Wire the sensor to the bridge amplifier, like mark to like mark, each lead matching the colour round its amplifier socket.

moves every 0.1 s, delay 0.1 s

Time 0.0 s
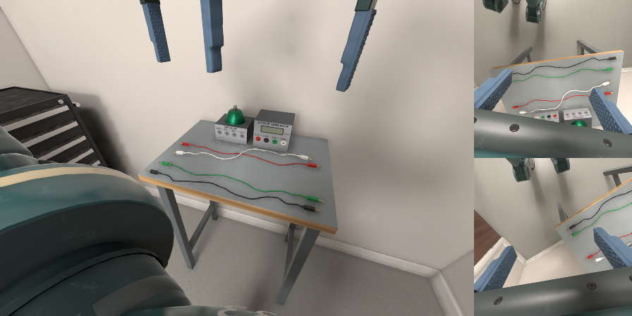C537 R542518297501600500424501565110e570478229 L481516328500600499424500565110e416485299 E540537

hold
B501501501
B503505505
B506511511
B509517517
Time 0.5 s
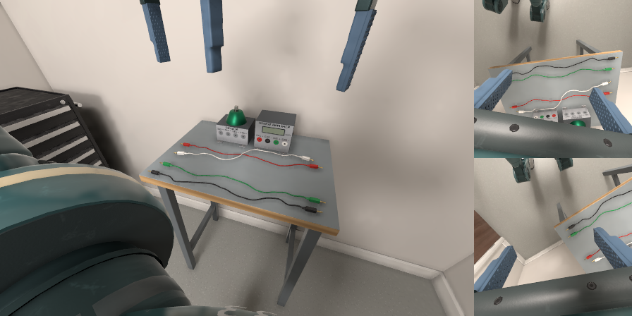C537 R542518297500600500424500565110e570478228 L481516328499600500424500565110e416485299 E540537

B512522521
B515526525
B517530529
B518533532
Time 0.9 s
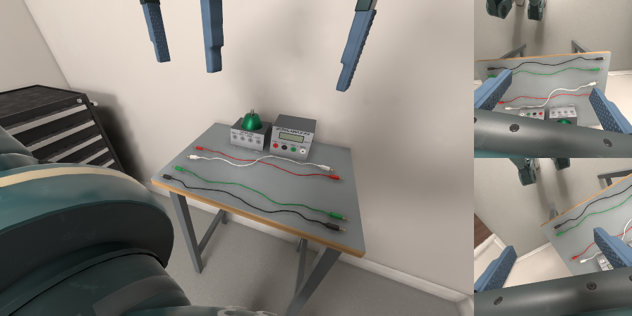C537 R542518297501600500424501565110e571478226 L481516328500600500424500565110e417485298 E540537

B519535534
B520536536
B520537537
B519537536
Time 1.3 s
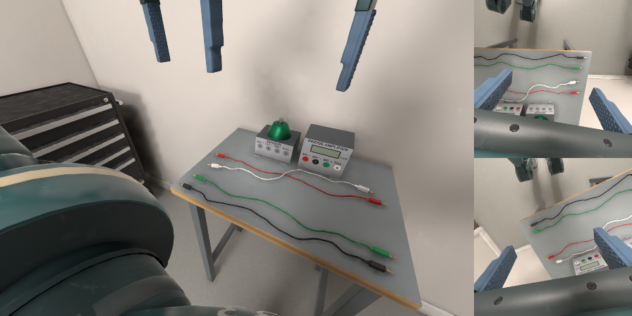C537 R542518297501600500424501565110e571478226 L481516328500600499424500565110e417485298 E540537

B519535534
B518533532
B517530530
B515527527
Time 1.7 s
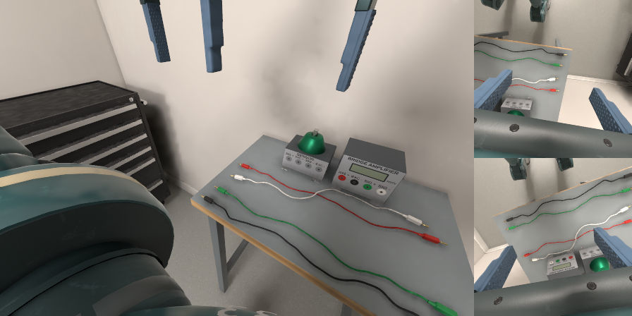C537 R542518297501600500424501565110e571478226 L481516328500600499424500565110e417485298 E540537

B513523522
B510518517
B507512512
B504507507
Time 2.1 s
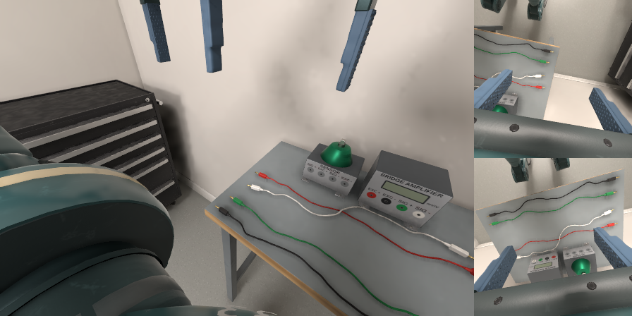C537 R542518297501600499424501565110e571478228 L481516328500600499424500565110e416485298 E540537

hold
hold
hold
hold
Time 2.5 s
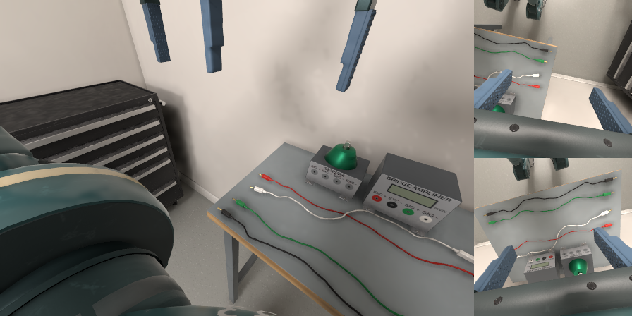C537 R542518297501600500424501565110e570478229 L481516328500600499424500565110e415485299 E540537

hold
E499500
E486504
E458511
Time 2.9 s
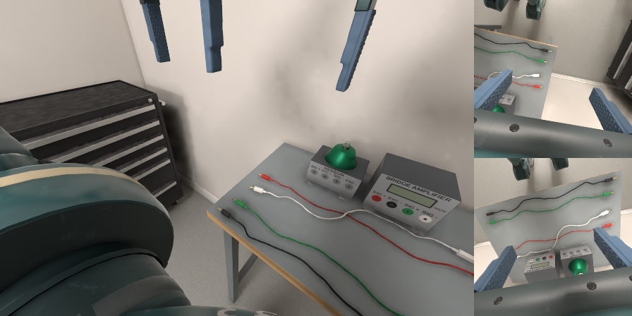C537 R542518297501600500424501565110e570478229 L480516328500600499424500565110e415485299 E540537

E424521
E397529
E384532
E390530
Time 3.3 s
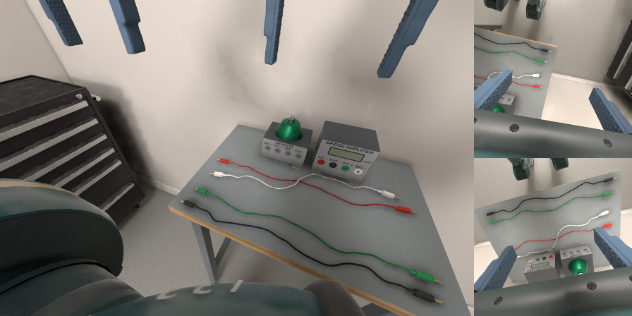C542 R518516308501600500407501537110e567476253 L450514318500600499407500538110e398483270 E521542

E414523
hold
hold
hold
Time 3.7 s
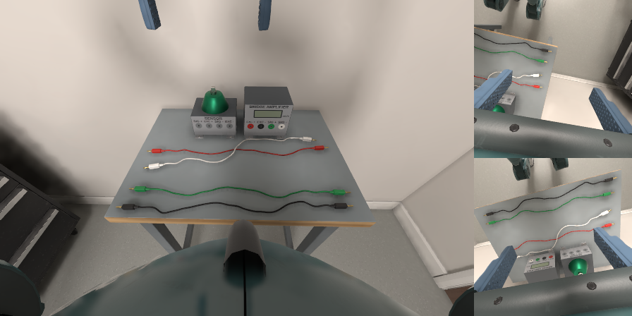C548 R490515311501600500400501503110e555474276 L423512297500600499400500503110e390481233 E501548

hold
hold
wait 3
L501500500500500499500
L502501501501499497500
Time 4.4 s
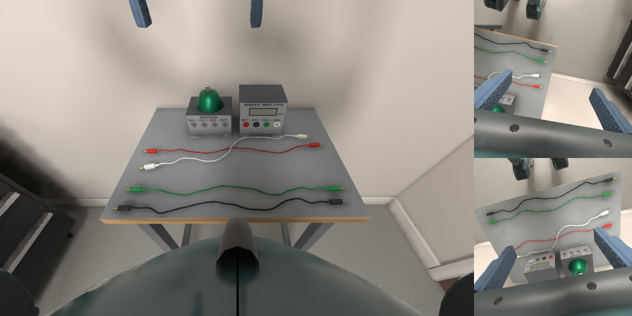C548 R489515311501600500400501501110e554474277 L422512295500600499400500502110e390481232 E500548

L503502503503498494500
L505502504504496491500e494506494
L508501504504495487500e494507492
L510500506505494484500e491510491
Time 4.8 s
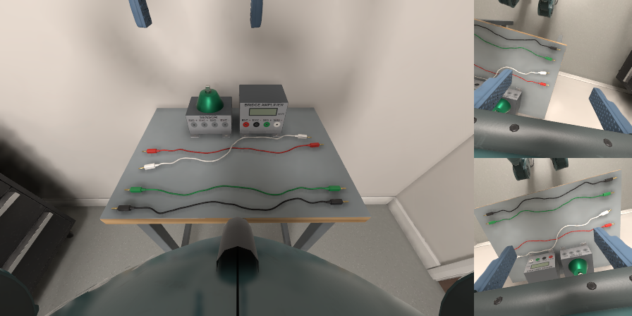C548 R489515311501600500400501501110e554474277 L424513297511599504401511497110e389483231 E500548

L511499508506493482500e488513491
L513497509507492479500e487516490
L515493510507491475500e485519490
L516489512507490472500e484521491
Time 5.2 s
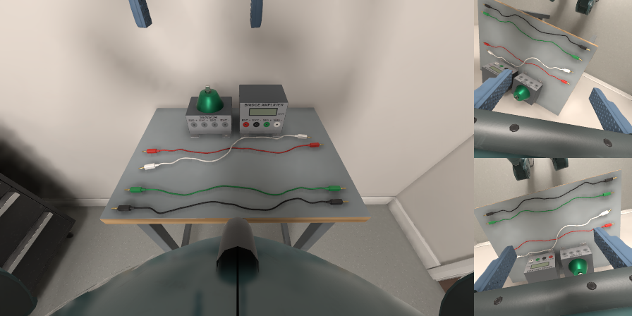C548 R489515311501600500400501501110e554474277 L430512300539591515409540489110e384488227 E500548

L516484514506489469500e484524492
L515478515504488465500e483527493
L512472515503488462500e483529495
L508467516501487460500e483531497
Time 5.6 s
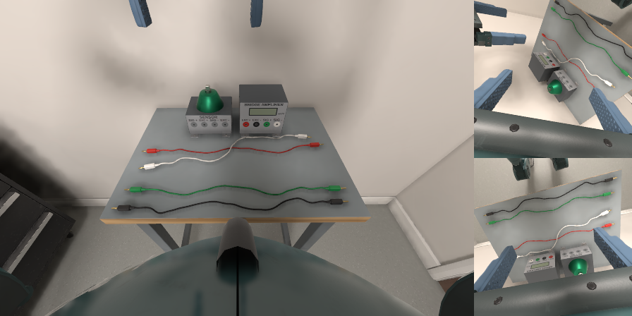C548 R489515311501600500400501501110e554474277 L437504306573561530443579479110e377498224 E500548

L503464518498488458500e483533500
L497461519495489456500e484533504
L491462521491490454500e485535507
L485465524488491453500
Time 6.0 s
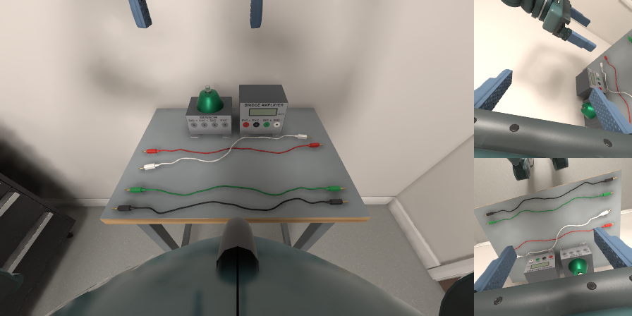C548 R489515311501600500400501501110e554474277 L437488314590509544506595468110e370512224 E500548

L481471527484493453500
L479479531480495453500
L480491537475497453500
L484506544470500455500e493531531
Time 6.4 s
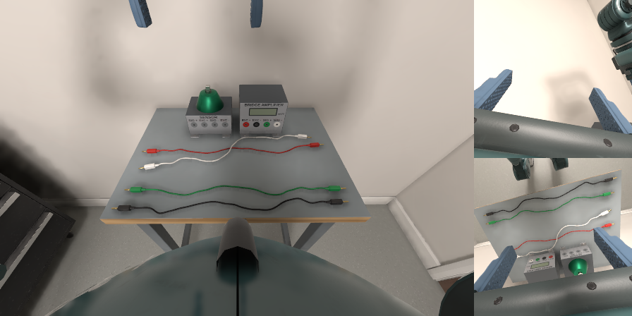C548 R489515311501600500400501501110e554474277 L429477327574464557566555449110e365526230 E500548

L493523550466502458500
L506537551462504462500
L520551547458505467500
L534561540456506472500e505512539
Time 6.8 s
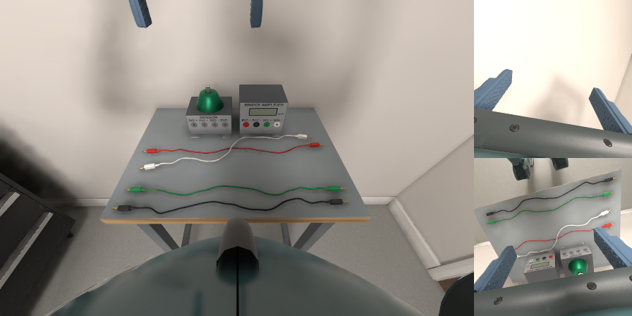C548 R489515311501600500400501501110e554474277 L429489348553463576574477437110e364538245 E500548

L544570532454506478500e507508540
L544576524453504483500e510504539
L541580515453501488500e511502536
L536580507454497492500e514501537
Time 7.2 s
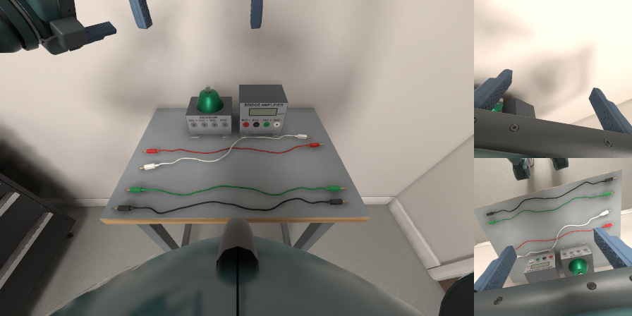C548 R489515311501600500400501501110e554474277 L448520360553505585555422470110e367543262 E500548

L527580501454493494500e515498534
L512578500455487495500e516497531
L499575498457481497500e516498528
L492570494459477500500e515499526
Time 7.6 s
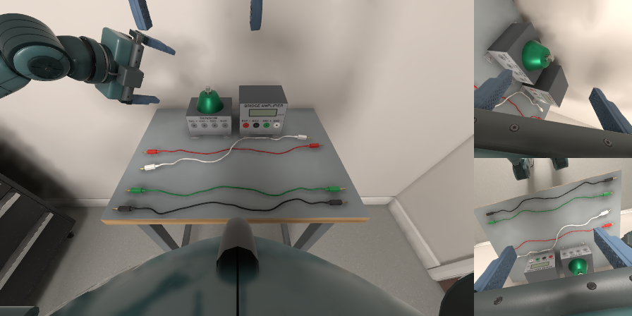C548 R489515311501600500400501501110e554474277 L457555360544556570547419535110e374543277 E500548

L488561489463475502500e516499524
L486552484467475505500e516498522
L485545481471475508500e518498522
L485537479475476510500e517497520
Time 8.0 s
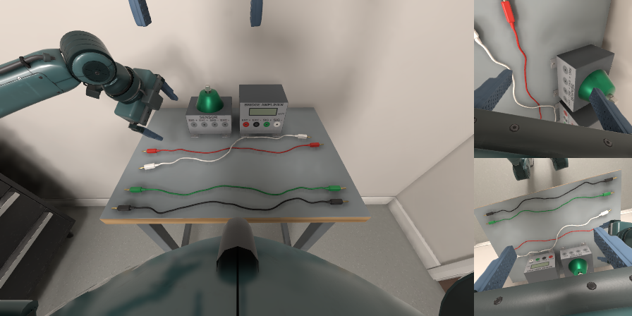C548 R489514311501600500400501501110e554474277 L452580355518589542527454585110e381542287 E500548

L485529478478478512500
L484521480482480513500
L485515481485482512500
L487511482487484512500e511496511
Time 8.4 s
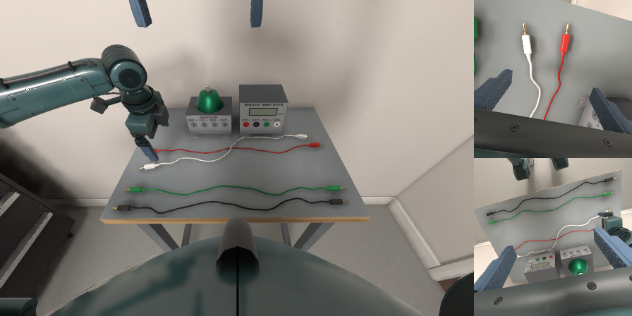C548 R489515311501600500400501501110e554474277 L445591346491598515502485599110e387541294 E500548

L488507485490486512500e510495510
L490504488493488511500e509498508
L492502490494491509500e507499507
L493501492495493507500e505499505
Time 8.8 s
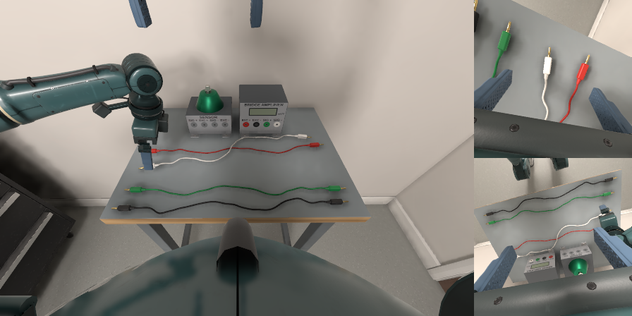C548 R489515311501600500400501501110e554474277 L440594340473596498483497599110e392540298 E500548

L496500495497495505500e505498503
L498500497498497503500
L499500499
hold
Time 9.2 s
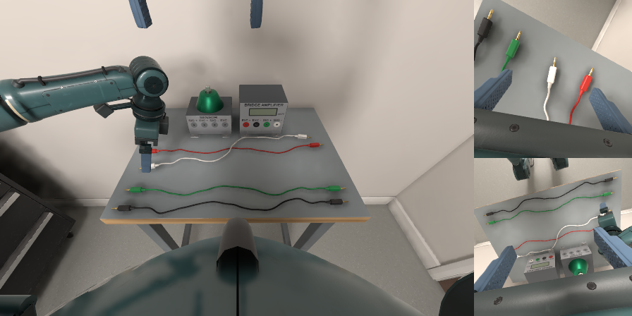C548 R489515311501600500400501501110e554474277 L438594338467594492477500597110e394539300 E500548

hold
R504503503500502500460 L500500500500500500460
R509508508500506500460 L500500500500500500460
R516513514499518500460 L500500500500500500460
R521517518499531500460 L500500500500500500460
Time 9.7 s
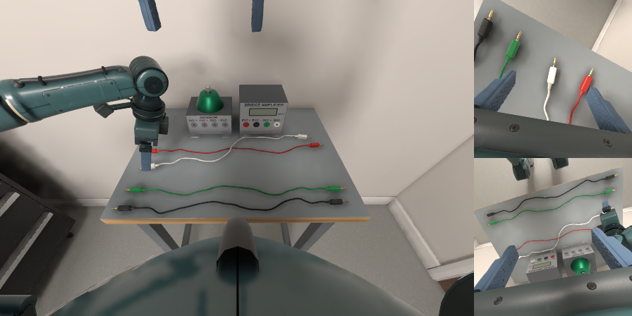C548 R490516313501600500400501505099e556475278 L438594338467594492477500597096e394539300 E500548

R522520520498539501460e511499498 L500500500500500500460
R523520520498542501460e510498496 L500500500500500500460
R523519520499543501460e513503502 L500500500500500500461
R523519521499544501467e516506507
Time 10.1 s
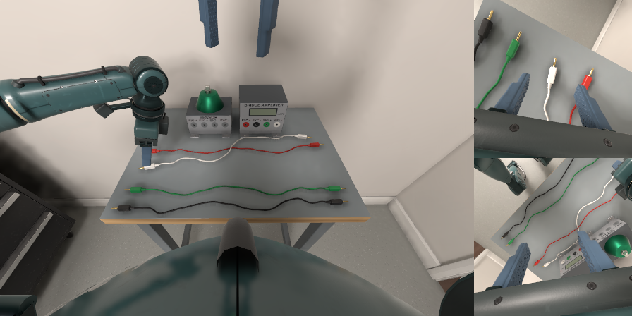C548 R500524321499600498417501556063e561475277 L438594338467594492477500597060e394540300 E500548

R523520521499544501500e517508509
R522520521499544501500e518509510
R522520521500544501500e519511510
R523520521500544501500e519513510
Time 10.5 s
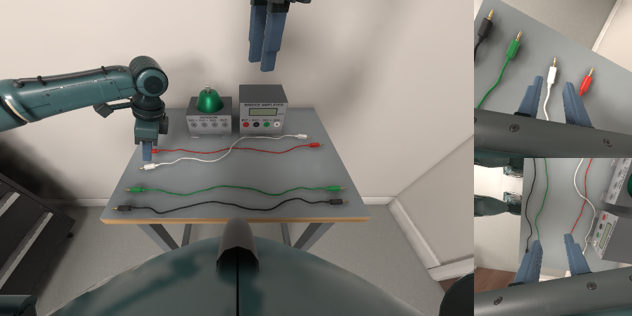C548 R510533330496600498469501595030e568478281 L438594338467594492477500597030e394540300 E500548

R523520521500544501500e519513509
R522520521500544501500e517512508
R523520521501544501500e516512507
R523520521501544501500e516514507
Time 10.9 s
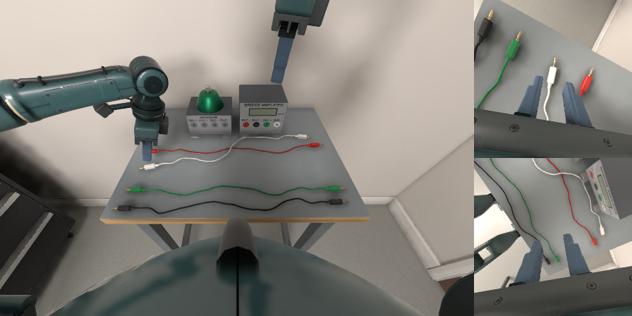C548 R520542339494600502535501594030e576484285 L438594338467594492477500597030e394539300 E500548

R523519522501544501500e515515508
R524519522501544501500e514516509
R524520521502545501500e513517509
R524520521502545500500e511517510
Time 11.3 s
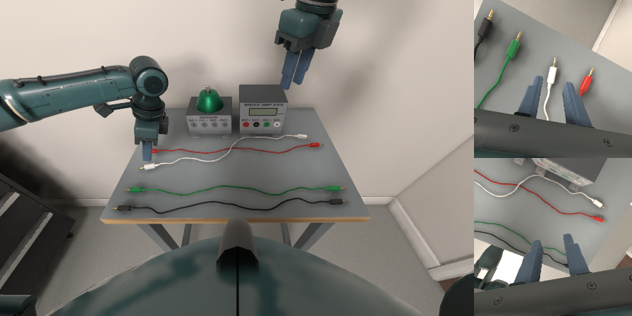C548 R530550348495600507585501553030e583490288 L438594338467594492477500597030e394539300 E500548

R523520521502544500500e507515509
R523521520502544500500e505515510
R523523519501544499500e503516510
R523524518501544499500e500516511
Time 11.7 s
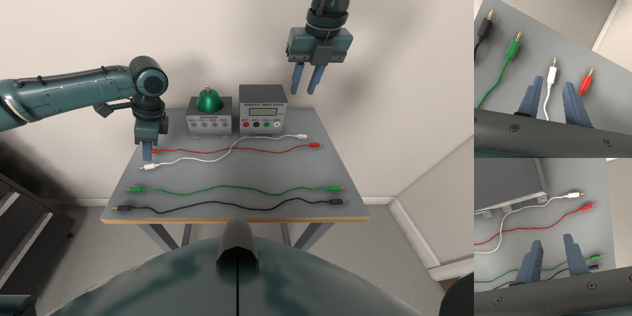C548 R541559357501599512599500489030e587497292 L438594338467594492477500597030e394539300 E500548

R520526516502544499500e500520512
R518528515502544499500e497519513
R517530513501544499500e496521514
R515531510501544498500e493521514
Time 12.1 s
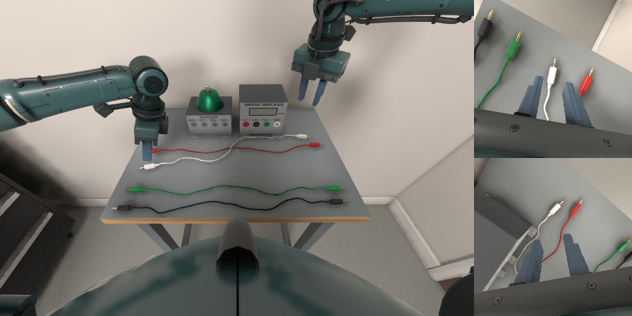C548 R550570365510599510571500430030e587505298 L438594338467594492477500597030e394539300 E500548

R511533507501544498500e491520513
R508535505501543498500e492524513
R506537503500537498500
R503536501500529499500
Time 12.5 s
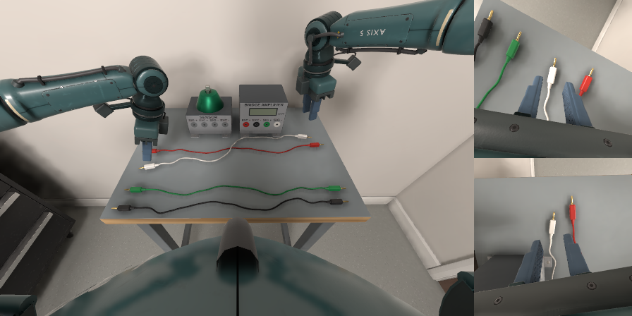C548 R555585368516599502513500401030e584515304 L438594338467594492477500597030e394539300 E500548

R501527500501516499500
R500518500501505500500
R500509500
R500503500500500500500
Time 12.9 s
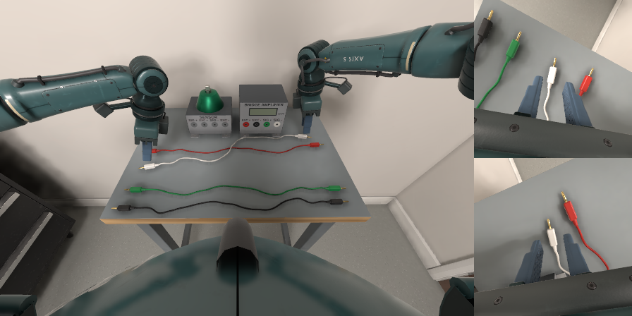C548 R556597369517598498486500401030e581522307 L438594338467594492477500597030e394539300 E500548

hold
hold
R499501501 L500504500
R498504502e499501500 L500508500e500497500
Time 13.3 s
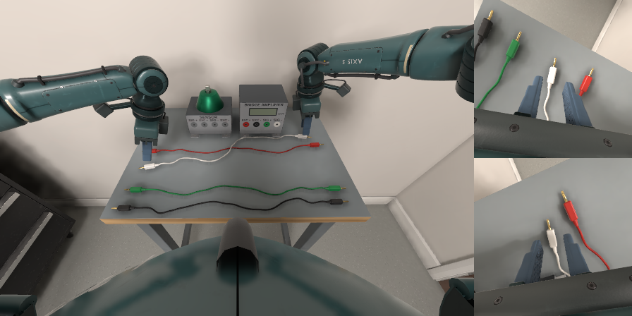C548 R556598369517598498485500401030e581522307 L438594338467594492477500597030e394539300 E500548

R497510502e496506503 L498515499e500495500
R498514501 L497520499501500500500e498502499
R500515500 L496522499e498508498
R501512501e502512502 L495519499e498507497
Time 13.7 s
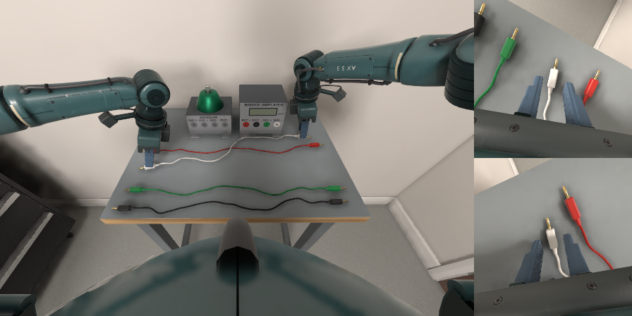C548 R555602369517598498486500401030e580524308 L437602337467594492477500597030e394539300 E500548

R501509500 L495513499
R502506500 L497508499
hold
hold
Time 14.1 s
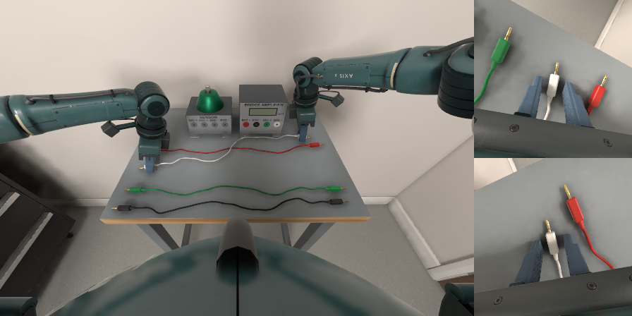C548 R555606369517598498486500401030e581528308 L435607337467594492477500597030e393542299 E500548

R500500500500500500470 L500500500500500501470
hold
hold
hold
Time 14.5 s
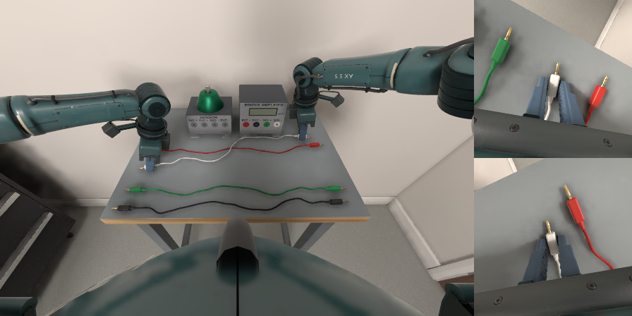C548 R555606369517598498486500401012e581528308 L435607337466594492477500597013e393542299 E500548

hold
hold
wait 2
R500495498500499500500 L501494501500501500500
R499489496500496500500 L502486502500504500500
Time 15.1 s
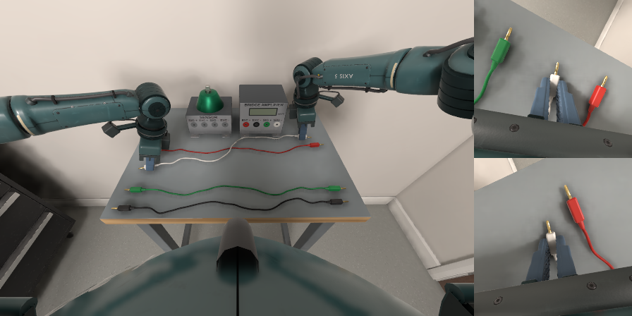C548 R555606369517598498486500401011e581528308 L435607337466594492477500597011e393542299 E500548

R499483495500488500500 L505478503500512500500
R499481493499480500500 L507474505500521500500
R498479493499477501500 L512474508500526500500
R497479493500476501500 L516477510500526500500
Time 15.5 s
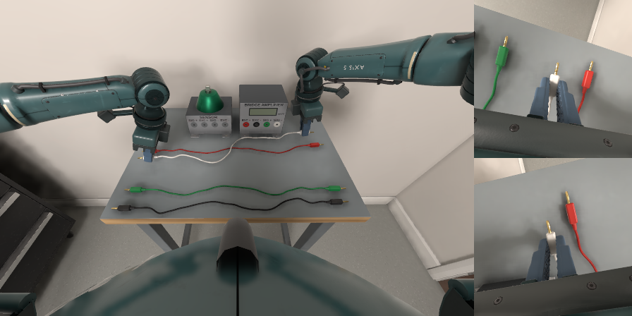C548 R555598367517598501507500400011e584523306 L438597339466594500499499600012e393538299 E500548

R496480493500475500500 L520482512500526501500
R494482492500475500500 L524487513500526501500e512489508
R491483492500476500500 L526492514500526500500
R488484492500476500500 L527496514500526500500
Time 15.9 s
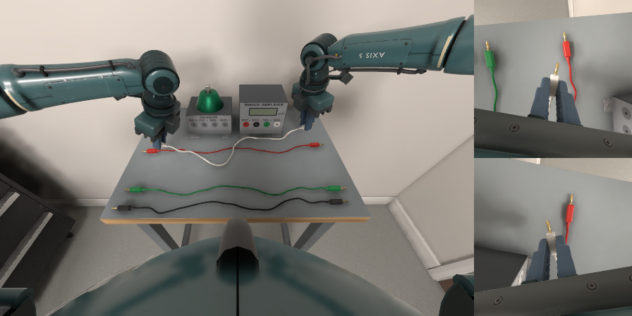C548 R553590363515599508543500410011e589518302 L447590344468594514538500592011e397533302 E500548

R484487492500476500500 L527498514501526500500
R482491493500476500500 L528499514501527500500
R480495494500476500500 L528500514500527500500
R479499494500475500500 L529500514500526500500
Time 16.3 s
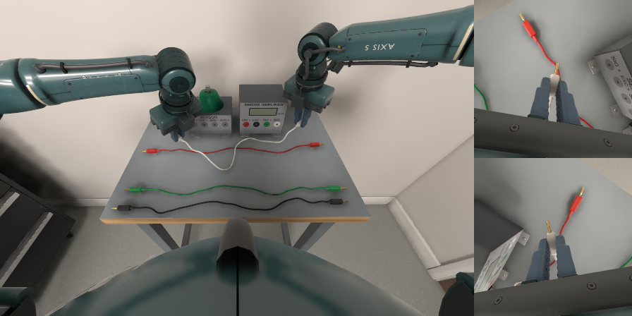C548 R546585360512598513573500431011e591515300 L459589350475594526572500570011e403532305 E500548

R478503495500475500500 L529501514500526500500
R479506497500476501500 L528501514501526500500
R481511501500476501500 L527503514501526500500e511499505
R485516504500476500500 L527505514500526500500
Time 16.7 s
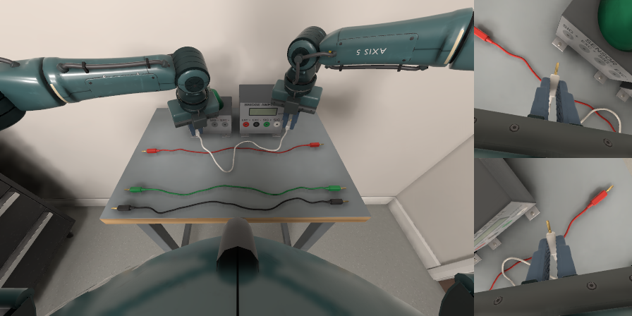C548 R536586359506598517593501463011e589516301 L472589356487593533593500537011e409533308 E500548

R490518507501476500500 L525510514500526500500
R494519508501478501500 L521516513500524500500
R497517508500485500500 L512517510501516500500
R499513506500494500500 L504514506
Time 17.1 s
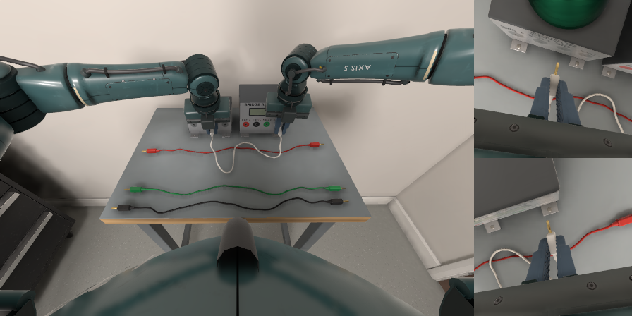C548 R532594362500598518600501496011e588522304 L482594361499593536600500502011e414535310 E500548

R500506503 L500508503500501500500
hold
R501500500500500500500
hold
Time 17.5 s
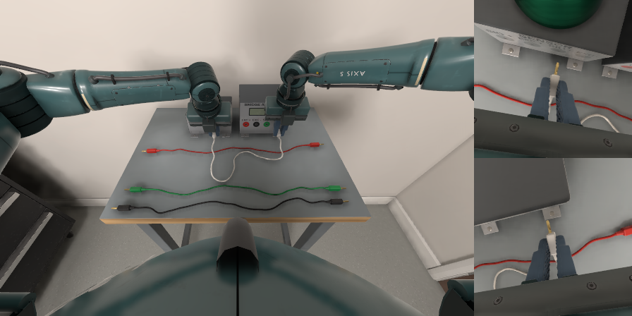C548 R532597363500598518600501499011e587524305 L482597363500593536600500499011e415537311 E500548

hold
hold
hold
hold
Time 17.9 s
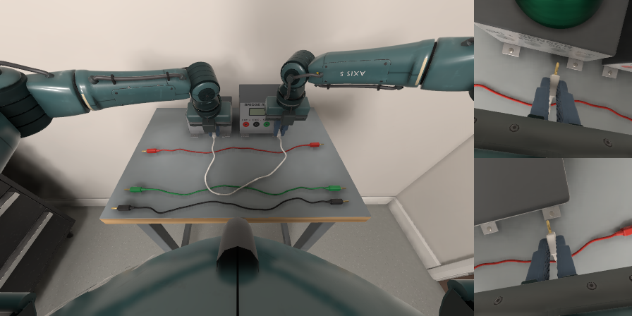C548 R532597363500598518600501499011e588524305 L482597362500593536600500499011e415537311 E500548

R502498502500499500500 L499501502
R504496503 L499501503
R504495504500499500500 L499501504
R503496505 L499501505
R502497505 L499501505
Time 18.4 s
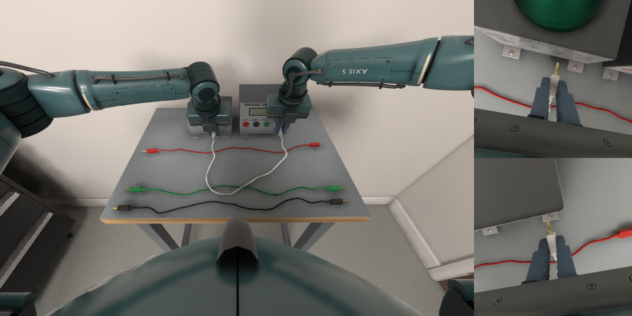C548 R534595364499598518600501500011e588524304 L482598364500593536600500499011e415538311 E500548

R501499505 L500501506
R501500506 L500500507
R500500508 L500500508
R499500511 L500500511
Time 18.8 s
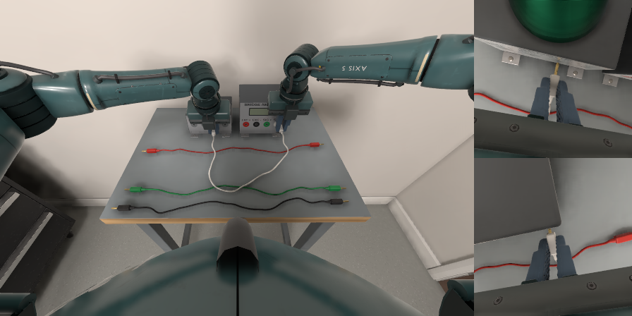C548 R534594366499598518600501500011e587524305 L482598366500593536600500499011e416538311 E500548

R500499516 L500500513
R500499522504500500500 L499500516501501500500
R501500528 L499499518502501499500
R501500530508500501500 L499499517503500499500
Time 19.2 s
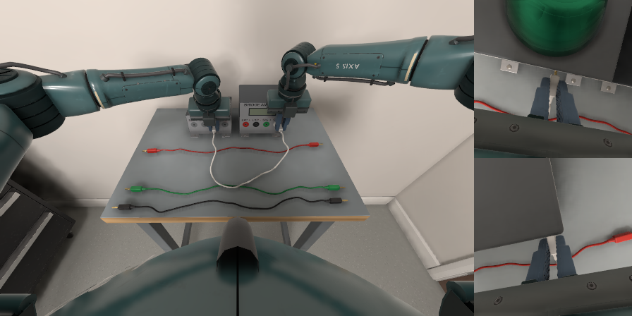C548 R534594368501599514600499500011e584525308 L482598371500594535600500499011e418539313 E500548

R501500530
R501500525508500502500 L500500509
R500500519 L500500505502500500500
R500501516 L500500502
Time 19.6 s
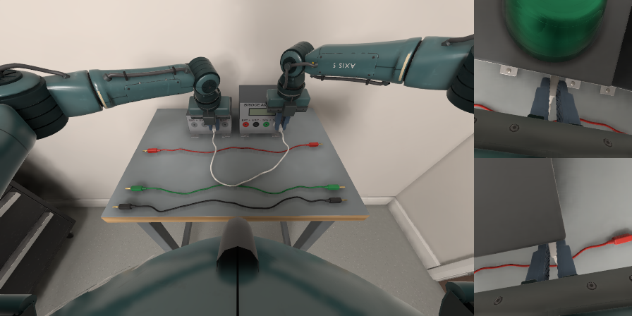C547 R534594369500599513600499501011e583526308 L482598373501594535600500498011e419539314 E500548

R500501513506500501500 L500500499501500500500
R500500513 L500500499
R499500513 L500500499
hold
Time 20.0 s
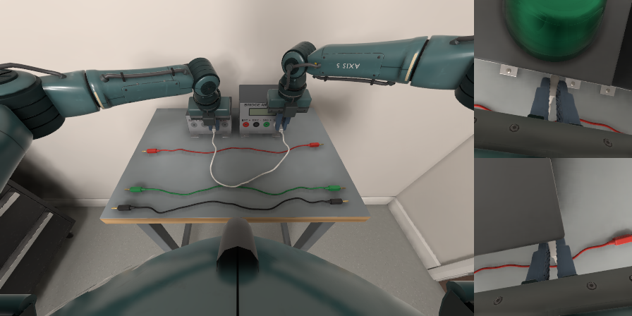C548 R534594368500599514600500501011e585525307 L482598371501593536600500498011e418539313 E500548

hold
R500500509
R500500505
R500500497e507494496
R501499490e509491494
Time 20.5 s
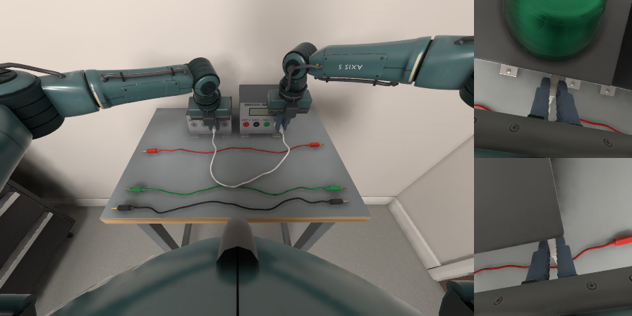C548 R534595367500599517600500501011e586525306 L482598371501593536600500498011e418539312 E500548

R501499486e509495495
R501499489e507498496
R500499494
R500500498
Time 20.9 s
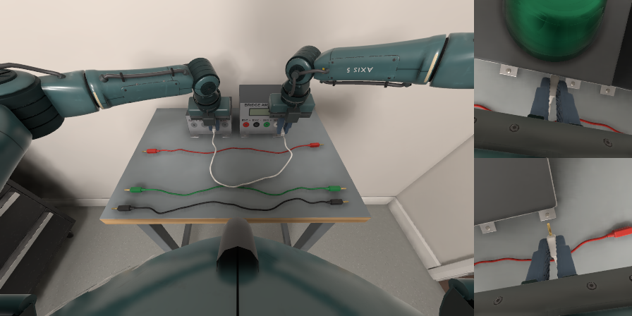C548 R535594363500598519600500501011e589523303 L482598371501593536600500498011e417539312 E500548

hold
hold
R500501503
R501502507
R500501510
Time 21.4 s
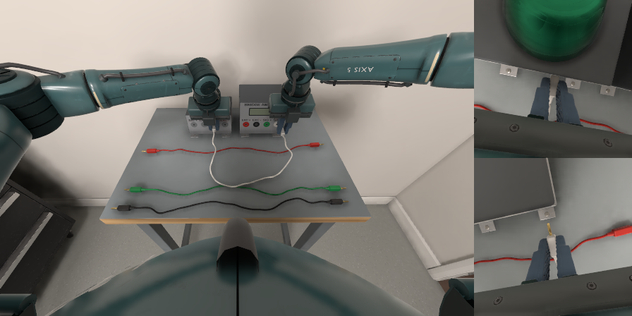C548 R535595363500598518600500501011e589523303 L482598371501593536600500498011e417539312 E500548

R500500511
R500500510
R500500510
R500500512
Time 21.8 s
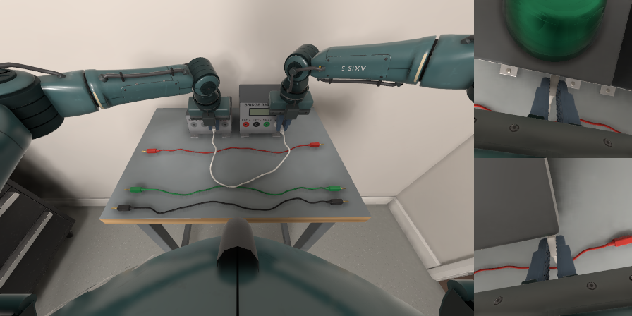C548 R535595367499598518600500501011e587524305 L482598371501593536600500498011e417539312 E500548

R500500517
R501500523505500500500
R502500528
R502500530508501501500
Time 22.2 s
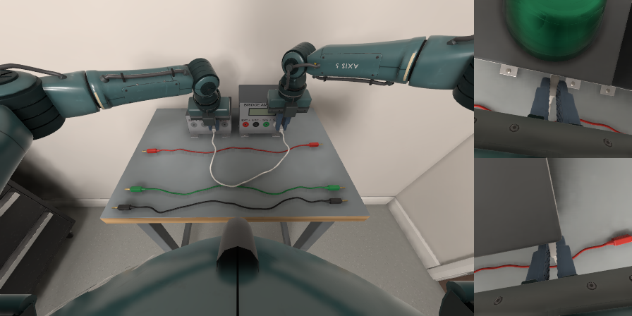C548 R535595369500599513600499501011e584525307 L481598372501593537600500498011e418539313 E500548

hold
R501500521
R501500516508500501500
R500500513506500501500
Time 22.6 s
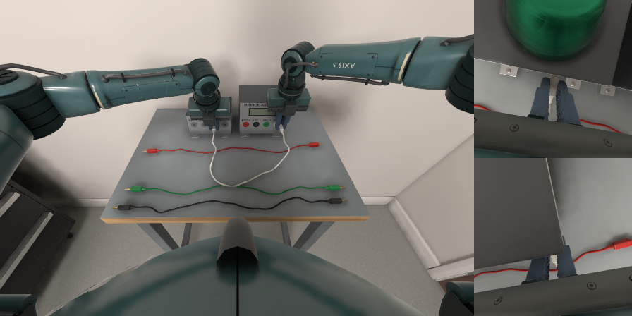C548 R535595370500599513600499501011e583526308 L482598372501593536600500498011e418539313 E500548

R500500510
R500500509
hold
hold
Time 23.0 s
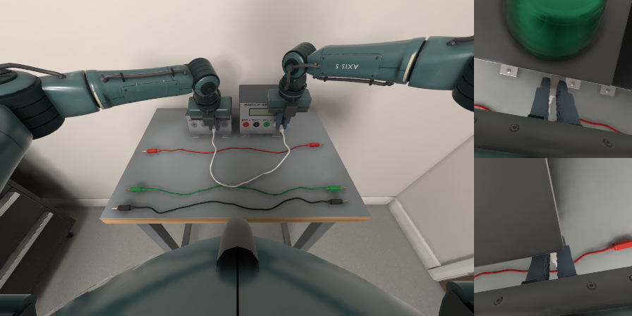C548 R535595370500599516600500501011e584525307 L482598371501593536600500498011e417539312 E500548

R500499504
R501498500503500501510
R501498499502500501509
hold
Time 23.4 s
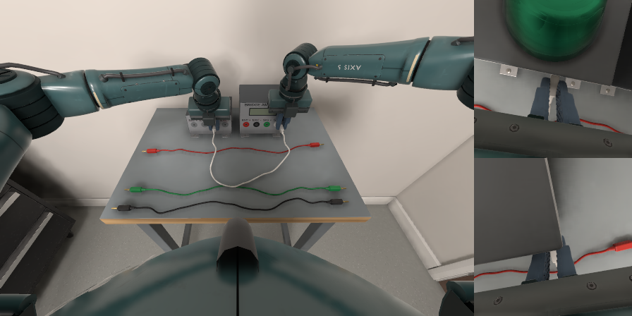C548 R535595369500598518600500501012e586525305 L482598371501593536600500498011e417539312 E500548

hold
R500500499
R500500496
R500500492
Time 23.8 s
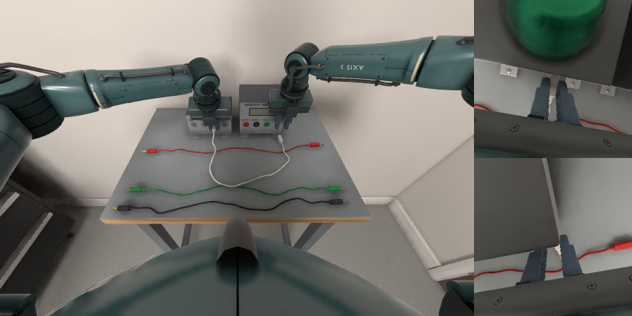C548 R535595369499598518600501501020e586525305 L482598371501593536600500498011e417539312 E500548

R501500487
R500501483
R500501484
R500501489
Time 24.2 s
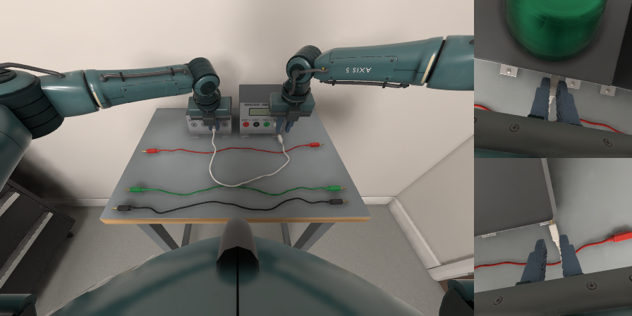C548 R535595364499598519600501501020e590524303 L482598371501593536600500498011e417539312 E500548

R500500495
hold
hold
R500500500500500500488
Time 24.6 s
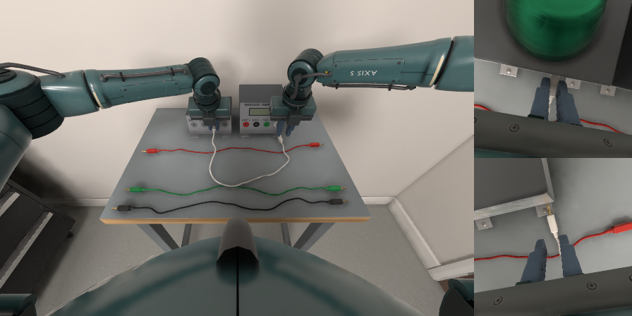C548 R535595361499598519600501501020e591523303 L482598371501593536600500498011e417539312 E500548

hold
hold
hold
R500499503
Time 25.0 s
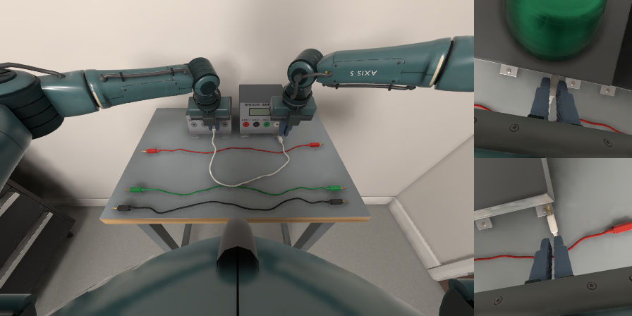C548 R535595361499598519600501501005e591523303 L482598371501593536600500498011e417539312 E500548

R500499510
R500499514
R501498513
R501498510
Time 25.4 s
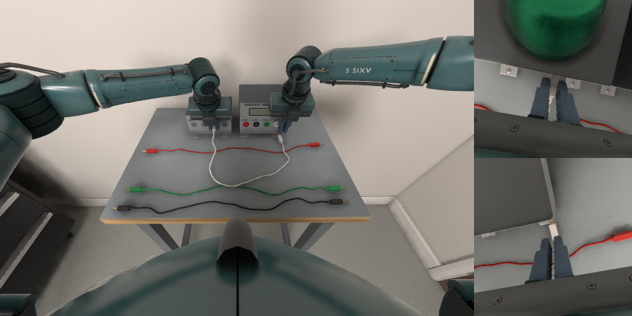C548 R536595365499598518600501501005e589524304 L482598371501593536600500498011e417539312 E500548

R501498508
R500499506
R500499504
R500500500
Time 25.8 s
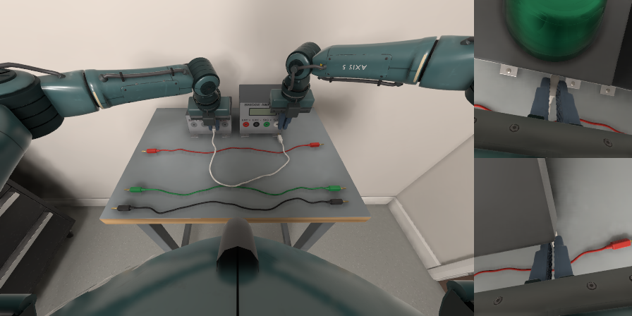C548 R536594369499598518600501501005e587525305 L482598371501593536600500498011e417539312 E500548

R499500494e501495499
R499501491
R499501491
R500502493
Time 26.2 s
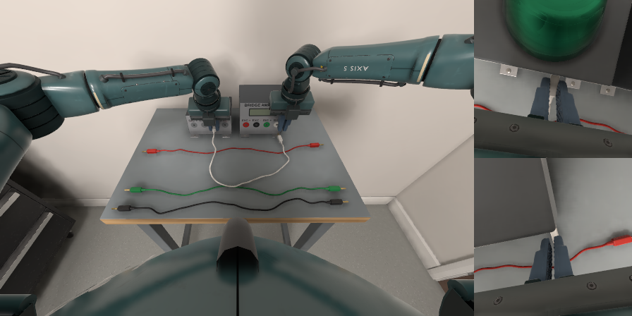C548 R536595366499598519600501501005e588524304 L482598371501593536600500498011e417539312 E500548

hold
hold
hold
R499500500498500499500
R499500500497500499500
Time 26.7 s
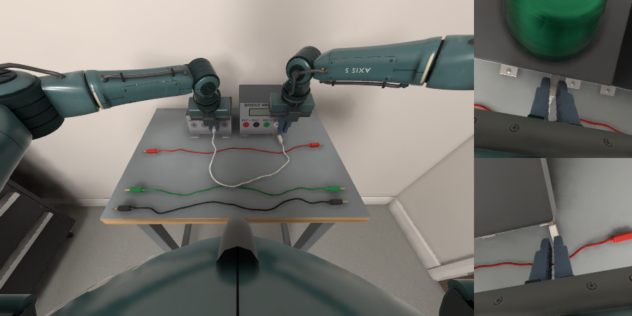C548 R535595365499598519600501501005e589524304 L482598371501593536600500498011e417539312 E500548

R499500505498500499500
R500499509
R501498510
R502498510
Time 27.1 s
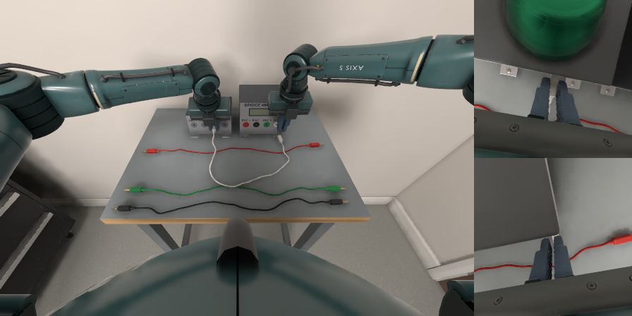C548 R535595367500599516600499501005e586524305 L482598371501593536600500498011e417539312 E500548

R501499507
hold
R499500496
R499501490
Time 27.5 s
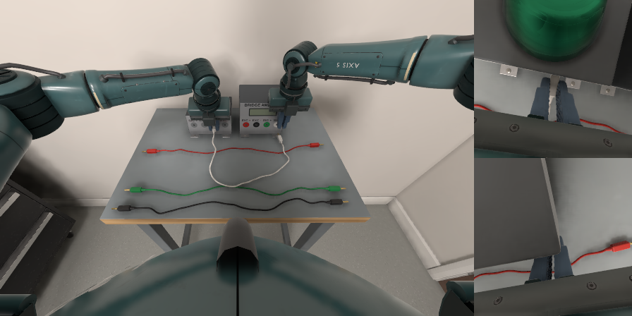C548 R536595370500599515600499501005e584525306 L482598371501593536600500498011e417539312 E500548

R500501488
R499501490
R499501494
hold
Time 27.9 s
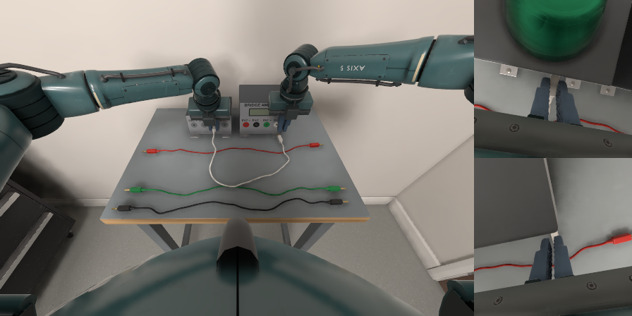C548 R535595366500599516600499501005e587524305 L482598371501593536600500498011e417539312 E500548

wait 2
R500500499
hold
R501499504
R501498510
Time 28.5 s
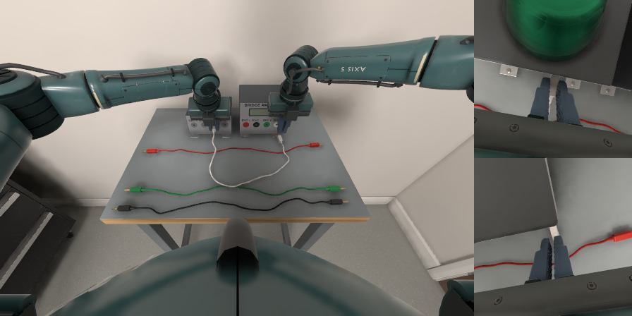C548 R535596365500599516600499501005e587524305 L482598371501593536600500498011e417539312 E500548

R501498511
R501499509
R500499507
hold
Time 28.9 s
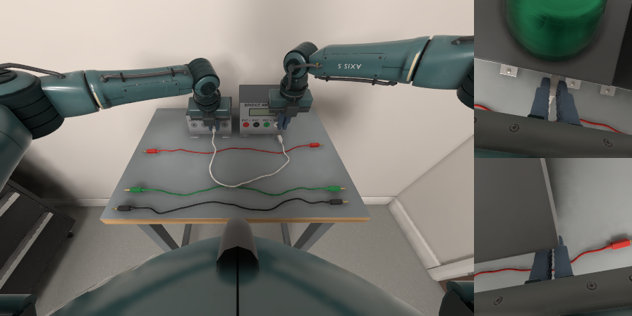C548 R536595369500599515600499501005e585525306 L482598371501593536600500498011e417539312 E500548

R499500496
R499501489500500501500
R500501488
R500501490
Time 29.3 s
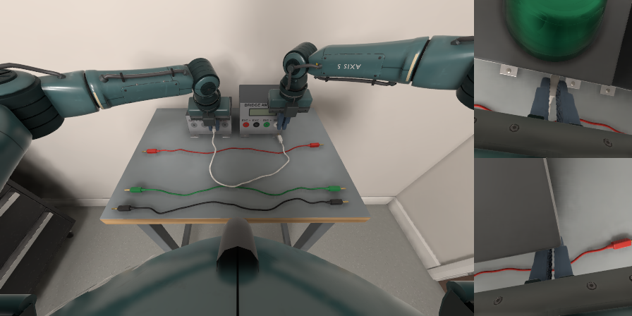C548 R535595368500599516600500501005e586525305 L482598371501593536600500498011e417539312 E500548

hold
R499500498
hold
hold
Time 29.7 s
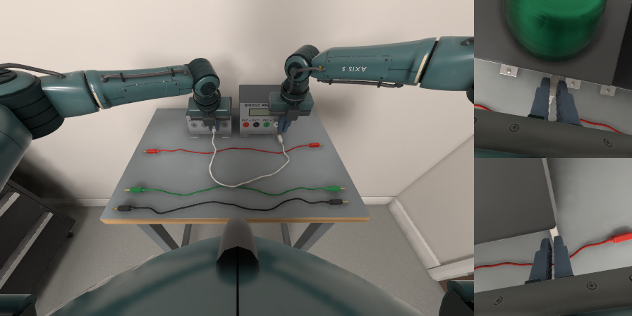C548 R535595365500599516600500501005e587525305 L482598371501593536600500498011e417539312 E500548

R500500499500500499500
hold
R500500504
R501499509
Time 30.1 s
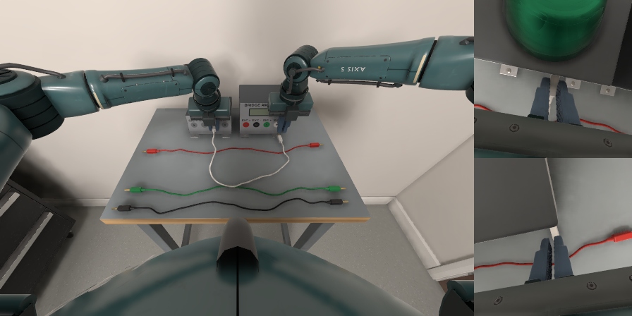C548 R535595365500599516600499501005e587524305 L482598371501593536600500498011e417539312 E500548

R501498511
R501498510
R500499506
R500499502
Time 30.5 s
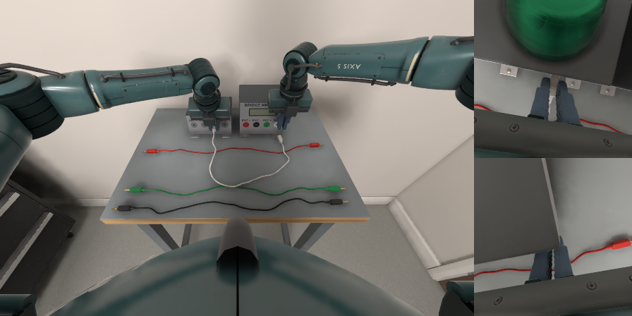C548 R536595369500599515600499501005e585525306 L482598371501593536600500498011e417539312 E500548

R500500496
R500501490
R499502489
R499501490
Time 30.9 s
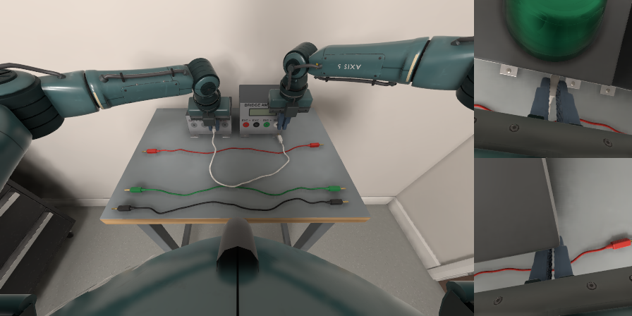C548 R536595368500599516600499501005e586525306 L482598371501593536600500498011e417539312 E500548

hold
R500500498
hold
hold
R500501498505498500525
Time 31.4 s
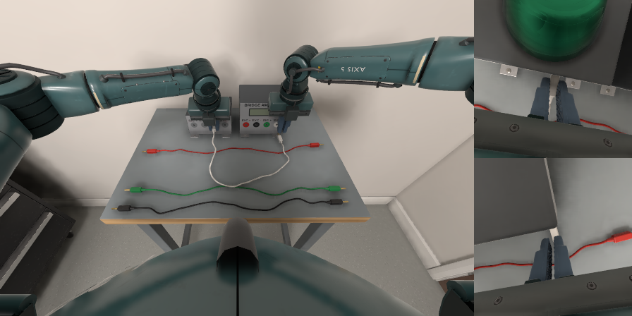C548 R535595365500599516600499501005e587525305 L482598371501593536600500498011e417539312 E500548

R500502496511497501500e513493492
R501502495513497501500
R500502495512497501500
R499501497507498501500
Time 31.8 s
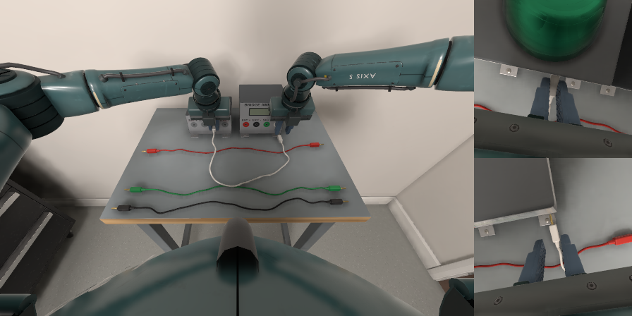C548 R535596364499596528600500504028e591522302 L482598371501593536600500498011e417539312 E500548

hold
hold
R501504501
R502509502
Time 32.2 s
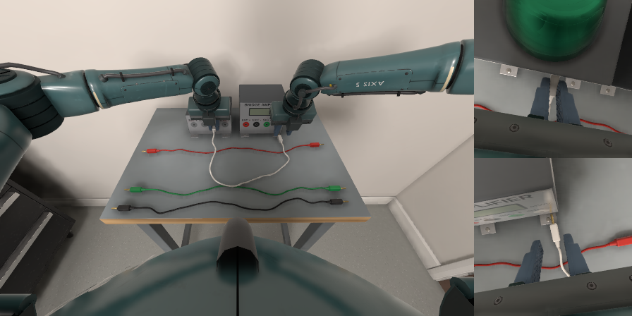C548 R535596363498594534600500506030e593522301 L482598371501593536600500498011e417539312 E500548

R502516505
R502520506
R501517505
R500510503
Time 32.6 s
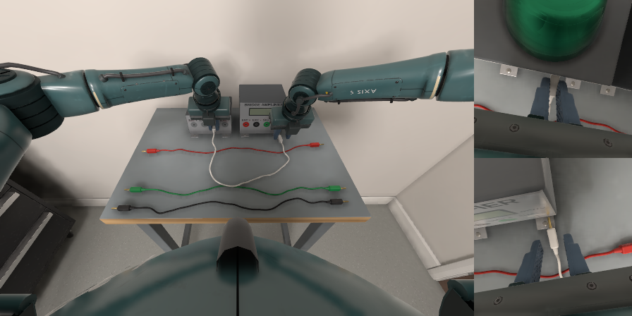C548 R536603365498594534600500506030e593525302 L482598371501593536600500498011e417539312 E500548

R500504502
hold
hold
R499500499500500500470
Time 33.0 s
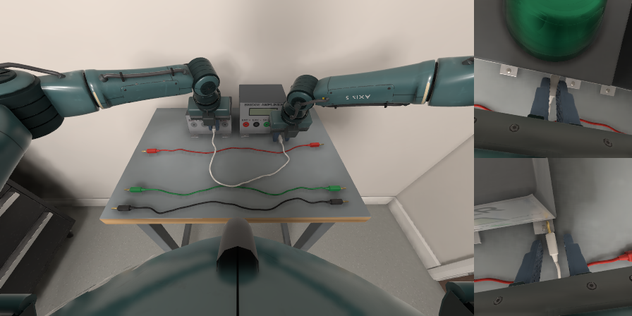C548 R536605366498594534600500506030e592527303 L482598371501593536600500498011e417539312 E500548

hold
hold
hold
hold
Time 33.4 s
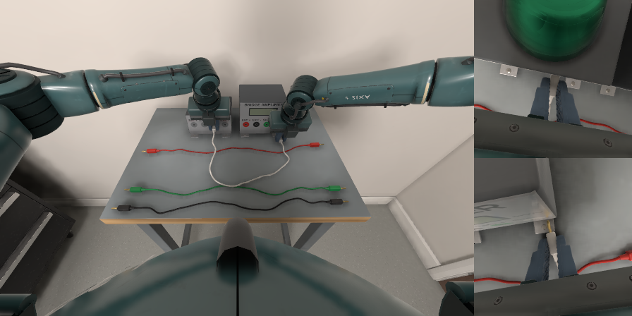C548 R536605366498594534600500506011e592527303 L482598371501593536600500498011e417539312 E500548

hold
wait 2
R499496498
R497491496500501500500
R495485493501503500500
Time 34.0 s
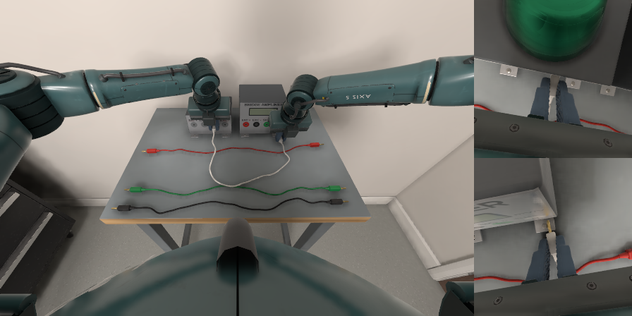C548 R536604366498594534600500506011e592527303 L482598371501593536600500498011e417539312 E500548

R494481491501504500500
R495482493501504500500
R497488495
R499494498
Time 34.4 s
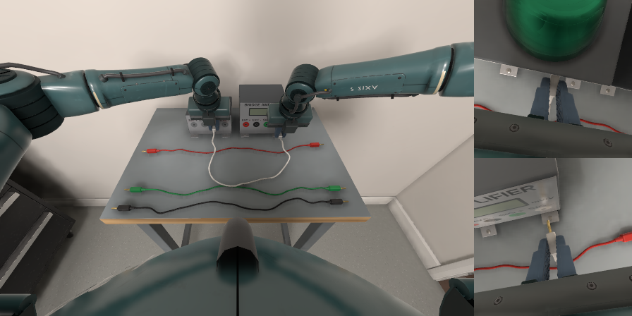C548 R533597363500593535600500500011e592523302 L482598371501593536600500498011e417539312 E500548

hold
R500500500
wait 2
R499500503 L500500499
R499500506 L500500500
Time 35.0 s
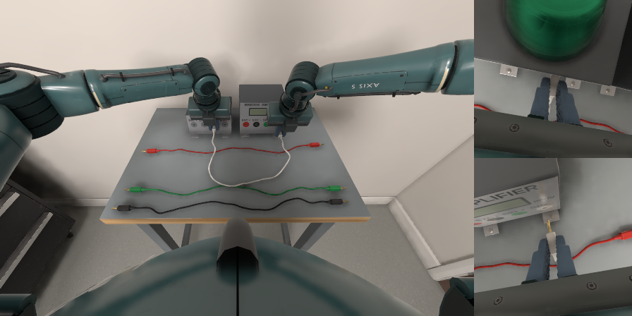C548 R533596363500594535600500500011e592522302 L482598371501593536600500498011e417539312 E500548

R499500507e494498503
R500501508
R500500509
R500500509
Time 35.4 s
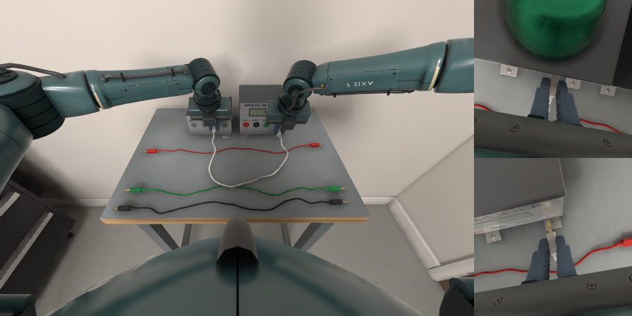C548 R533597366500594535600500500011e590522303 L482598371501593536600500498011e418539312 E500548

R500500511
R500500513
R500500515501500500500 L500500501
R501500515502500500500
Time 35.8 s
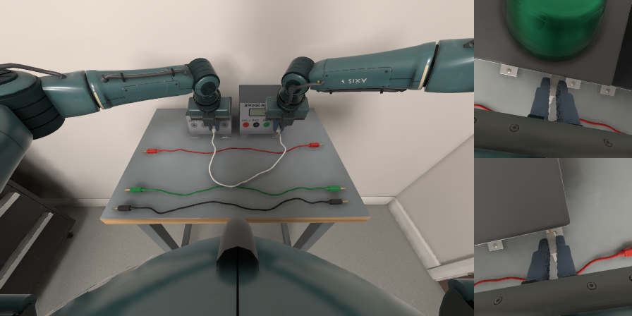C548 R533597370500594534600500500011e588523304 L482598371501593536600500498011e418539312 E500548

R501500514 L500500502
R501500512503500500500
R501500509
R501500505502500500500 L500500501
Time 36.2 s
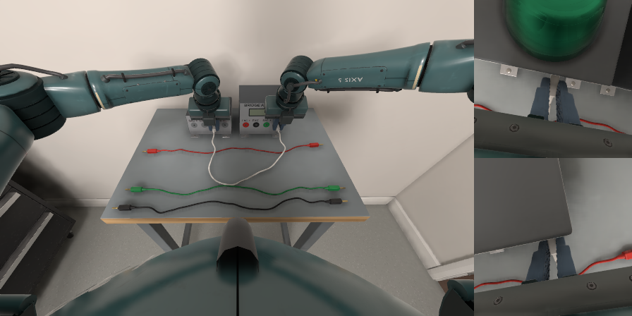C548 R533597372500594534600500500011e587524305 L482598371501593536600500498011e418539313 E500548

R500500502 L500500500
R500501499501500500500 L500500500
L500500500
R500500499
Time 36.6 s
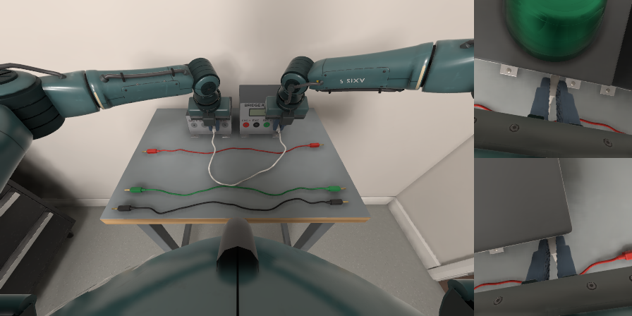C548 R533597371500594535600500500011e588524304 L482598371501593536600500498011e418539312 E500548

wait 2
R500500499499500500515 L500500501500500500515
L500499501
R500496497500500500500 L500494498
R500491493500501500500 L499488494500498500500
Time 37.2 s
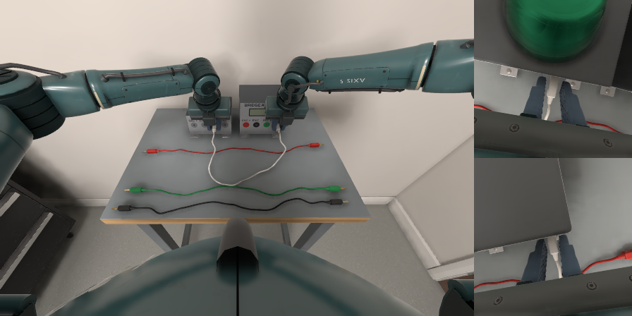C548 R533597371500594535600500500023e588524304 L482598371501593536600500498026e418539312 E500548

R501486490500508500500 L493483491500491500500
R503485489500515500500 L485481490500483500500e494484497
R507488488500520500500 L478484489500477500500e492485496
R510492488500523500504 L475489489499475500504
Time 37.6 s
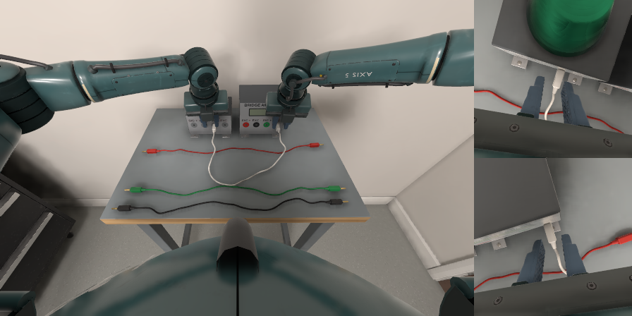C548 R534592367504594535599500488026e589520303 L478591368496593536599500512026e416534311 E500548

R513498491500524500500 L473494490499474499500
R515504493499524500500e496495500 L472497491500474500500
R516508495499524500500 L471498491500473500500
R515509496500524500500 L472499491499473500500
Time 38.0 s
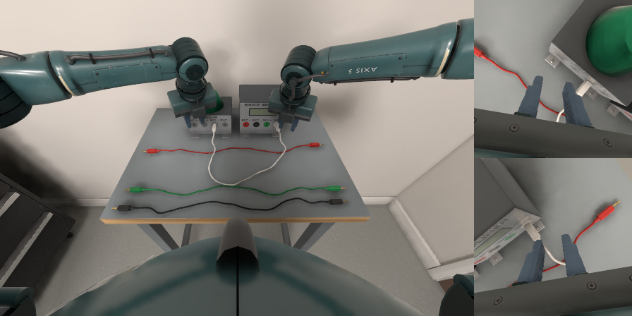C548 R539590362516594531589500455029e588517302 L467588363483593531587500549030e411532309 E500548

R515509496500524500500 L472500491499474500500
R516508497499524499500 L472502491499474500500
R517507497499524499500 L472503491500474500500
R517506497500524500500 L473504491500474500500e489500494
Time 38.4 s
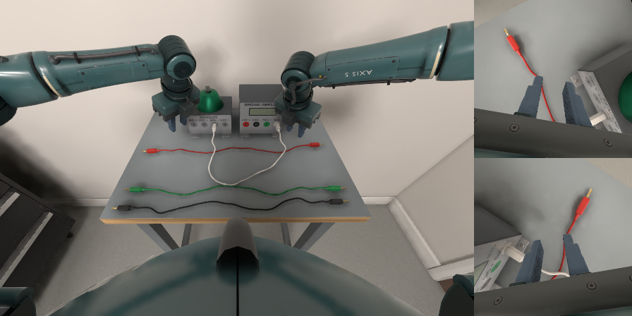C548 R546594361526594523567500426030e587518303 L454588360473594521562500579030e406532307 E500548

R517504496500524500500 L473506490499474500500
R518502496500524500500 L475508490499474499500
R517501496500524500500 L476513491500474500500
R517501496500523500500 L480516492500475500500
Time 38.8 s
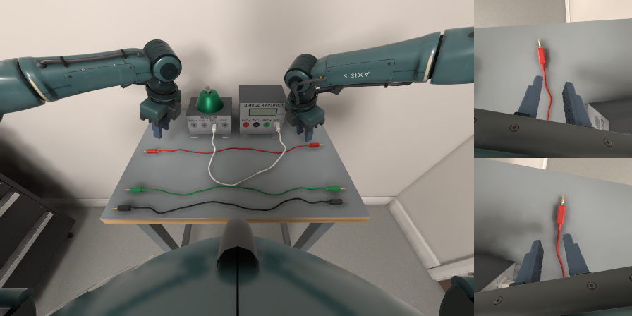C548 R553596359532594512536499407030e587520304 L443590356467594509526500597030e402534305 E500548

R515501497500518500500 L485516494500481500500
R512500498500512500500 L491513496500489500500
R506499499500506500500 L496507498
R502500500 L499503499500499500500
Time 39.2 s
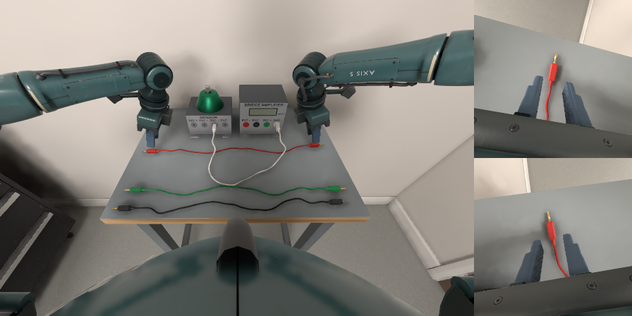C548 R560596358534594503509500400030e589521303 L436597353466594499498500600030e399538303 E500548

R500500500
L500500500
R500501500 L500500500
R501505501 L498504500
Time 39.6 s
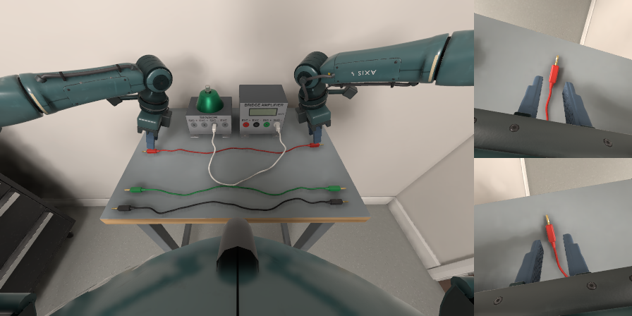C548 R560596358534594502507500400030e589521303 L436598353466594499497500600030e399538303 E500548

R503510502 L496510500
R505516503 L494517500
R507520502500499500500 L492520501
R506518501 L493517500
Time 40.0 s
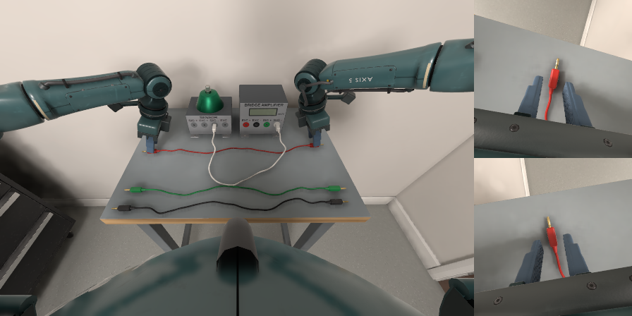C548 R562602359534594502508500400030e589523304 L434603353466594499497500600030e398540303 E500548

R504511501 L496511500e498500499
R501505500e498500501 Le500498500
hold
L500500500
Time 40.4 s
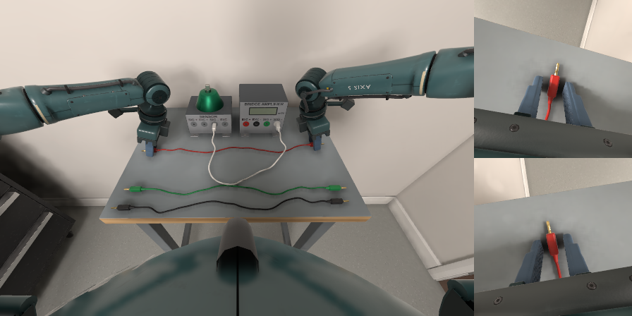C548 R563605359534594503508500400030e589525304 L432606353466594499497500600030e397541302 E500548

R500501500500500500470 L500501500500500500470
hold
hold
hold
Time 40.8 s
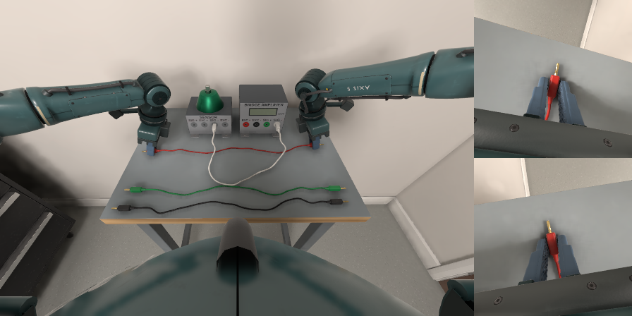C548 R563606359534594503508500400012e589525304 L432607353466594499497500600012e398541302 E500548

hold
hold
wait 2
R499494500 L501493500500501500500
R498487500500498500500 L502486501500504500500
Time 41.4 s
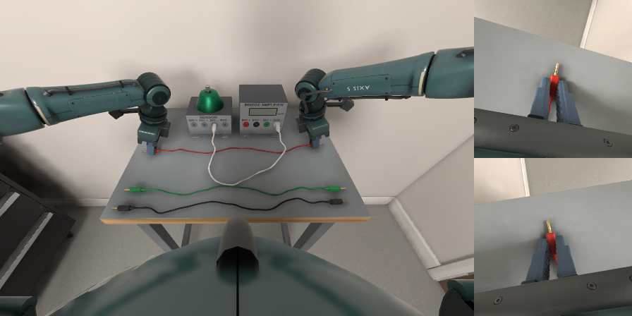C548 R563606359534594503508500400011e589525304 L432607353466594499497500600011e398541302 E500548

R494477501500490500500 L504480502500513500500
R489471502500481500500 L507476502499521500500
R481471502500477499500 L511475503500525500500
R475474501500476499500 L515478505500526501500
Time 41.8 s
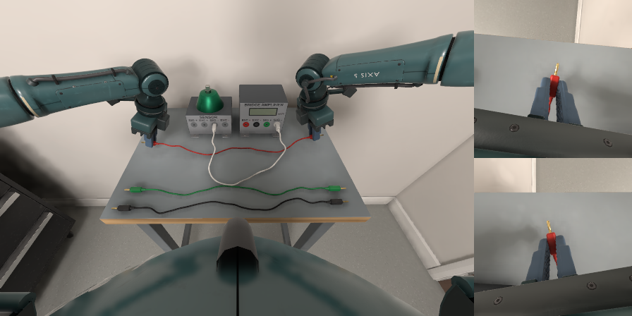C548 R560595359533594509527500404011e590520302 L435597354467594506520500598011e397538302 E500548

R469482501500475500500 L520483506500526501500
R465489502500475500500 L524487505500526500500
R463495501500475500500 L526491505500526500500e507491504
R461498500500475501500 L527495506500526500500
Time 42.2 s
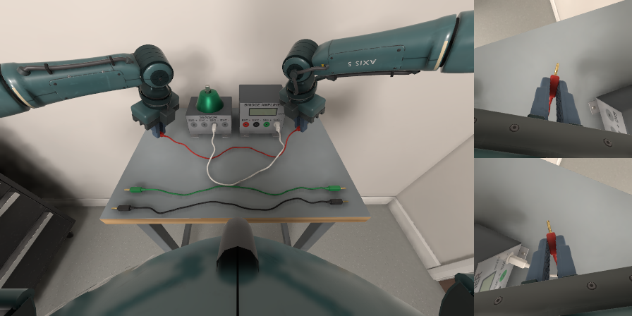C548 R546588360528594521561499421011e587516302 L444590356471594519556500583011e398534302 E500548

R462500501500475501500 L529498505500526500500
R462501501500475500500 L529500505500526499500
R461501500500475500500e484499505 L529501505500526500500
R461501500500475500500 L529501505501526500500
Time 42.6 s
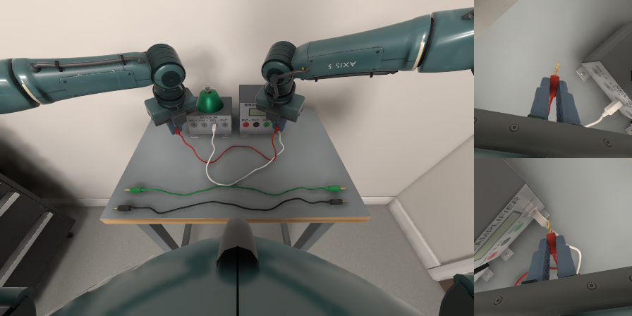C548 R529588360518594530586499449011e581516305 L456590358481594528584500554011e401533304 E500548

R462502501500475500500 L529503505501526500500
R463505501500475501500 L527506506500525500500
R467512503500477501500 L524511507500525500500
R474517505501480501500 L521515507500524499500
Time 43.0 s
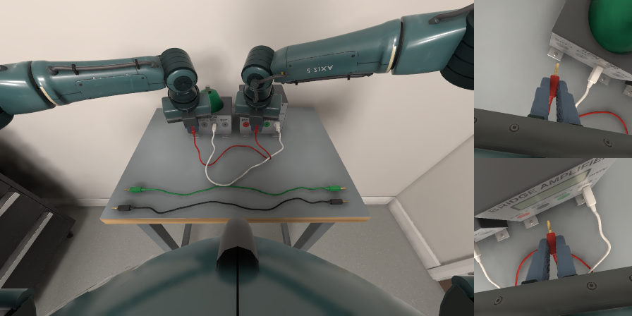C548 R513590361506594534599499485011e574517308 L468592360493594534598501518011e405534307 E500548

R485518504500488500500 L512516507500516499500
R495514504500496500500 L505514505500507500500
R499507502 L501508502
hold
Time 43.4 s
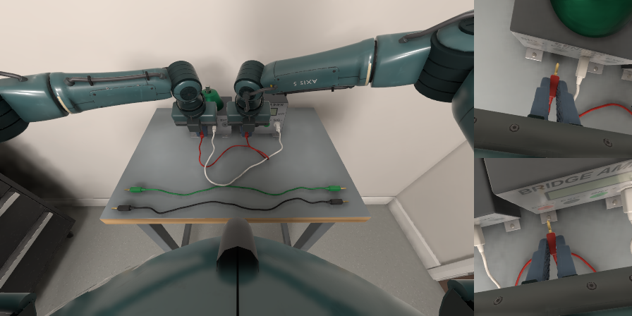C548 R507597363501594535600500500011e570523310 L473598362500594535600500498011e407538308 E500548

R501500500500500500500
hold
L500500501
R500500503 L500500503
R500500506500499500500 L500500506
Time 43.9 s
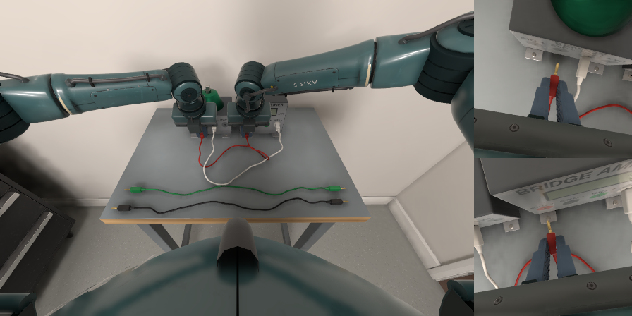C548 R507597363500594535600500500011e570523310 L473598363500594535600500499011e407538308 E500548

R500500507 L500500508
R500500508 L499500508e504498502
R500500509 L499500508e504498502
R500500509 L500499510e503498501
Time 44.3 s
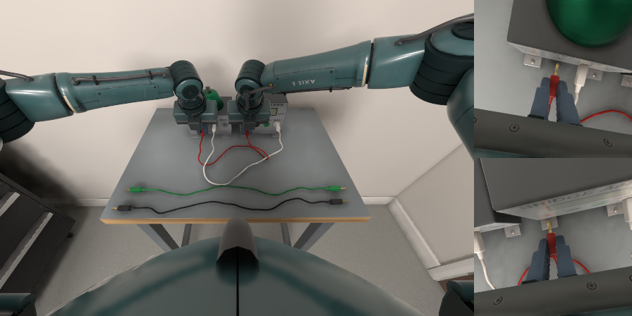C548 R507597366500594535600500501011e570524310 L473598366500594534600500499011e408538308 E500548

R500501511 L500500511
R500500513501500500500 L499500513
R501500515 L499499516502500500500
R501499516502500500500 L498499517503500500500
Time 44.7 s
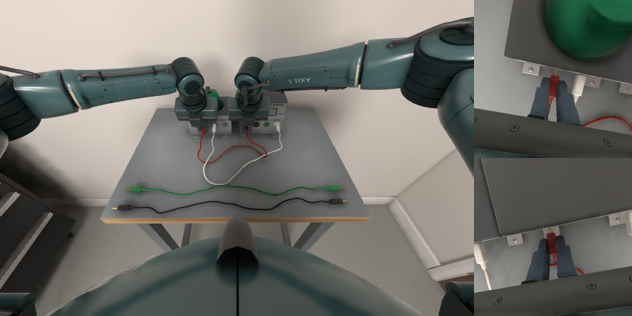C548 R507597370500594535600500501011e568526311 L473598370501594534600500498011e411538310 E500548

R501499515503500500500 L498499518
R501499514 L498499515504499500500
R501500510 L499499510
R501500506502500500500 L499499506503500500500
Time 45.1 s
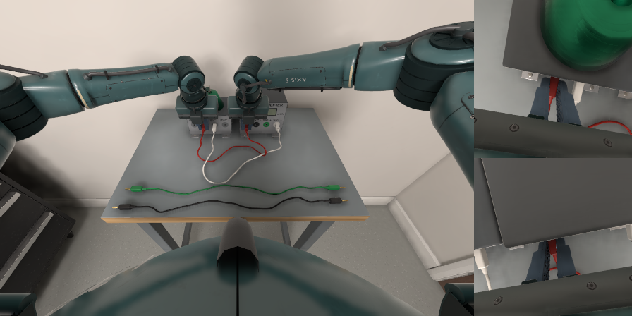C548 R507597372500594534600499501011e566527313 L473598373500594534600500498011e412539311 E500548

R501500502 L499500502502500500500
R501500500 L499500499
R501500499501500500500 L500500499
hold
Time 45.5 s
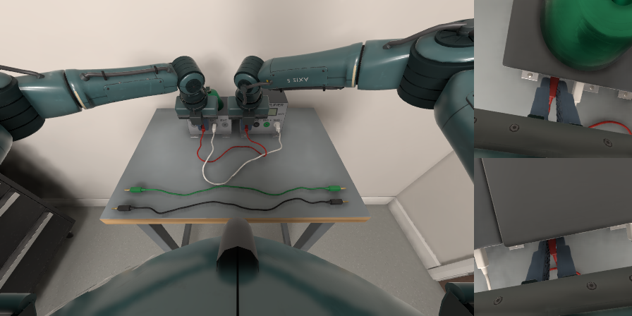C548 R507597371500594535600499501011e567526311 L473598371500594535600500499011e411538310 E500548

L500499499500500500500
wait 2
R500500500500500500515 L500500500500500500515
R500499500 L500499499
R500494497 L500493497
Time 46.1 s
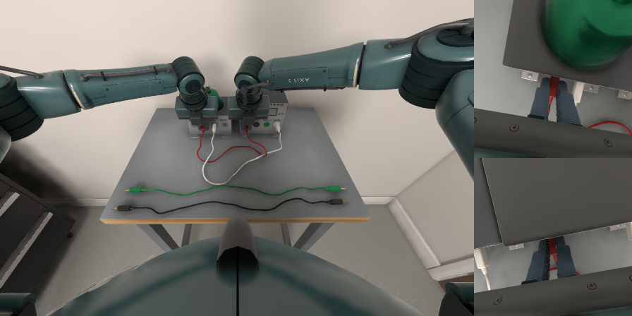C548 R507597371500594535600499501012e568526311 L473598371500594535600500498011e411538310 E500548

R502487494500502500500 L499487494500498500500
R509480486500508500500e509481494 L494481486500492500500
R516477478500516500500 L489479479500484500500
R524482473499522500500 L484482474500478500500
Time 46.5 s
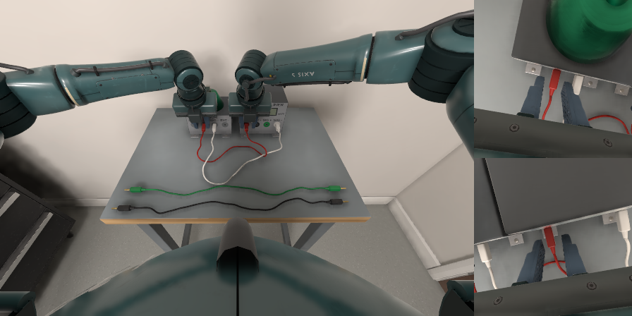C548 R509592368502594535600499496026e570521310 L472593368499594535600500504026e409536308 E500548

R530490471499525500504 L480489471499475500504e487488492
R532496470499527500500 L478495469499474499500
R533499469500527500500 L477498469500473500500
R533500469500527500500 L477500469499473500500
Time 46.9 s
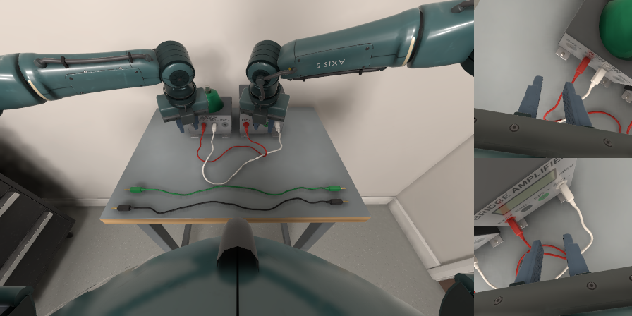C548 R520586355514594532592500461030e578514305 L464587356487594532592500538030e403531305 E500548

R534500470499527500500 L478501469499474500500
R533500470499527500500 L477501468499474500500
R533501469499527500500e519493488 L477501469500474500500
R533501469499527500500 L478501469500473500500
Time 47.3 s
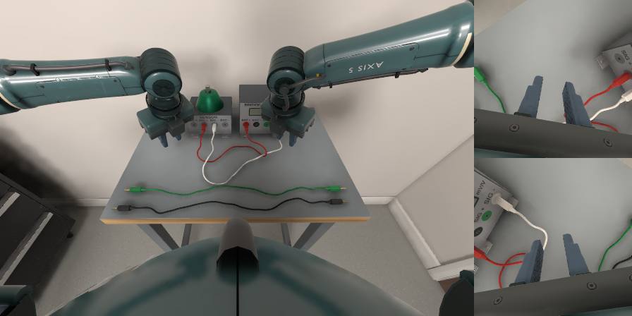C548 R535586342525594524569500428030e587511300 L453587342476594524570500571030e397531301 E500548

R532502469499527500500 L479503468499473500500
R531506469499527500500 L479506469499474500500
R531509470499527500500 L480510469499474500500
R528515472500527499500 L481515471500474500500e487506488
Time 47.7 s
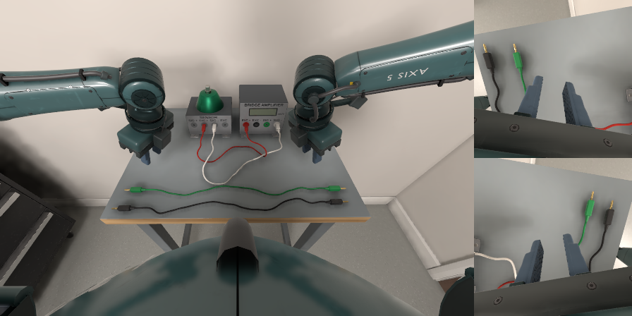C548 R549588328532594512535500406030e597510294 L444589329468594513537500593030e390533296 E500548

R524519474500524499500 L484518475500475500500e488507489
R517517481499516500500 L488517482499483500500e490507491
R510513489499508500500 L493514489499491500500
R505507496500503500500 L497507495
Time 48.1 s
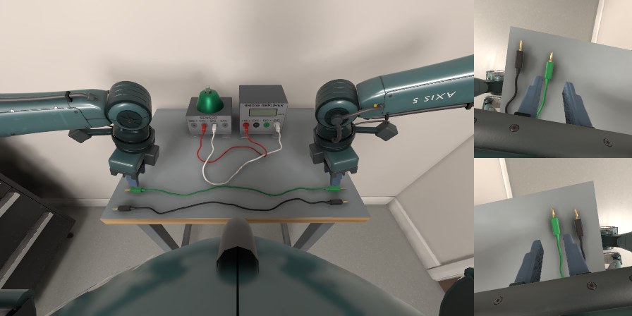C548 R559595317534594501502500400030e604513290 L436596318466594501504500600030e385536292 E500548

R501502499
R500500500
hold
R500501501 L500501500
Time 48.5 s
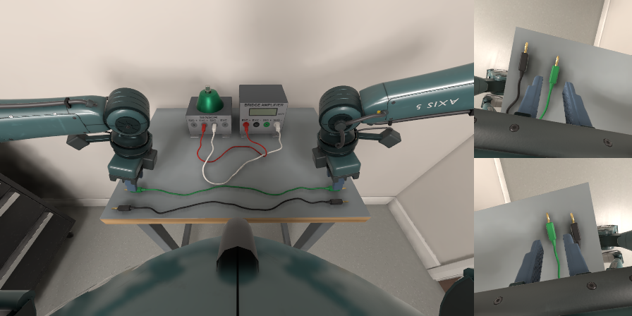C548 R560596316534594500499500400030e605514289 L436597317466594500501500600030e384537291 E500548

R502505501 L499505500
R504510501 L497510501
R507516501500499499500e507516501 L494516501501500500500
R508520501e510524501 L492520501
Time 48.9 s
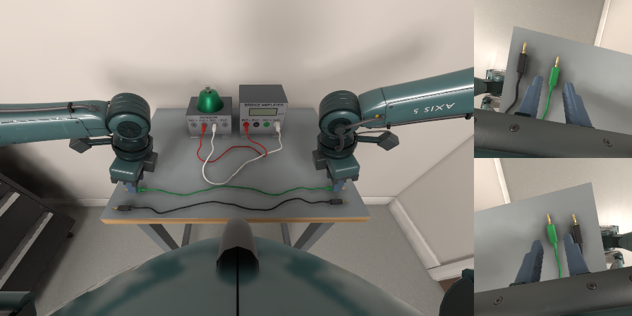C548 R562599317534594500499500400030e605515290 L435601317466594500501500600030e384538291 E500548

R507517501e508521500 L494517501
R505511500e506514499 L496510501
R502505500e504507499 L498505500
Re500501500
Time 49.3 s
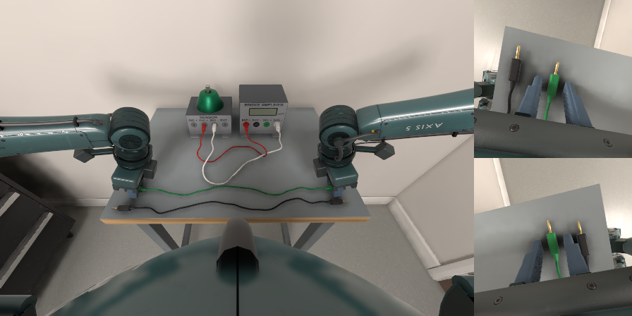C548 R564606317535594500500500400030e609524290 L432607317466594501501500600030e383541289 E500548

hold
R499500500500500500470 L500500500500500499470
hold
R500500500
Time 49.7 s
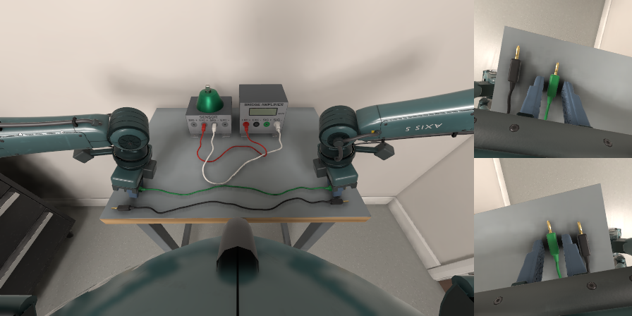C548 R564606317535594500500500400022e609524290 L432607317467594501501500600022e382541289 E500548

hold
hold
hold
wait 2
R499494501500499500500 L501494501500501500500
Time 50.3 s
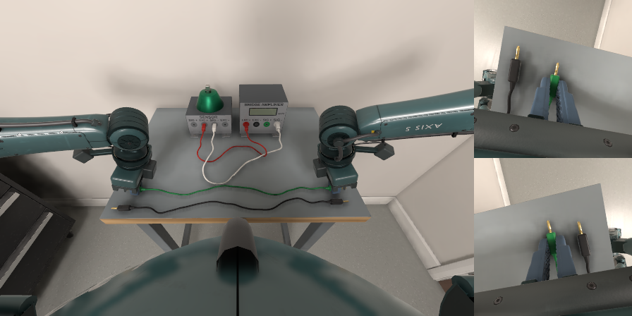C548 R564606317535594500500500400011e609524290 L432607317467594501501500600011e382541289 E500548

R498486503500497500500 L502486502500503500500
R495477506500489500500 L504478506500512501500
R492471510500480500500 L507472510500520501500
R487471516500476500500 L510472516500524500500
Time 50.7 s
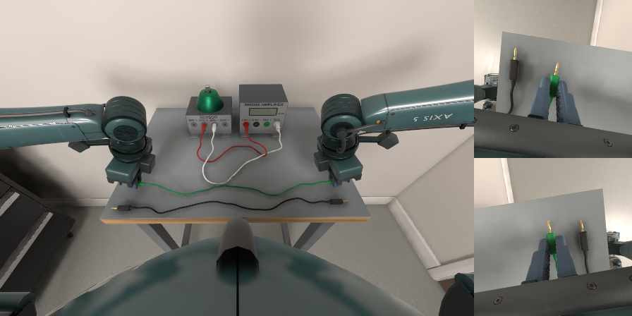C548 R563598319534594504512500401011e609521289 L434600319466594505514500599011e382539289 E500548

R482475521500475500500 L514476521500525500500
R478483525500474500500 L517484525500526501500e511489511
R475490528500474500500 L519490528500526500500e513491512
R474496529500474500500 L520494529500526500500e512494511
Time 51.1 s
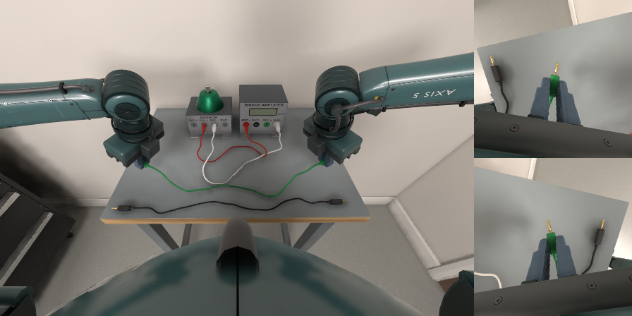C548 R555589328531594516548500412011e605517290 L440591328470594517550500587011e386534292 E500548

R473499528501473500500 L520498529500526500500
R473500528501473501500e484500511 L521500529500526500500
R473500528501474501500 L522500530500526500500
R473500528500474500500 L521500529501526500500
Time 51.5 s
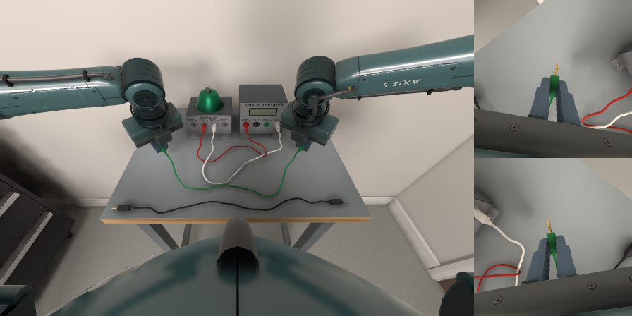C548 R543588341522594527579500438011e598516296 L449590341479594526579501561011e391532297 E500548

R472501528500474500500 L521500529501526500500
R472502528501474501500 L521502528500526500500
R474505528501474501500 L521506528500526500500
R477511526500474500500 L518512526501526500500
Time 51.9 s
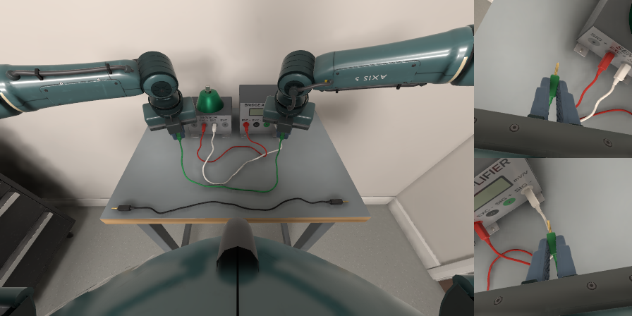C548 R531589353509594534596500473011e592518301 L459591353491594532596501526011e397533301 E500548

R481516523501477500500 L514516523501523500500
R489517515501486500500 L508517515500515500500
R496515507500494500500 L503514508500506500500
R500509502 L500508503
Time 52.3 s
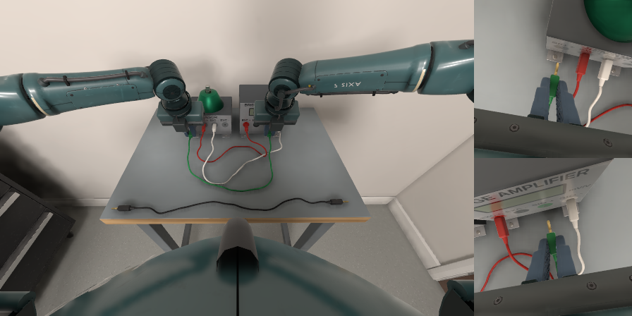C548 R524595362500594535600500500011e587524305 L464597362500594534600500499011e400537304 E500548

hold
hold
hold
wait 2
R500499504e498497500 L500499503
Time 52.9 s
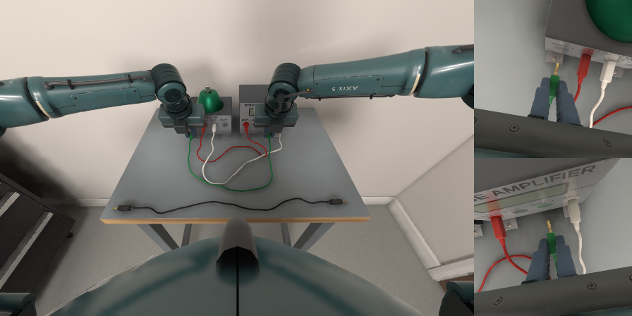C548 R524597362500594535600500501011e587525305 L464598362500594534600500499011e401538304 E500548

R500499508e497497501 L500499507e505496501
R500499510 L500499509
R500500509 L500499509
R500500509 L500500509
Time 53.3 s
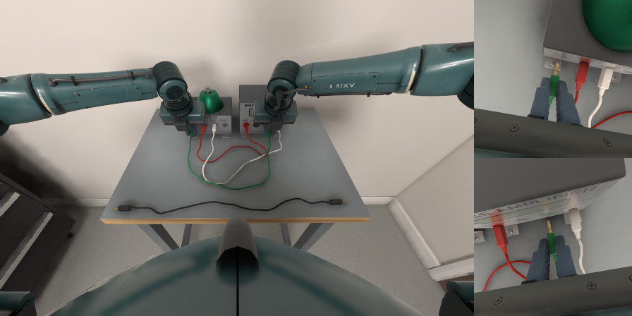C548 R524597365500594535600500500011e585525306 L464598365500594534600500499011e402537305 E500548

R500500509 L500500510
R500500511 L500500511
R500499513501500500500 L500500512
R501499515 L500499516502500500500
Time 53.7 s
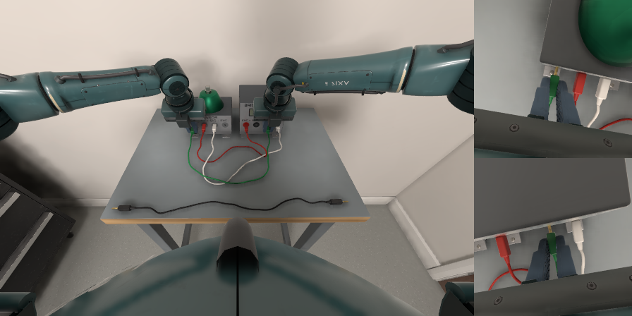C548 R524597369500594535600500501011e584526307 L464598369500594533600501499011e404538307 E500548

R501499517503500500500 L499499517503500500500
R501499516 L499499517
L499499515
R501499510503500501500 L500499510
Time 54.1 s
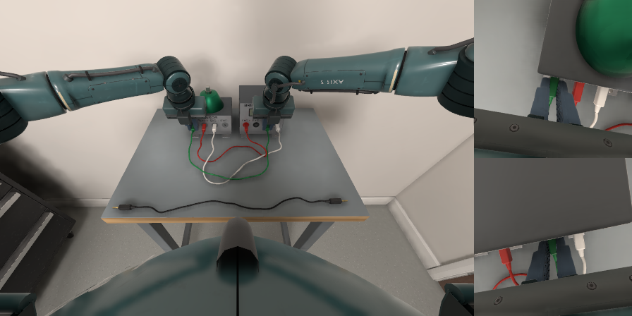C548 R524597372500594534600500500011e582528309 L464598372500594533600501498011e406538309 E500548

R501499506502500501500 L500499506503500500500
R501499502 L500500502
R500500500 L500500499502500499500
R500500499501500500500 L500500499
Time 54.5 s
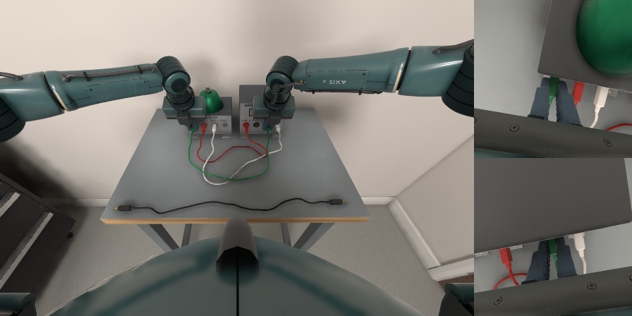C548 R524597371499594535600500501011e583527307 L464598371500594534600501498011e406538307 E500548

hold
hold
hold
R500499500500500500515 L500500500500500500515
L500499499
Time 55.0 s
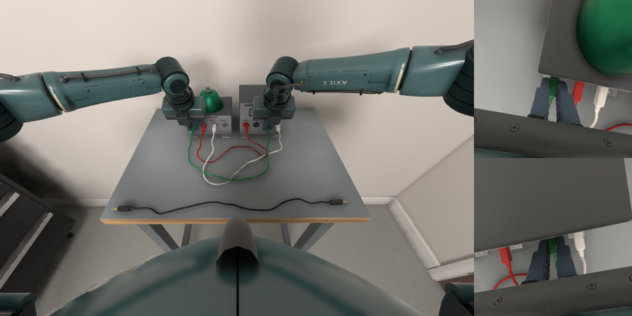C548 R524597371500594535600500500011e583527307 L464598371500594534600500498011e405538306 E500548

R500494498 L500493497
R501487494500501500500 L499487494500499500500
R506480485500508500500 L496481484500492500500
R511478476500515500500 L491478474501484500500
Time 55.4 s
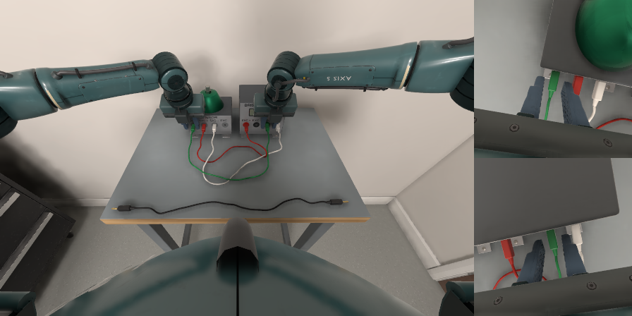C548 R525593369500594535600500498026e584525306 L464595369500594534600500501026e404537306 E500548

R516482469500521500500 L486482468501478500500e486487490
R519489465499525500504e512483489 L484489464500474500504e487489490
R521495464499527500500 L482495462499473500500e487492490
R521498464499527500500 L481499461499473500500
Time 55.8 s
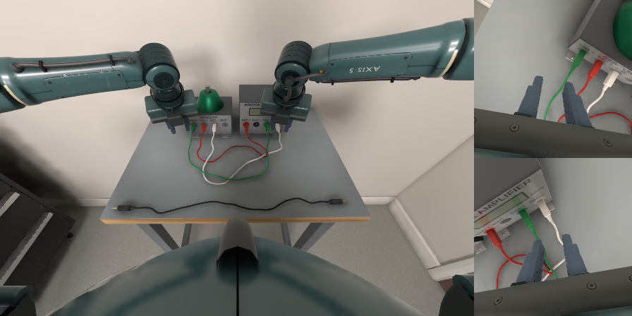C548 R532586355511594533594501466030e589518302 L458588354488594533594500534030e398532302 E500548

R521500463499527499500 L480500461499473500500
R522501463499527499500 L481501461499472500500
R522501463500526500500 L481501461500472500500
R521501462499526500500 L482501460500473500500
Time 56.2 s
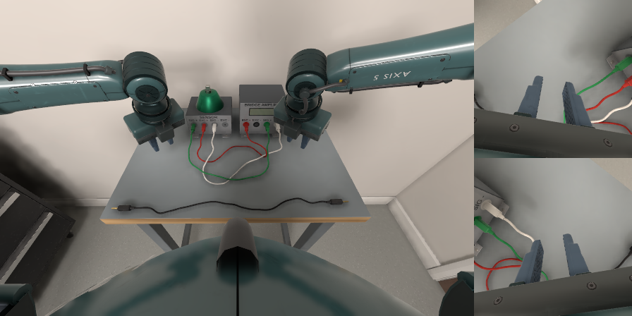C548 R541586339524594526573500432030e595515298 L449587338476594526573500568030e392531298 E500548

R521501462499527500500e511495490 L482502460499473500500
R521502463499527500500 L482503460499473500500
R520506463499527500500 L482506460499472500500
R519510463499526500500 L483510461499472500500
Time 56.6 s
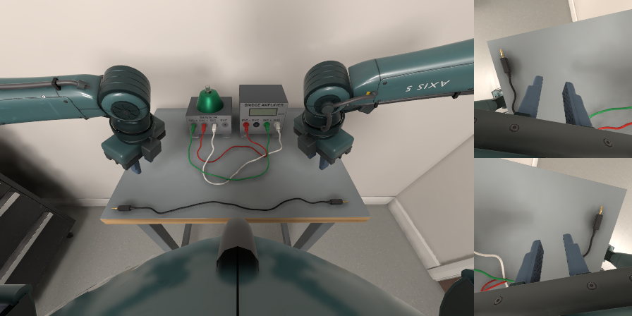C548 R550587323531594515541500409030e601513293 L441588321468594515540499592030e387532293 E500548

R518515466499526500500 L484515464499473500500e488506487
R515519470500524500500 L486518467500476500500e489507487
R511518479500516500500 L490517476500484500500e492507490
R506513488499508500500 L494513486499492500500
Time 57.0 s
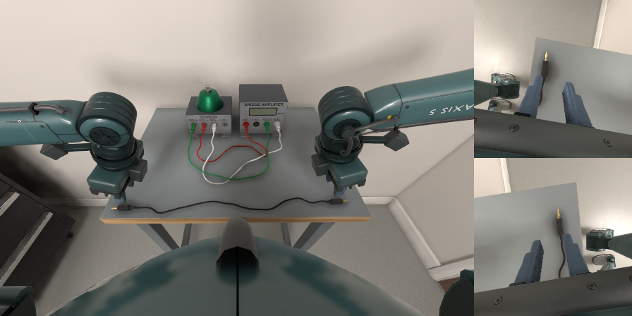C548 R557593309534594503506501400030e607516289 L434594306465594502504499600030e381534287 E500548

R502507495 L498507494
L500503498500499500500
R500500500 L500500500
hold
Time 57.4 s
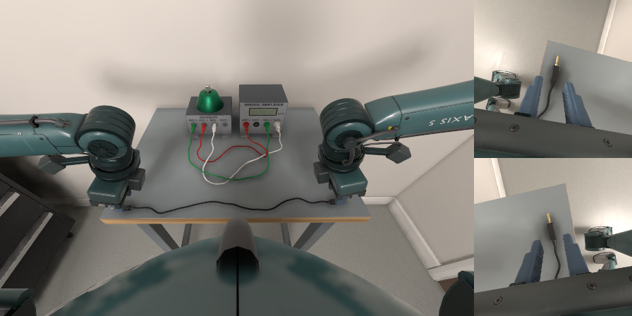C548 R558596306534594500502500400030e608518289 L433597303465594500499500600030e380536286 E500548

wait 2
R502505501 L498505501
R504510501 L496511501
R507517501501500500500 L494517501499500499500
R508521501 L493520501
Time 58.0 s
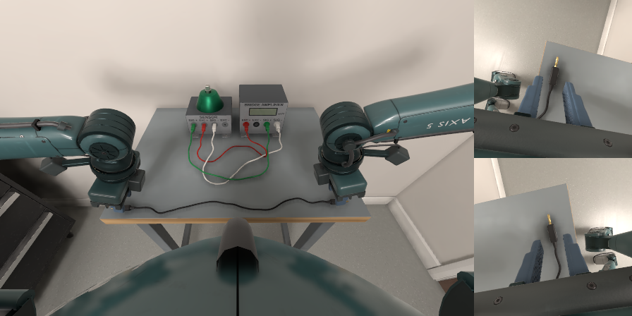C548 R559598307534594500502500400030e608520289 L432599303465594500499500600030e379537285 E500548

R506517500 L493518500
R504511500 L496511500
L498505500
hold
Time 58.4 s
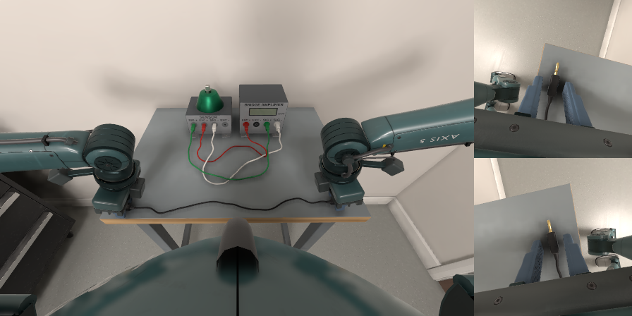C548 R562605307534594501502501400030e610523289 L430606304466594499499501600030e378540283 E500548

R500500500
R500500500500500499470 L500500500500500500470
hold
R500500500500500500500
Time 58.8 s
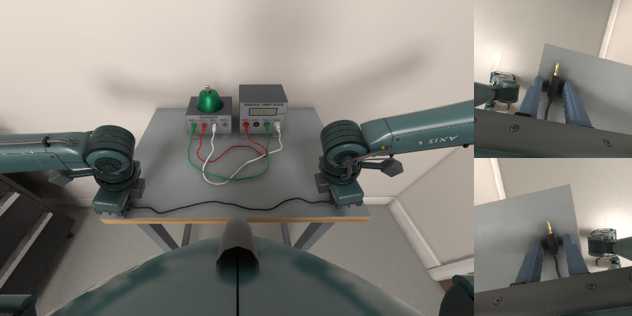C548 R562606307535594501502501400024e610524289 L430607304466594499499500600025e378541283 E500548

hold
hold
hold
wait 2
R499495501 L501495501
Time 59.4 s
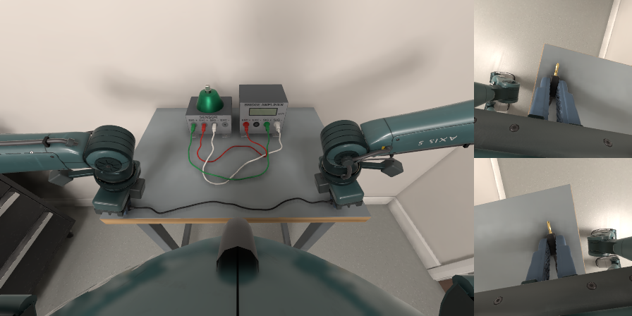C548 R562606307534594501502501400011e610524289 L430607304466594499499500600011e378541283 E500548

R498488503500498500500 L503487503500502500500
R495478507501492500500 L507477507501508500500
R492471511502485500500 L512469513502515500500
R487470517503480501500 L518469520503520500500
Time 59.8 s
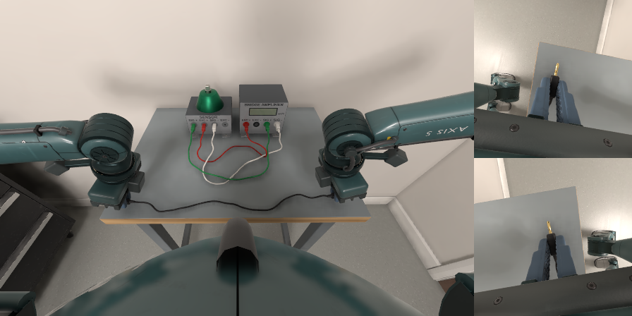C548 R560599309534594505510502401011e610521288 L432599306466594503507499600011e378538284 E500548

R482474523503477501500 L525474526503523500500
R478482528503476501500 L530484531503524499500e519488521
R475489531503476501500 L533492534504525499500e520491521
R473495532503476502500 L533497535504525499500e519496519
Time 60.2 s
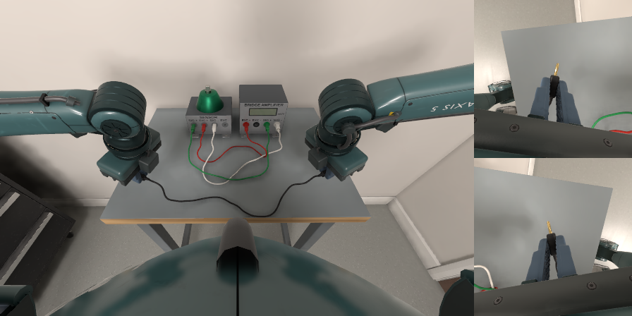C548 R552589320529594520543506410011e607516289 L443590318471594518541495591011e385533291 E500548

R472499533503476502500 L534499534503525498500e519499517
R472500532503477502500 L535500534503525498500e517499515
R472500532503477502500 L535500534503525498500
R472500532503476503500 L535500533503524497500
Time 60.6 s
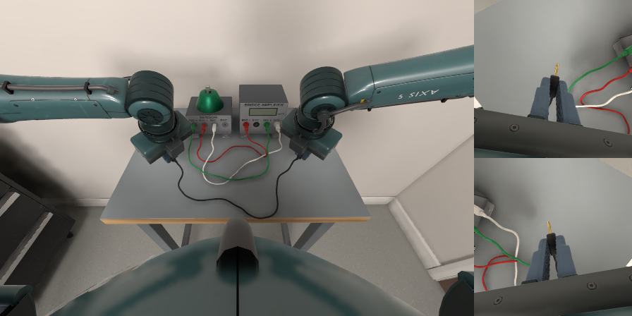C548 R540588334517593532572510431011e601516294 L459590332483593531572490569011e394531299 E500548

R471500531502476503500 L536499533503524497500
R471500531502476503500 L535500533502525497500
R472501530502476504500e490505508 L535501532502525497500
R472503530502476504500 L535502532502525496500
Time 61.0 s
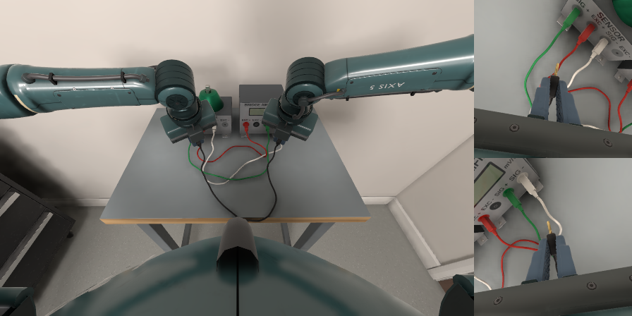C548 R528588348501593538591515461011e596519299 L474590346499593537591485538011e402533305 E500548

R474506529501477503500 L534504531501524496500
R477512527501479503500 L529512529501522497500
R483517523501482503500 L522518525501518497500
R491517514501489502500 L512518515500510498500
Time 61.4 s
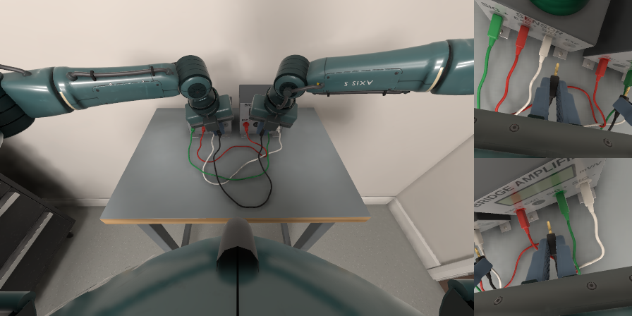C548 R517592360484592536598520493011e590523303 L488593359516592536598481505011e410536309 E500548

R497513506 L503514507
R500507502500499500500 L500508502
L499503500500500500500
hold
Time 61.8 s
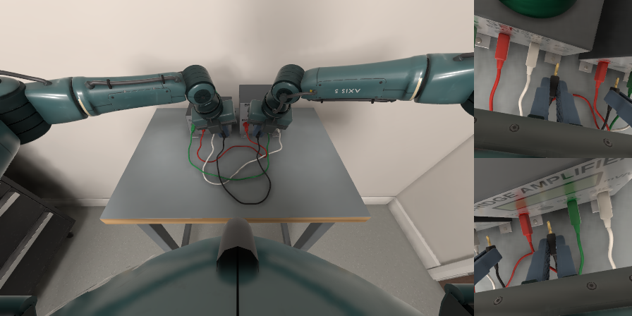C548 R515597363480591536598521500011e589528305 L490598362520592535598479499011e412540310 E500548

R500500499
R500500500 L500500501
R500500503 L500500504500501500500
R500500506 L501501506
R500500508 L500501508
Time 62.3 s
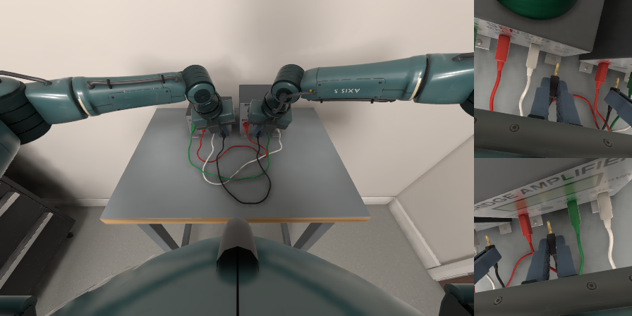C548 R515597363480591535598521500011e588528305 L490598363520592535598479499011e412540310 E500548

R500500508 L500500509
R500500508 L500500509
R500500509 L500500509
R500500511 L500500511
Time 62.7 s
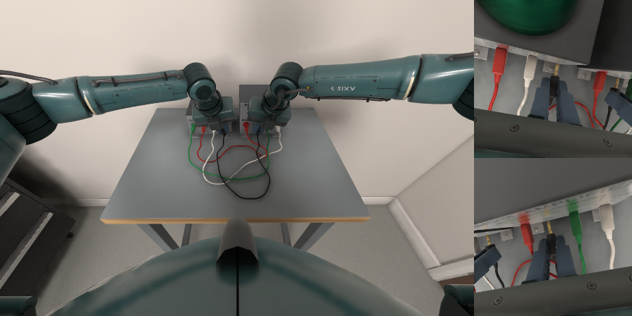C548 R516597367480592535598521500011e587529306 L490598367520592535598479498011e414541311 E500548

R500500513 L499500513
R501499516502500500500 L499499515501500500500e507497503
R501499517 L499499516503500500500
R501499517503501500500 L498499515
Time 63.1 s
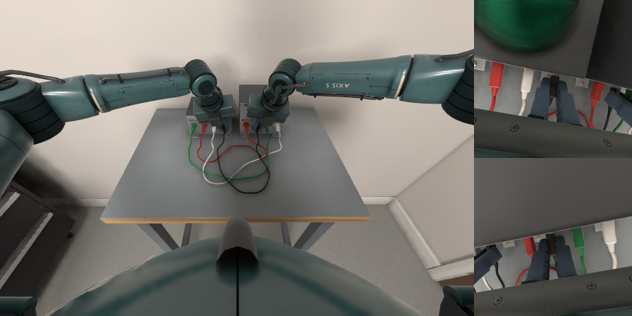C548 R516596371481592535598521500011e585530307 L491598371520592534598479498011e417541312 E500548

hold
R501499509 L499499510
R501500505502501501500 L499499506503499500500
R500500501 L499500502502499500500
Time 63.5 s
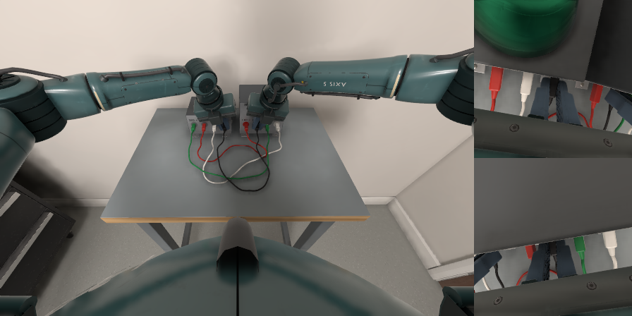C548 R516596372481592535598520500011e584531308 L491598372520592533598480498011e417541313 E500548

R500500499 L499500499
R500500498 L499500499501500499500
R500500499500500500500
hold
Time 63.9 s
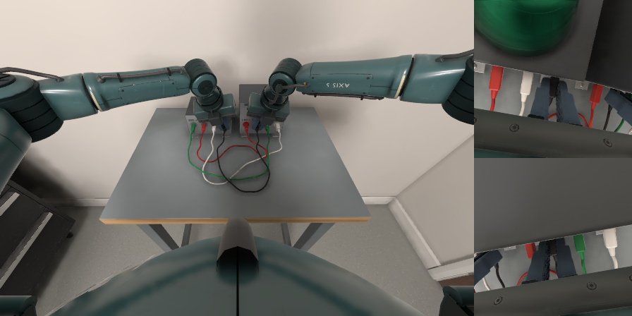C548 R515596371480591536598521500011e585530307 L491598371520592535598479498011e416540311 E500548

hold
R500500499500500500515 L499500500500500501515
R500499499 L499499500
R502494497 L499494497
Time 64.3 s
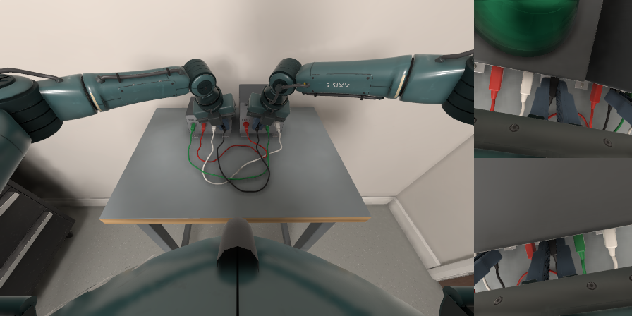C548 R515596371480591536598521500011e585530307 L491598371521592534598479498012e416541311 E500548

R504487494e506489496 L497487494
R508478488 L492477487
R514470482 L486469481
R521468474 L480466474
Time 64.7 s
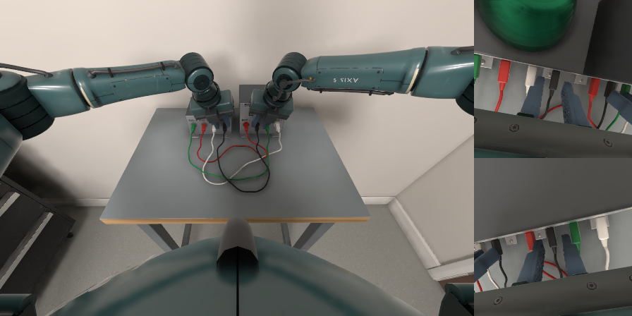C548 R517591368480591536598521500026e588527305 L489593368520592535598479498026e413538310 E500548

R525470470499500500519 L475469469500500500519
R526474469 L475473468
R524479471 L477477471
R518486479 L483484479e479490484
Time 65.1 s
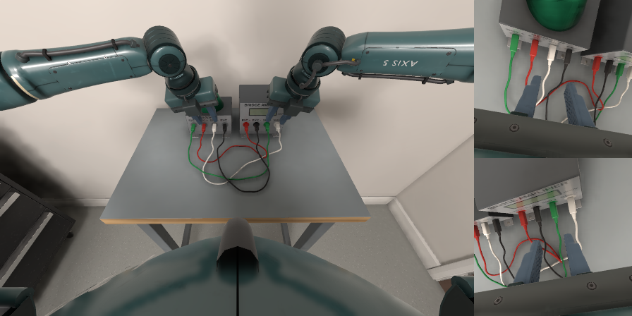C548 R527578356480591536598521500036e601520295 L479579356520591535598479498039e400532303 E500548

R511492487 L489491487
L494496494
R501500499
hold
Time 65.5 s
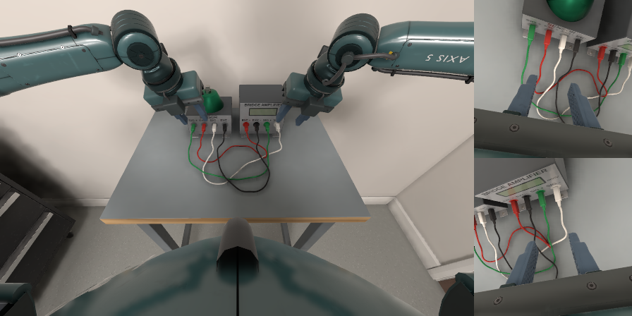C548 R533574349480591536598521500045e607519290 L473574349520591535598479498045e394529299 E500548

R500500500
hold
hold
hold
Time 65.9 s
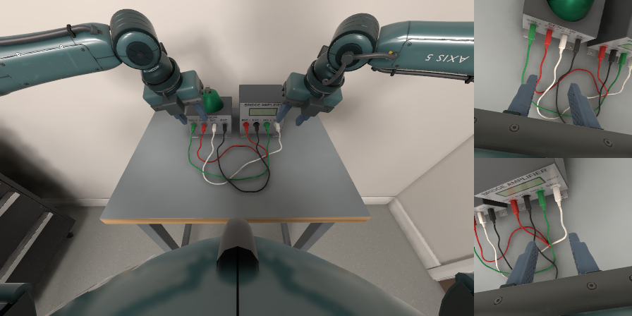C548 R533574349480592535598521500045e607519290 L473574349520592535598479498045e394529299 E500548

hold
hold
hold
hold
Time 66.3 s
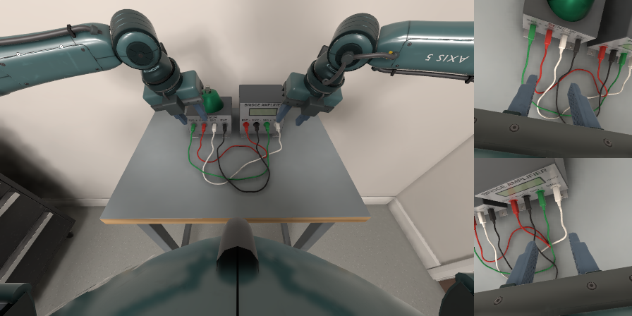C548 R533574349480592535598521500045e607519290 L473574349520592535598479498045e394529299 E500548

done
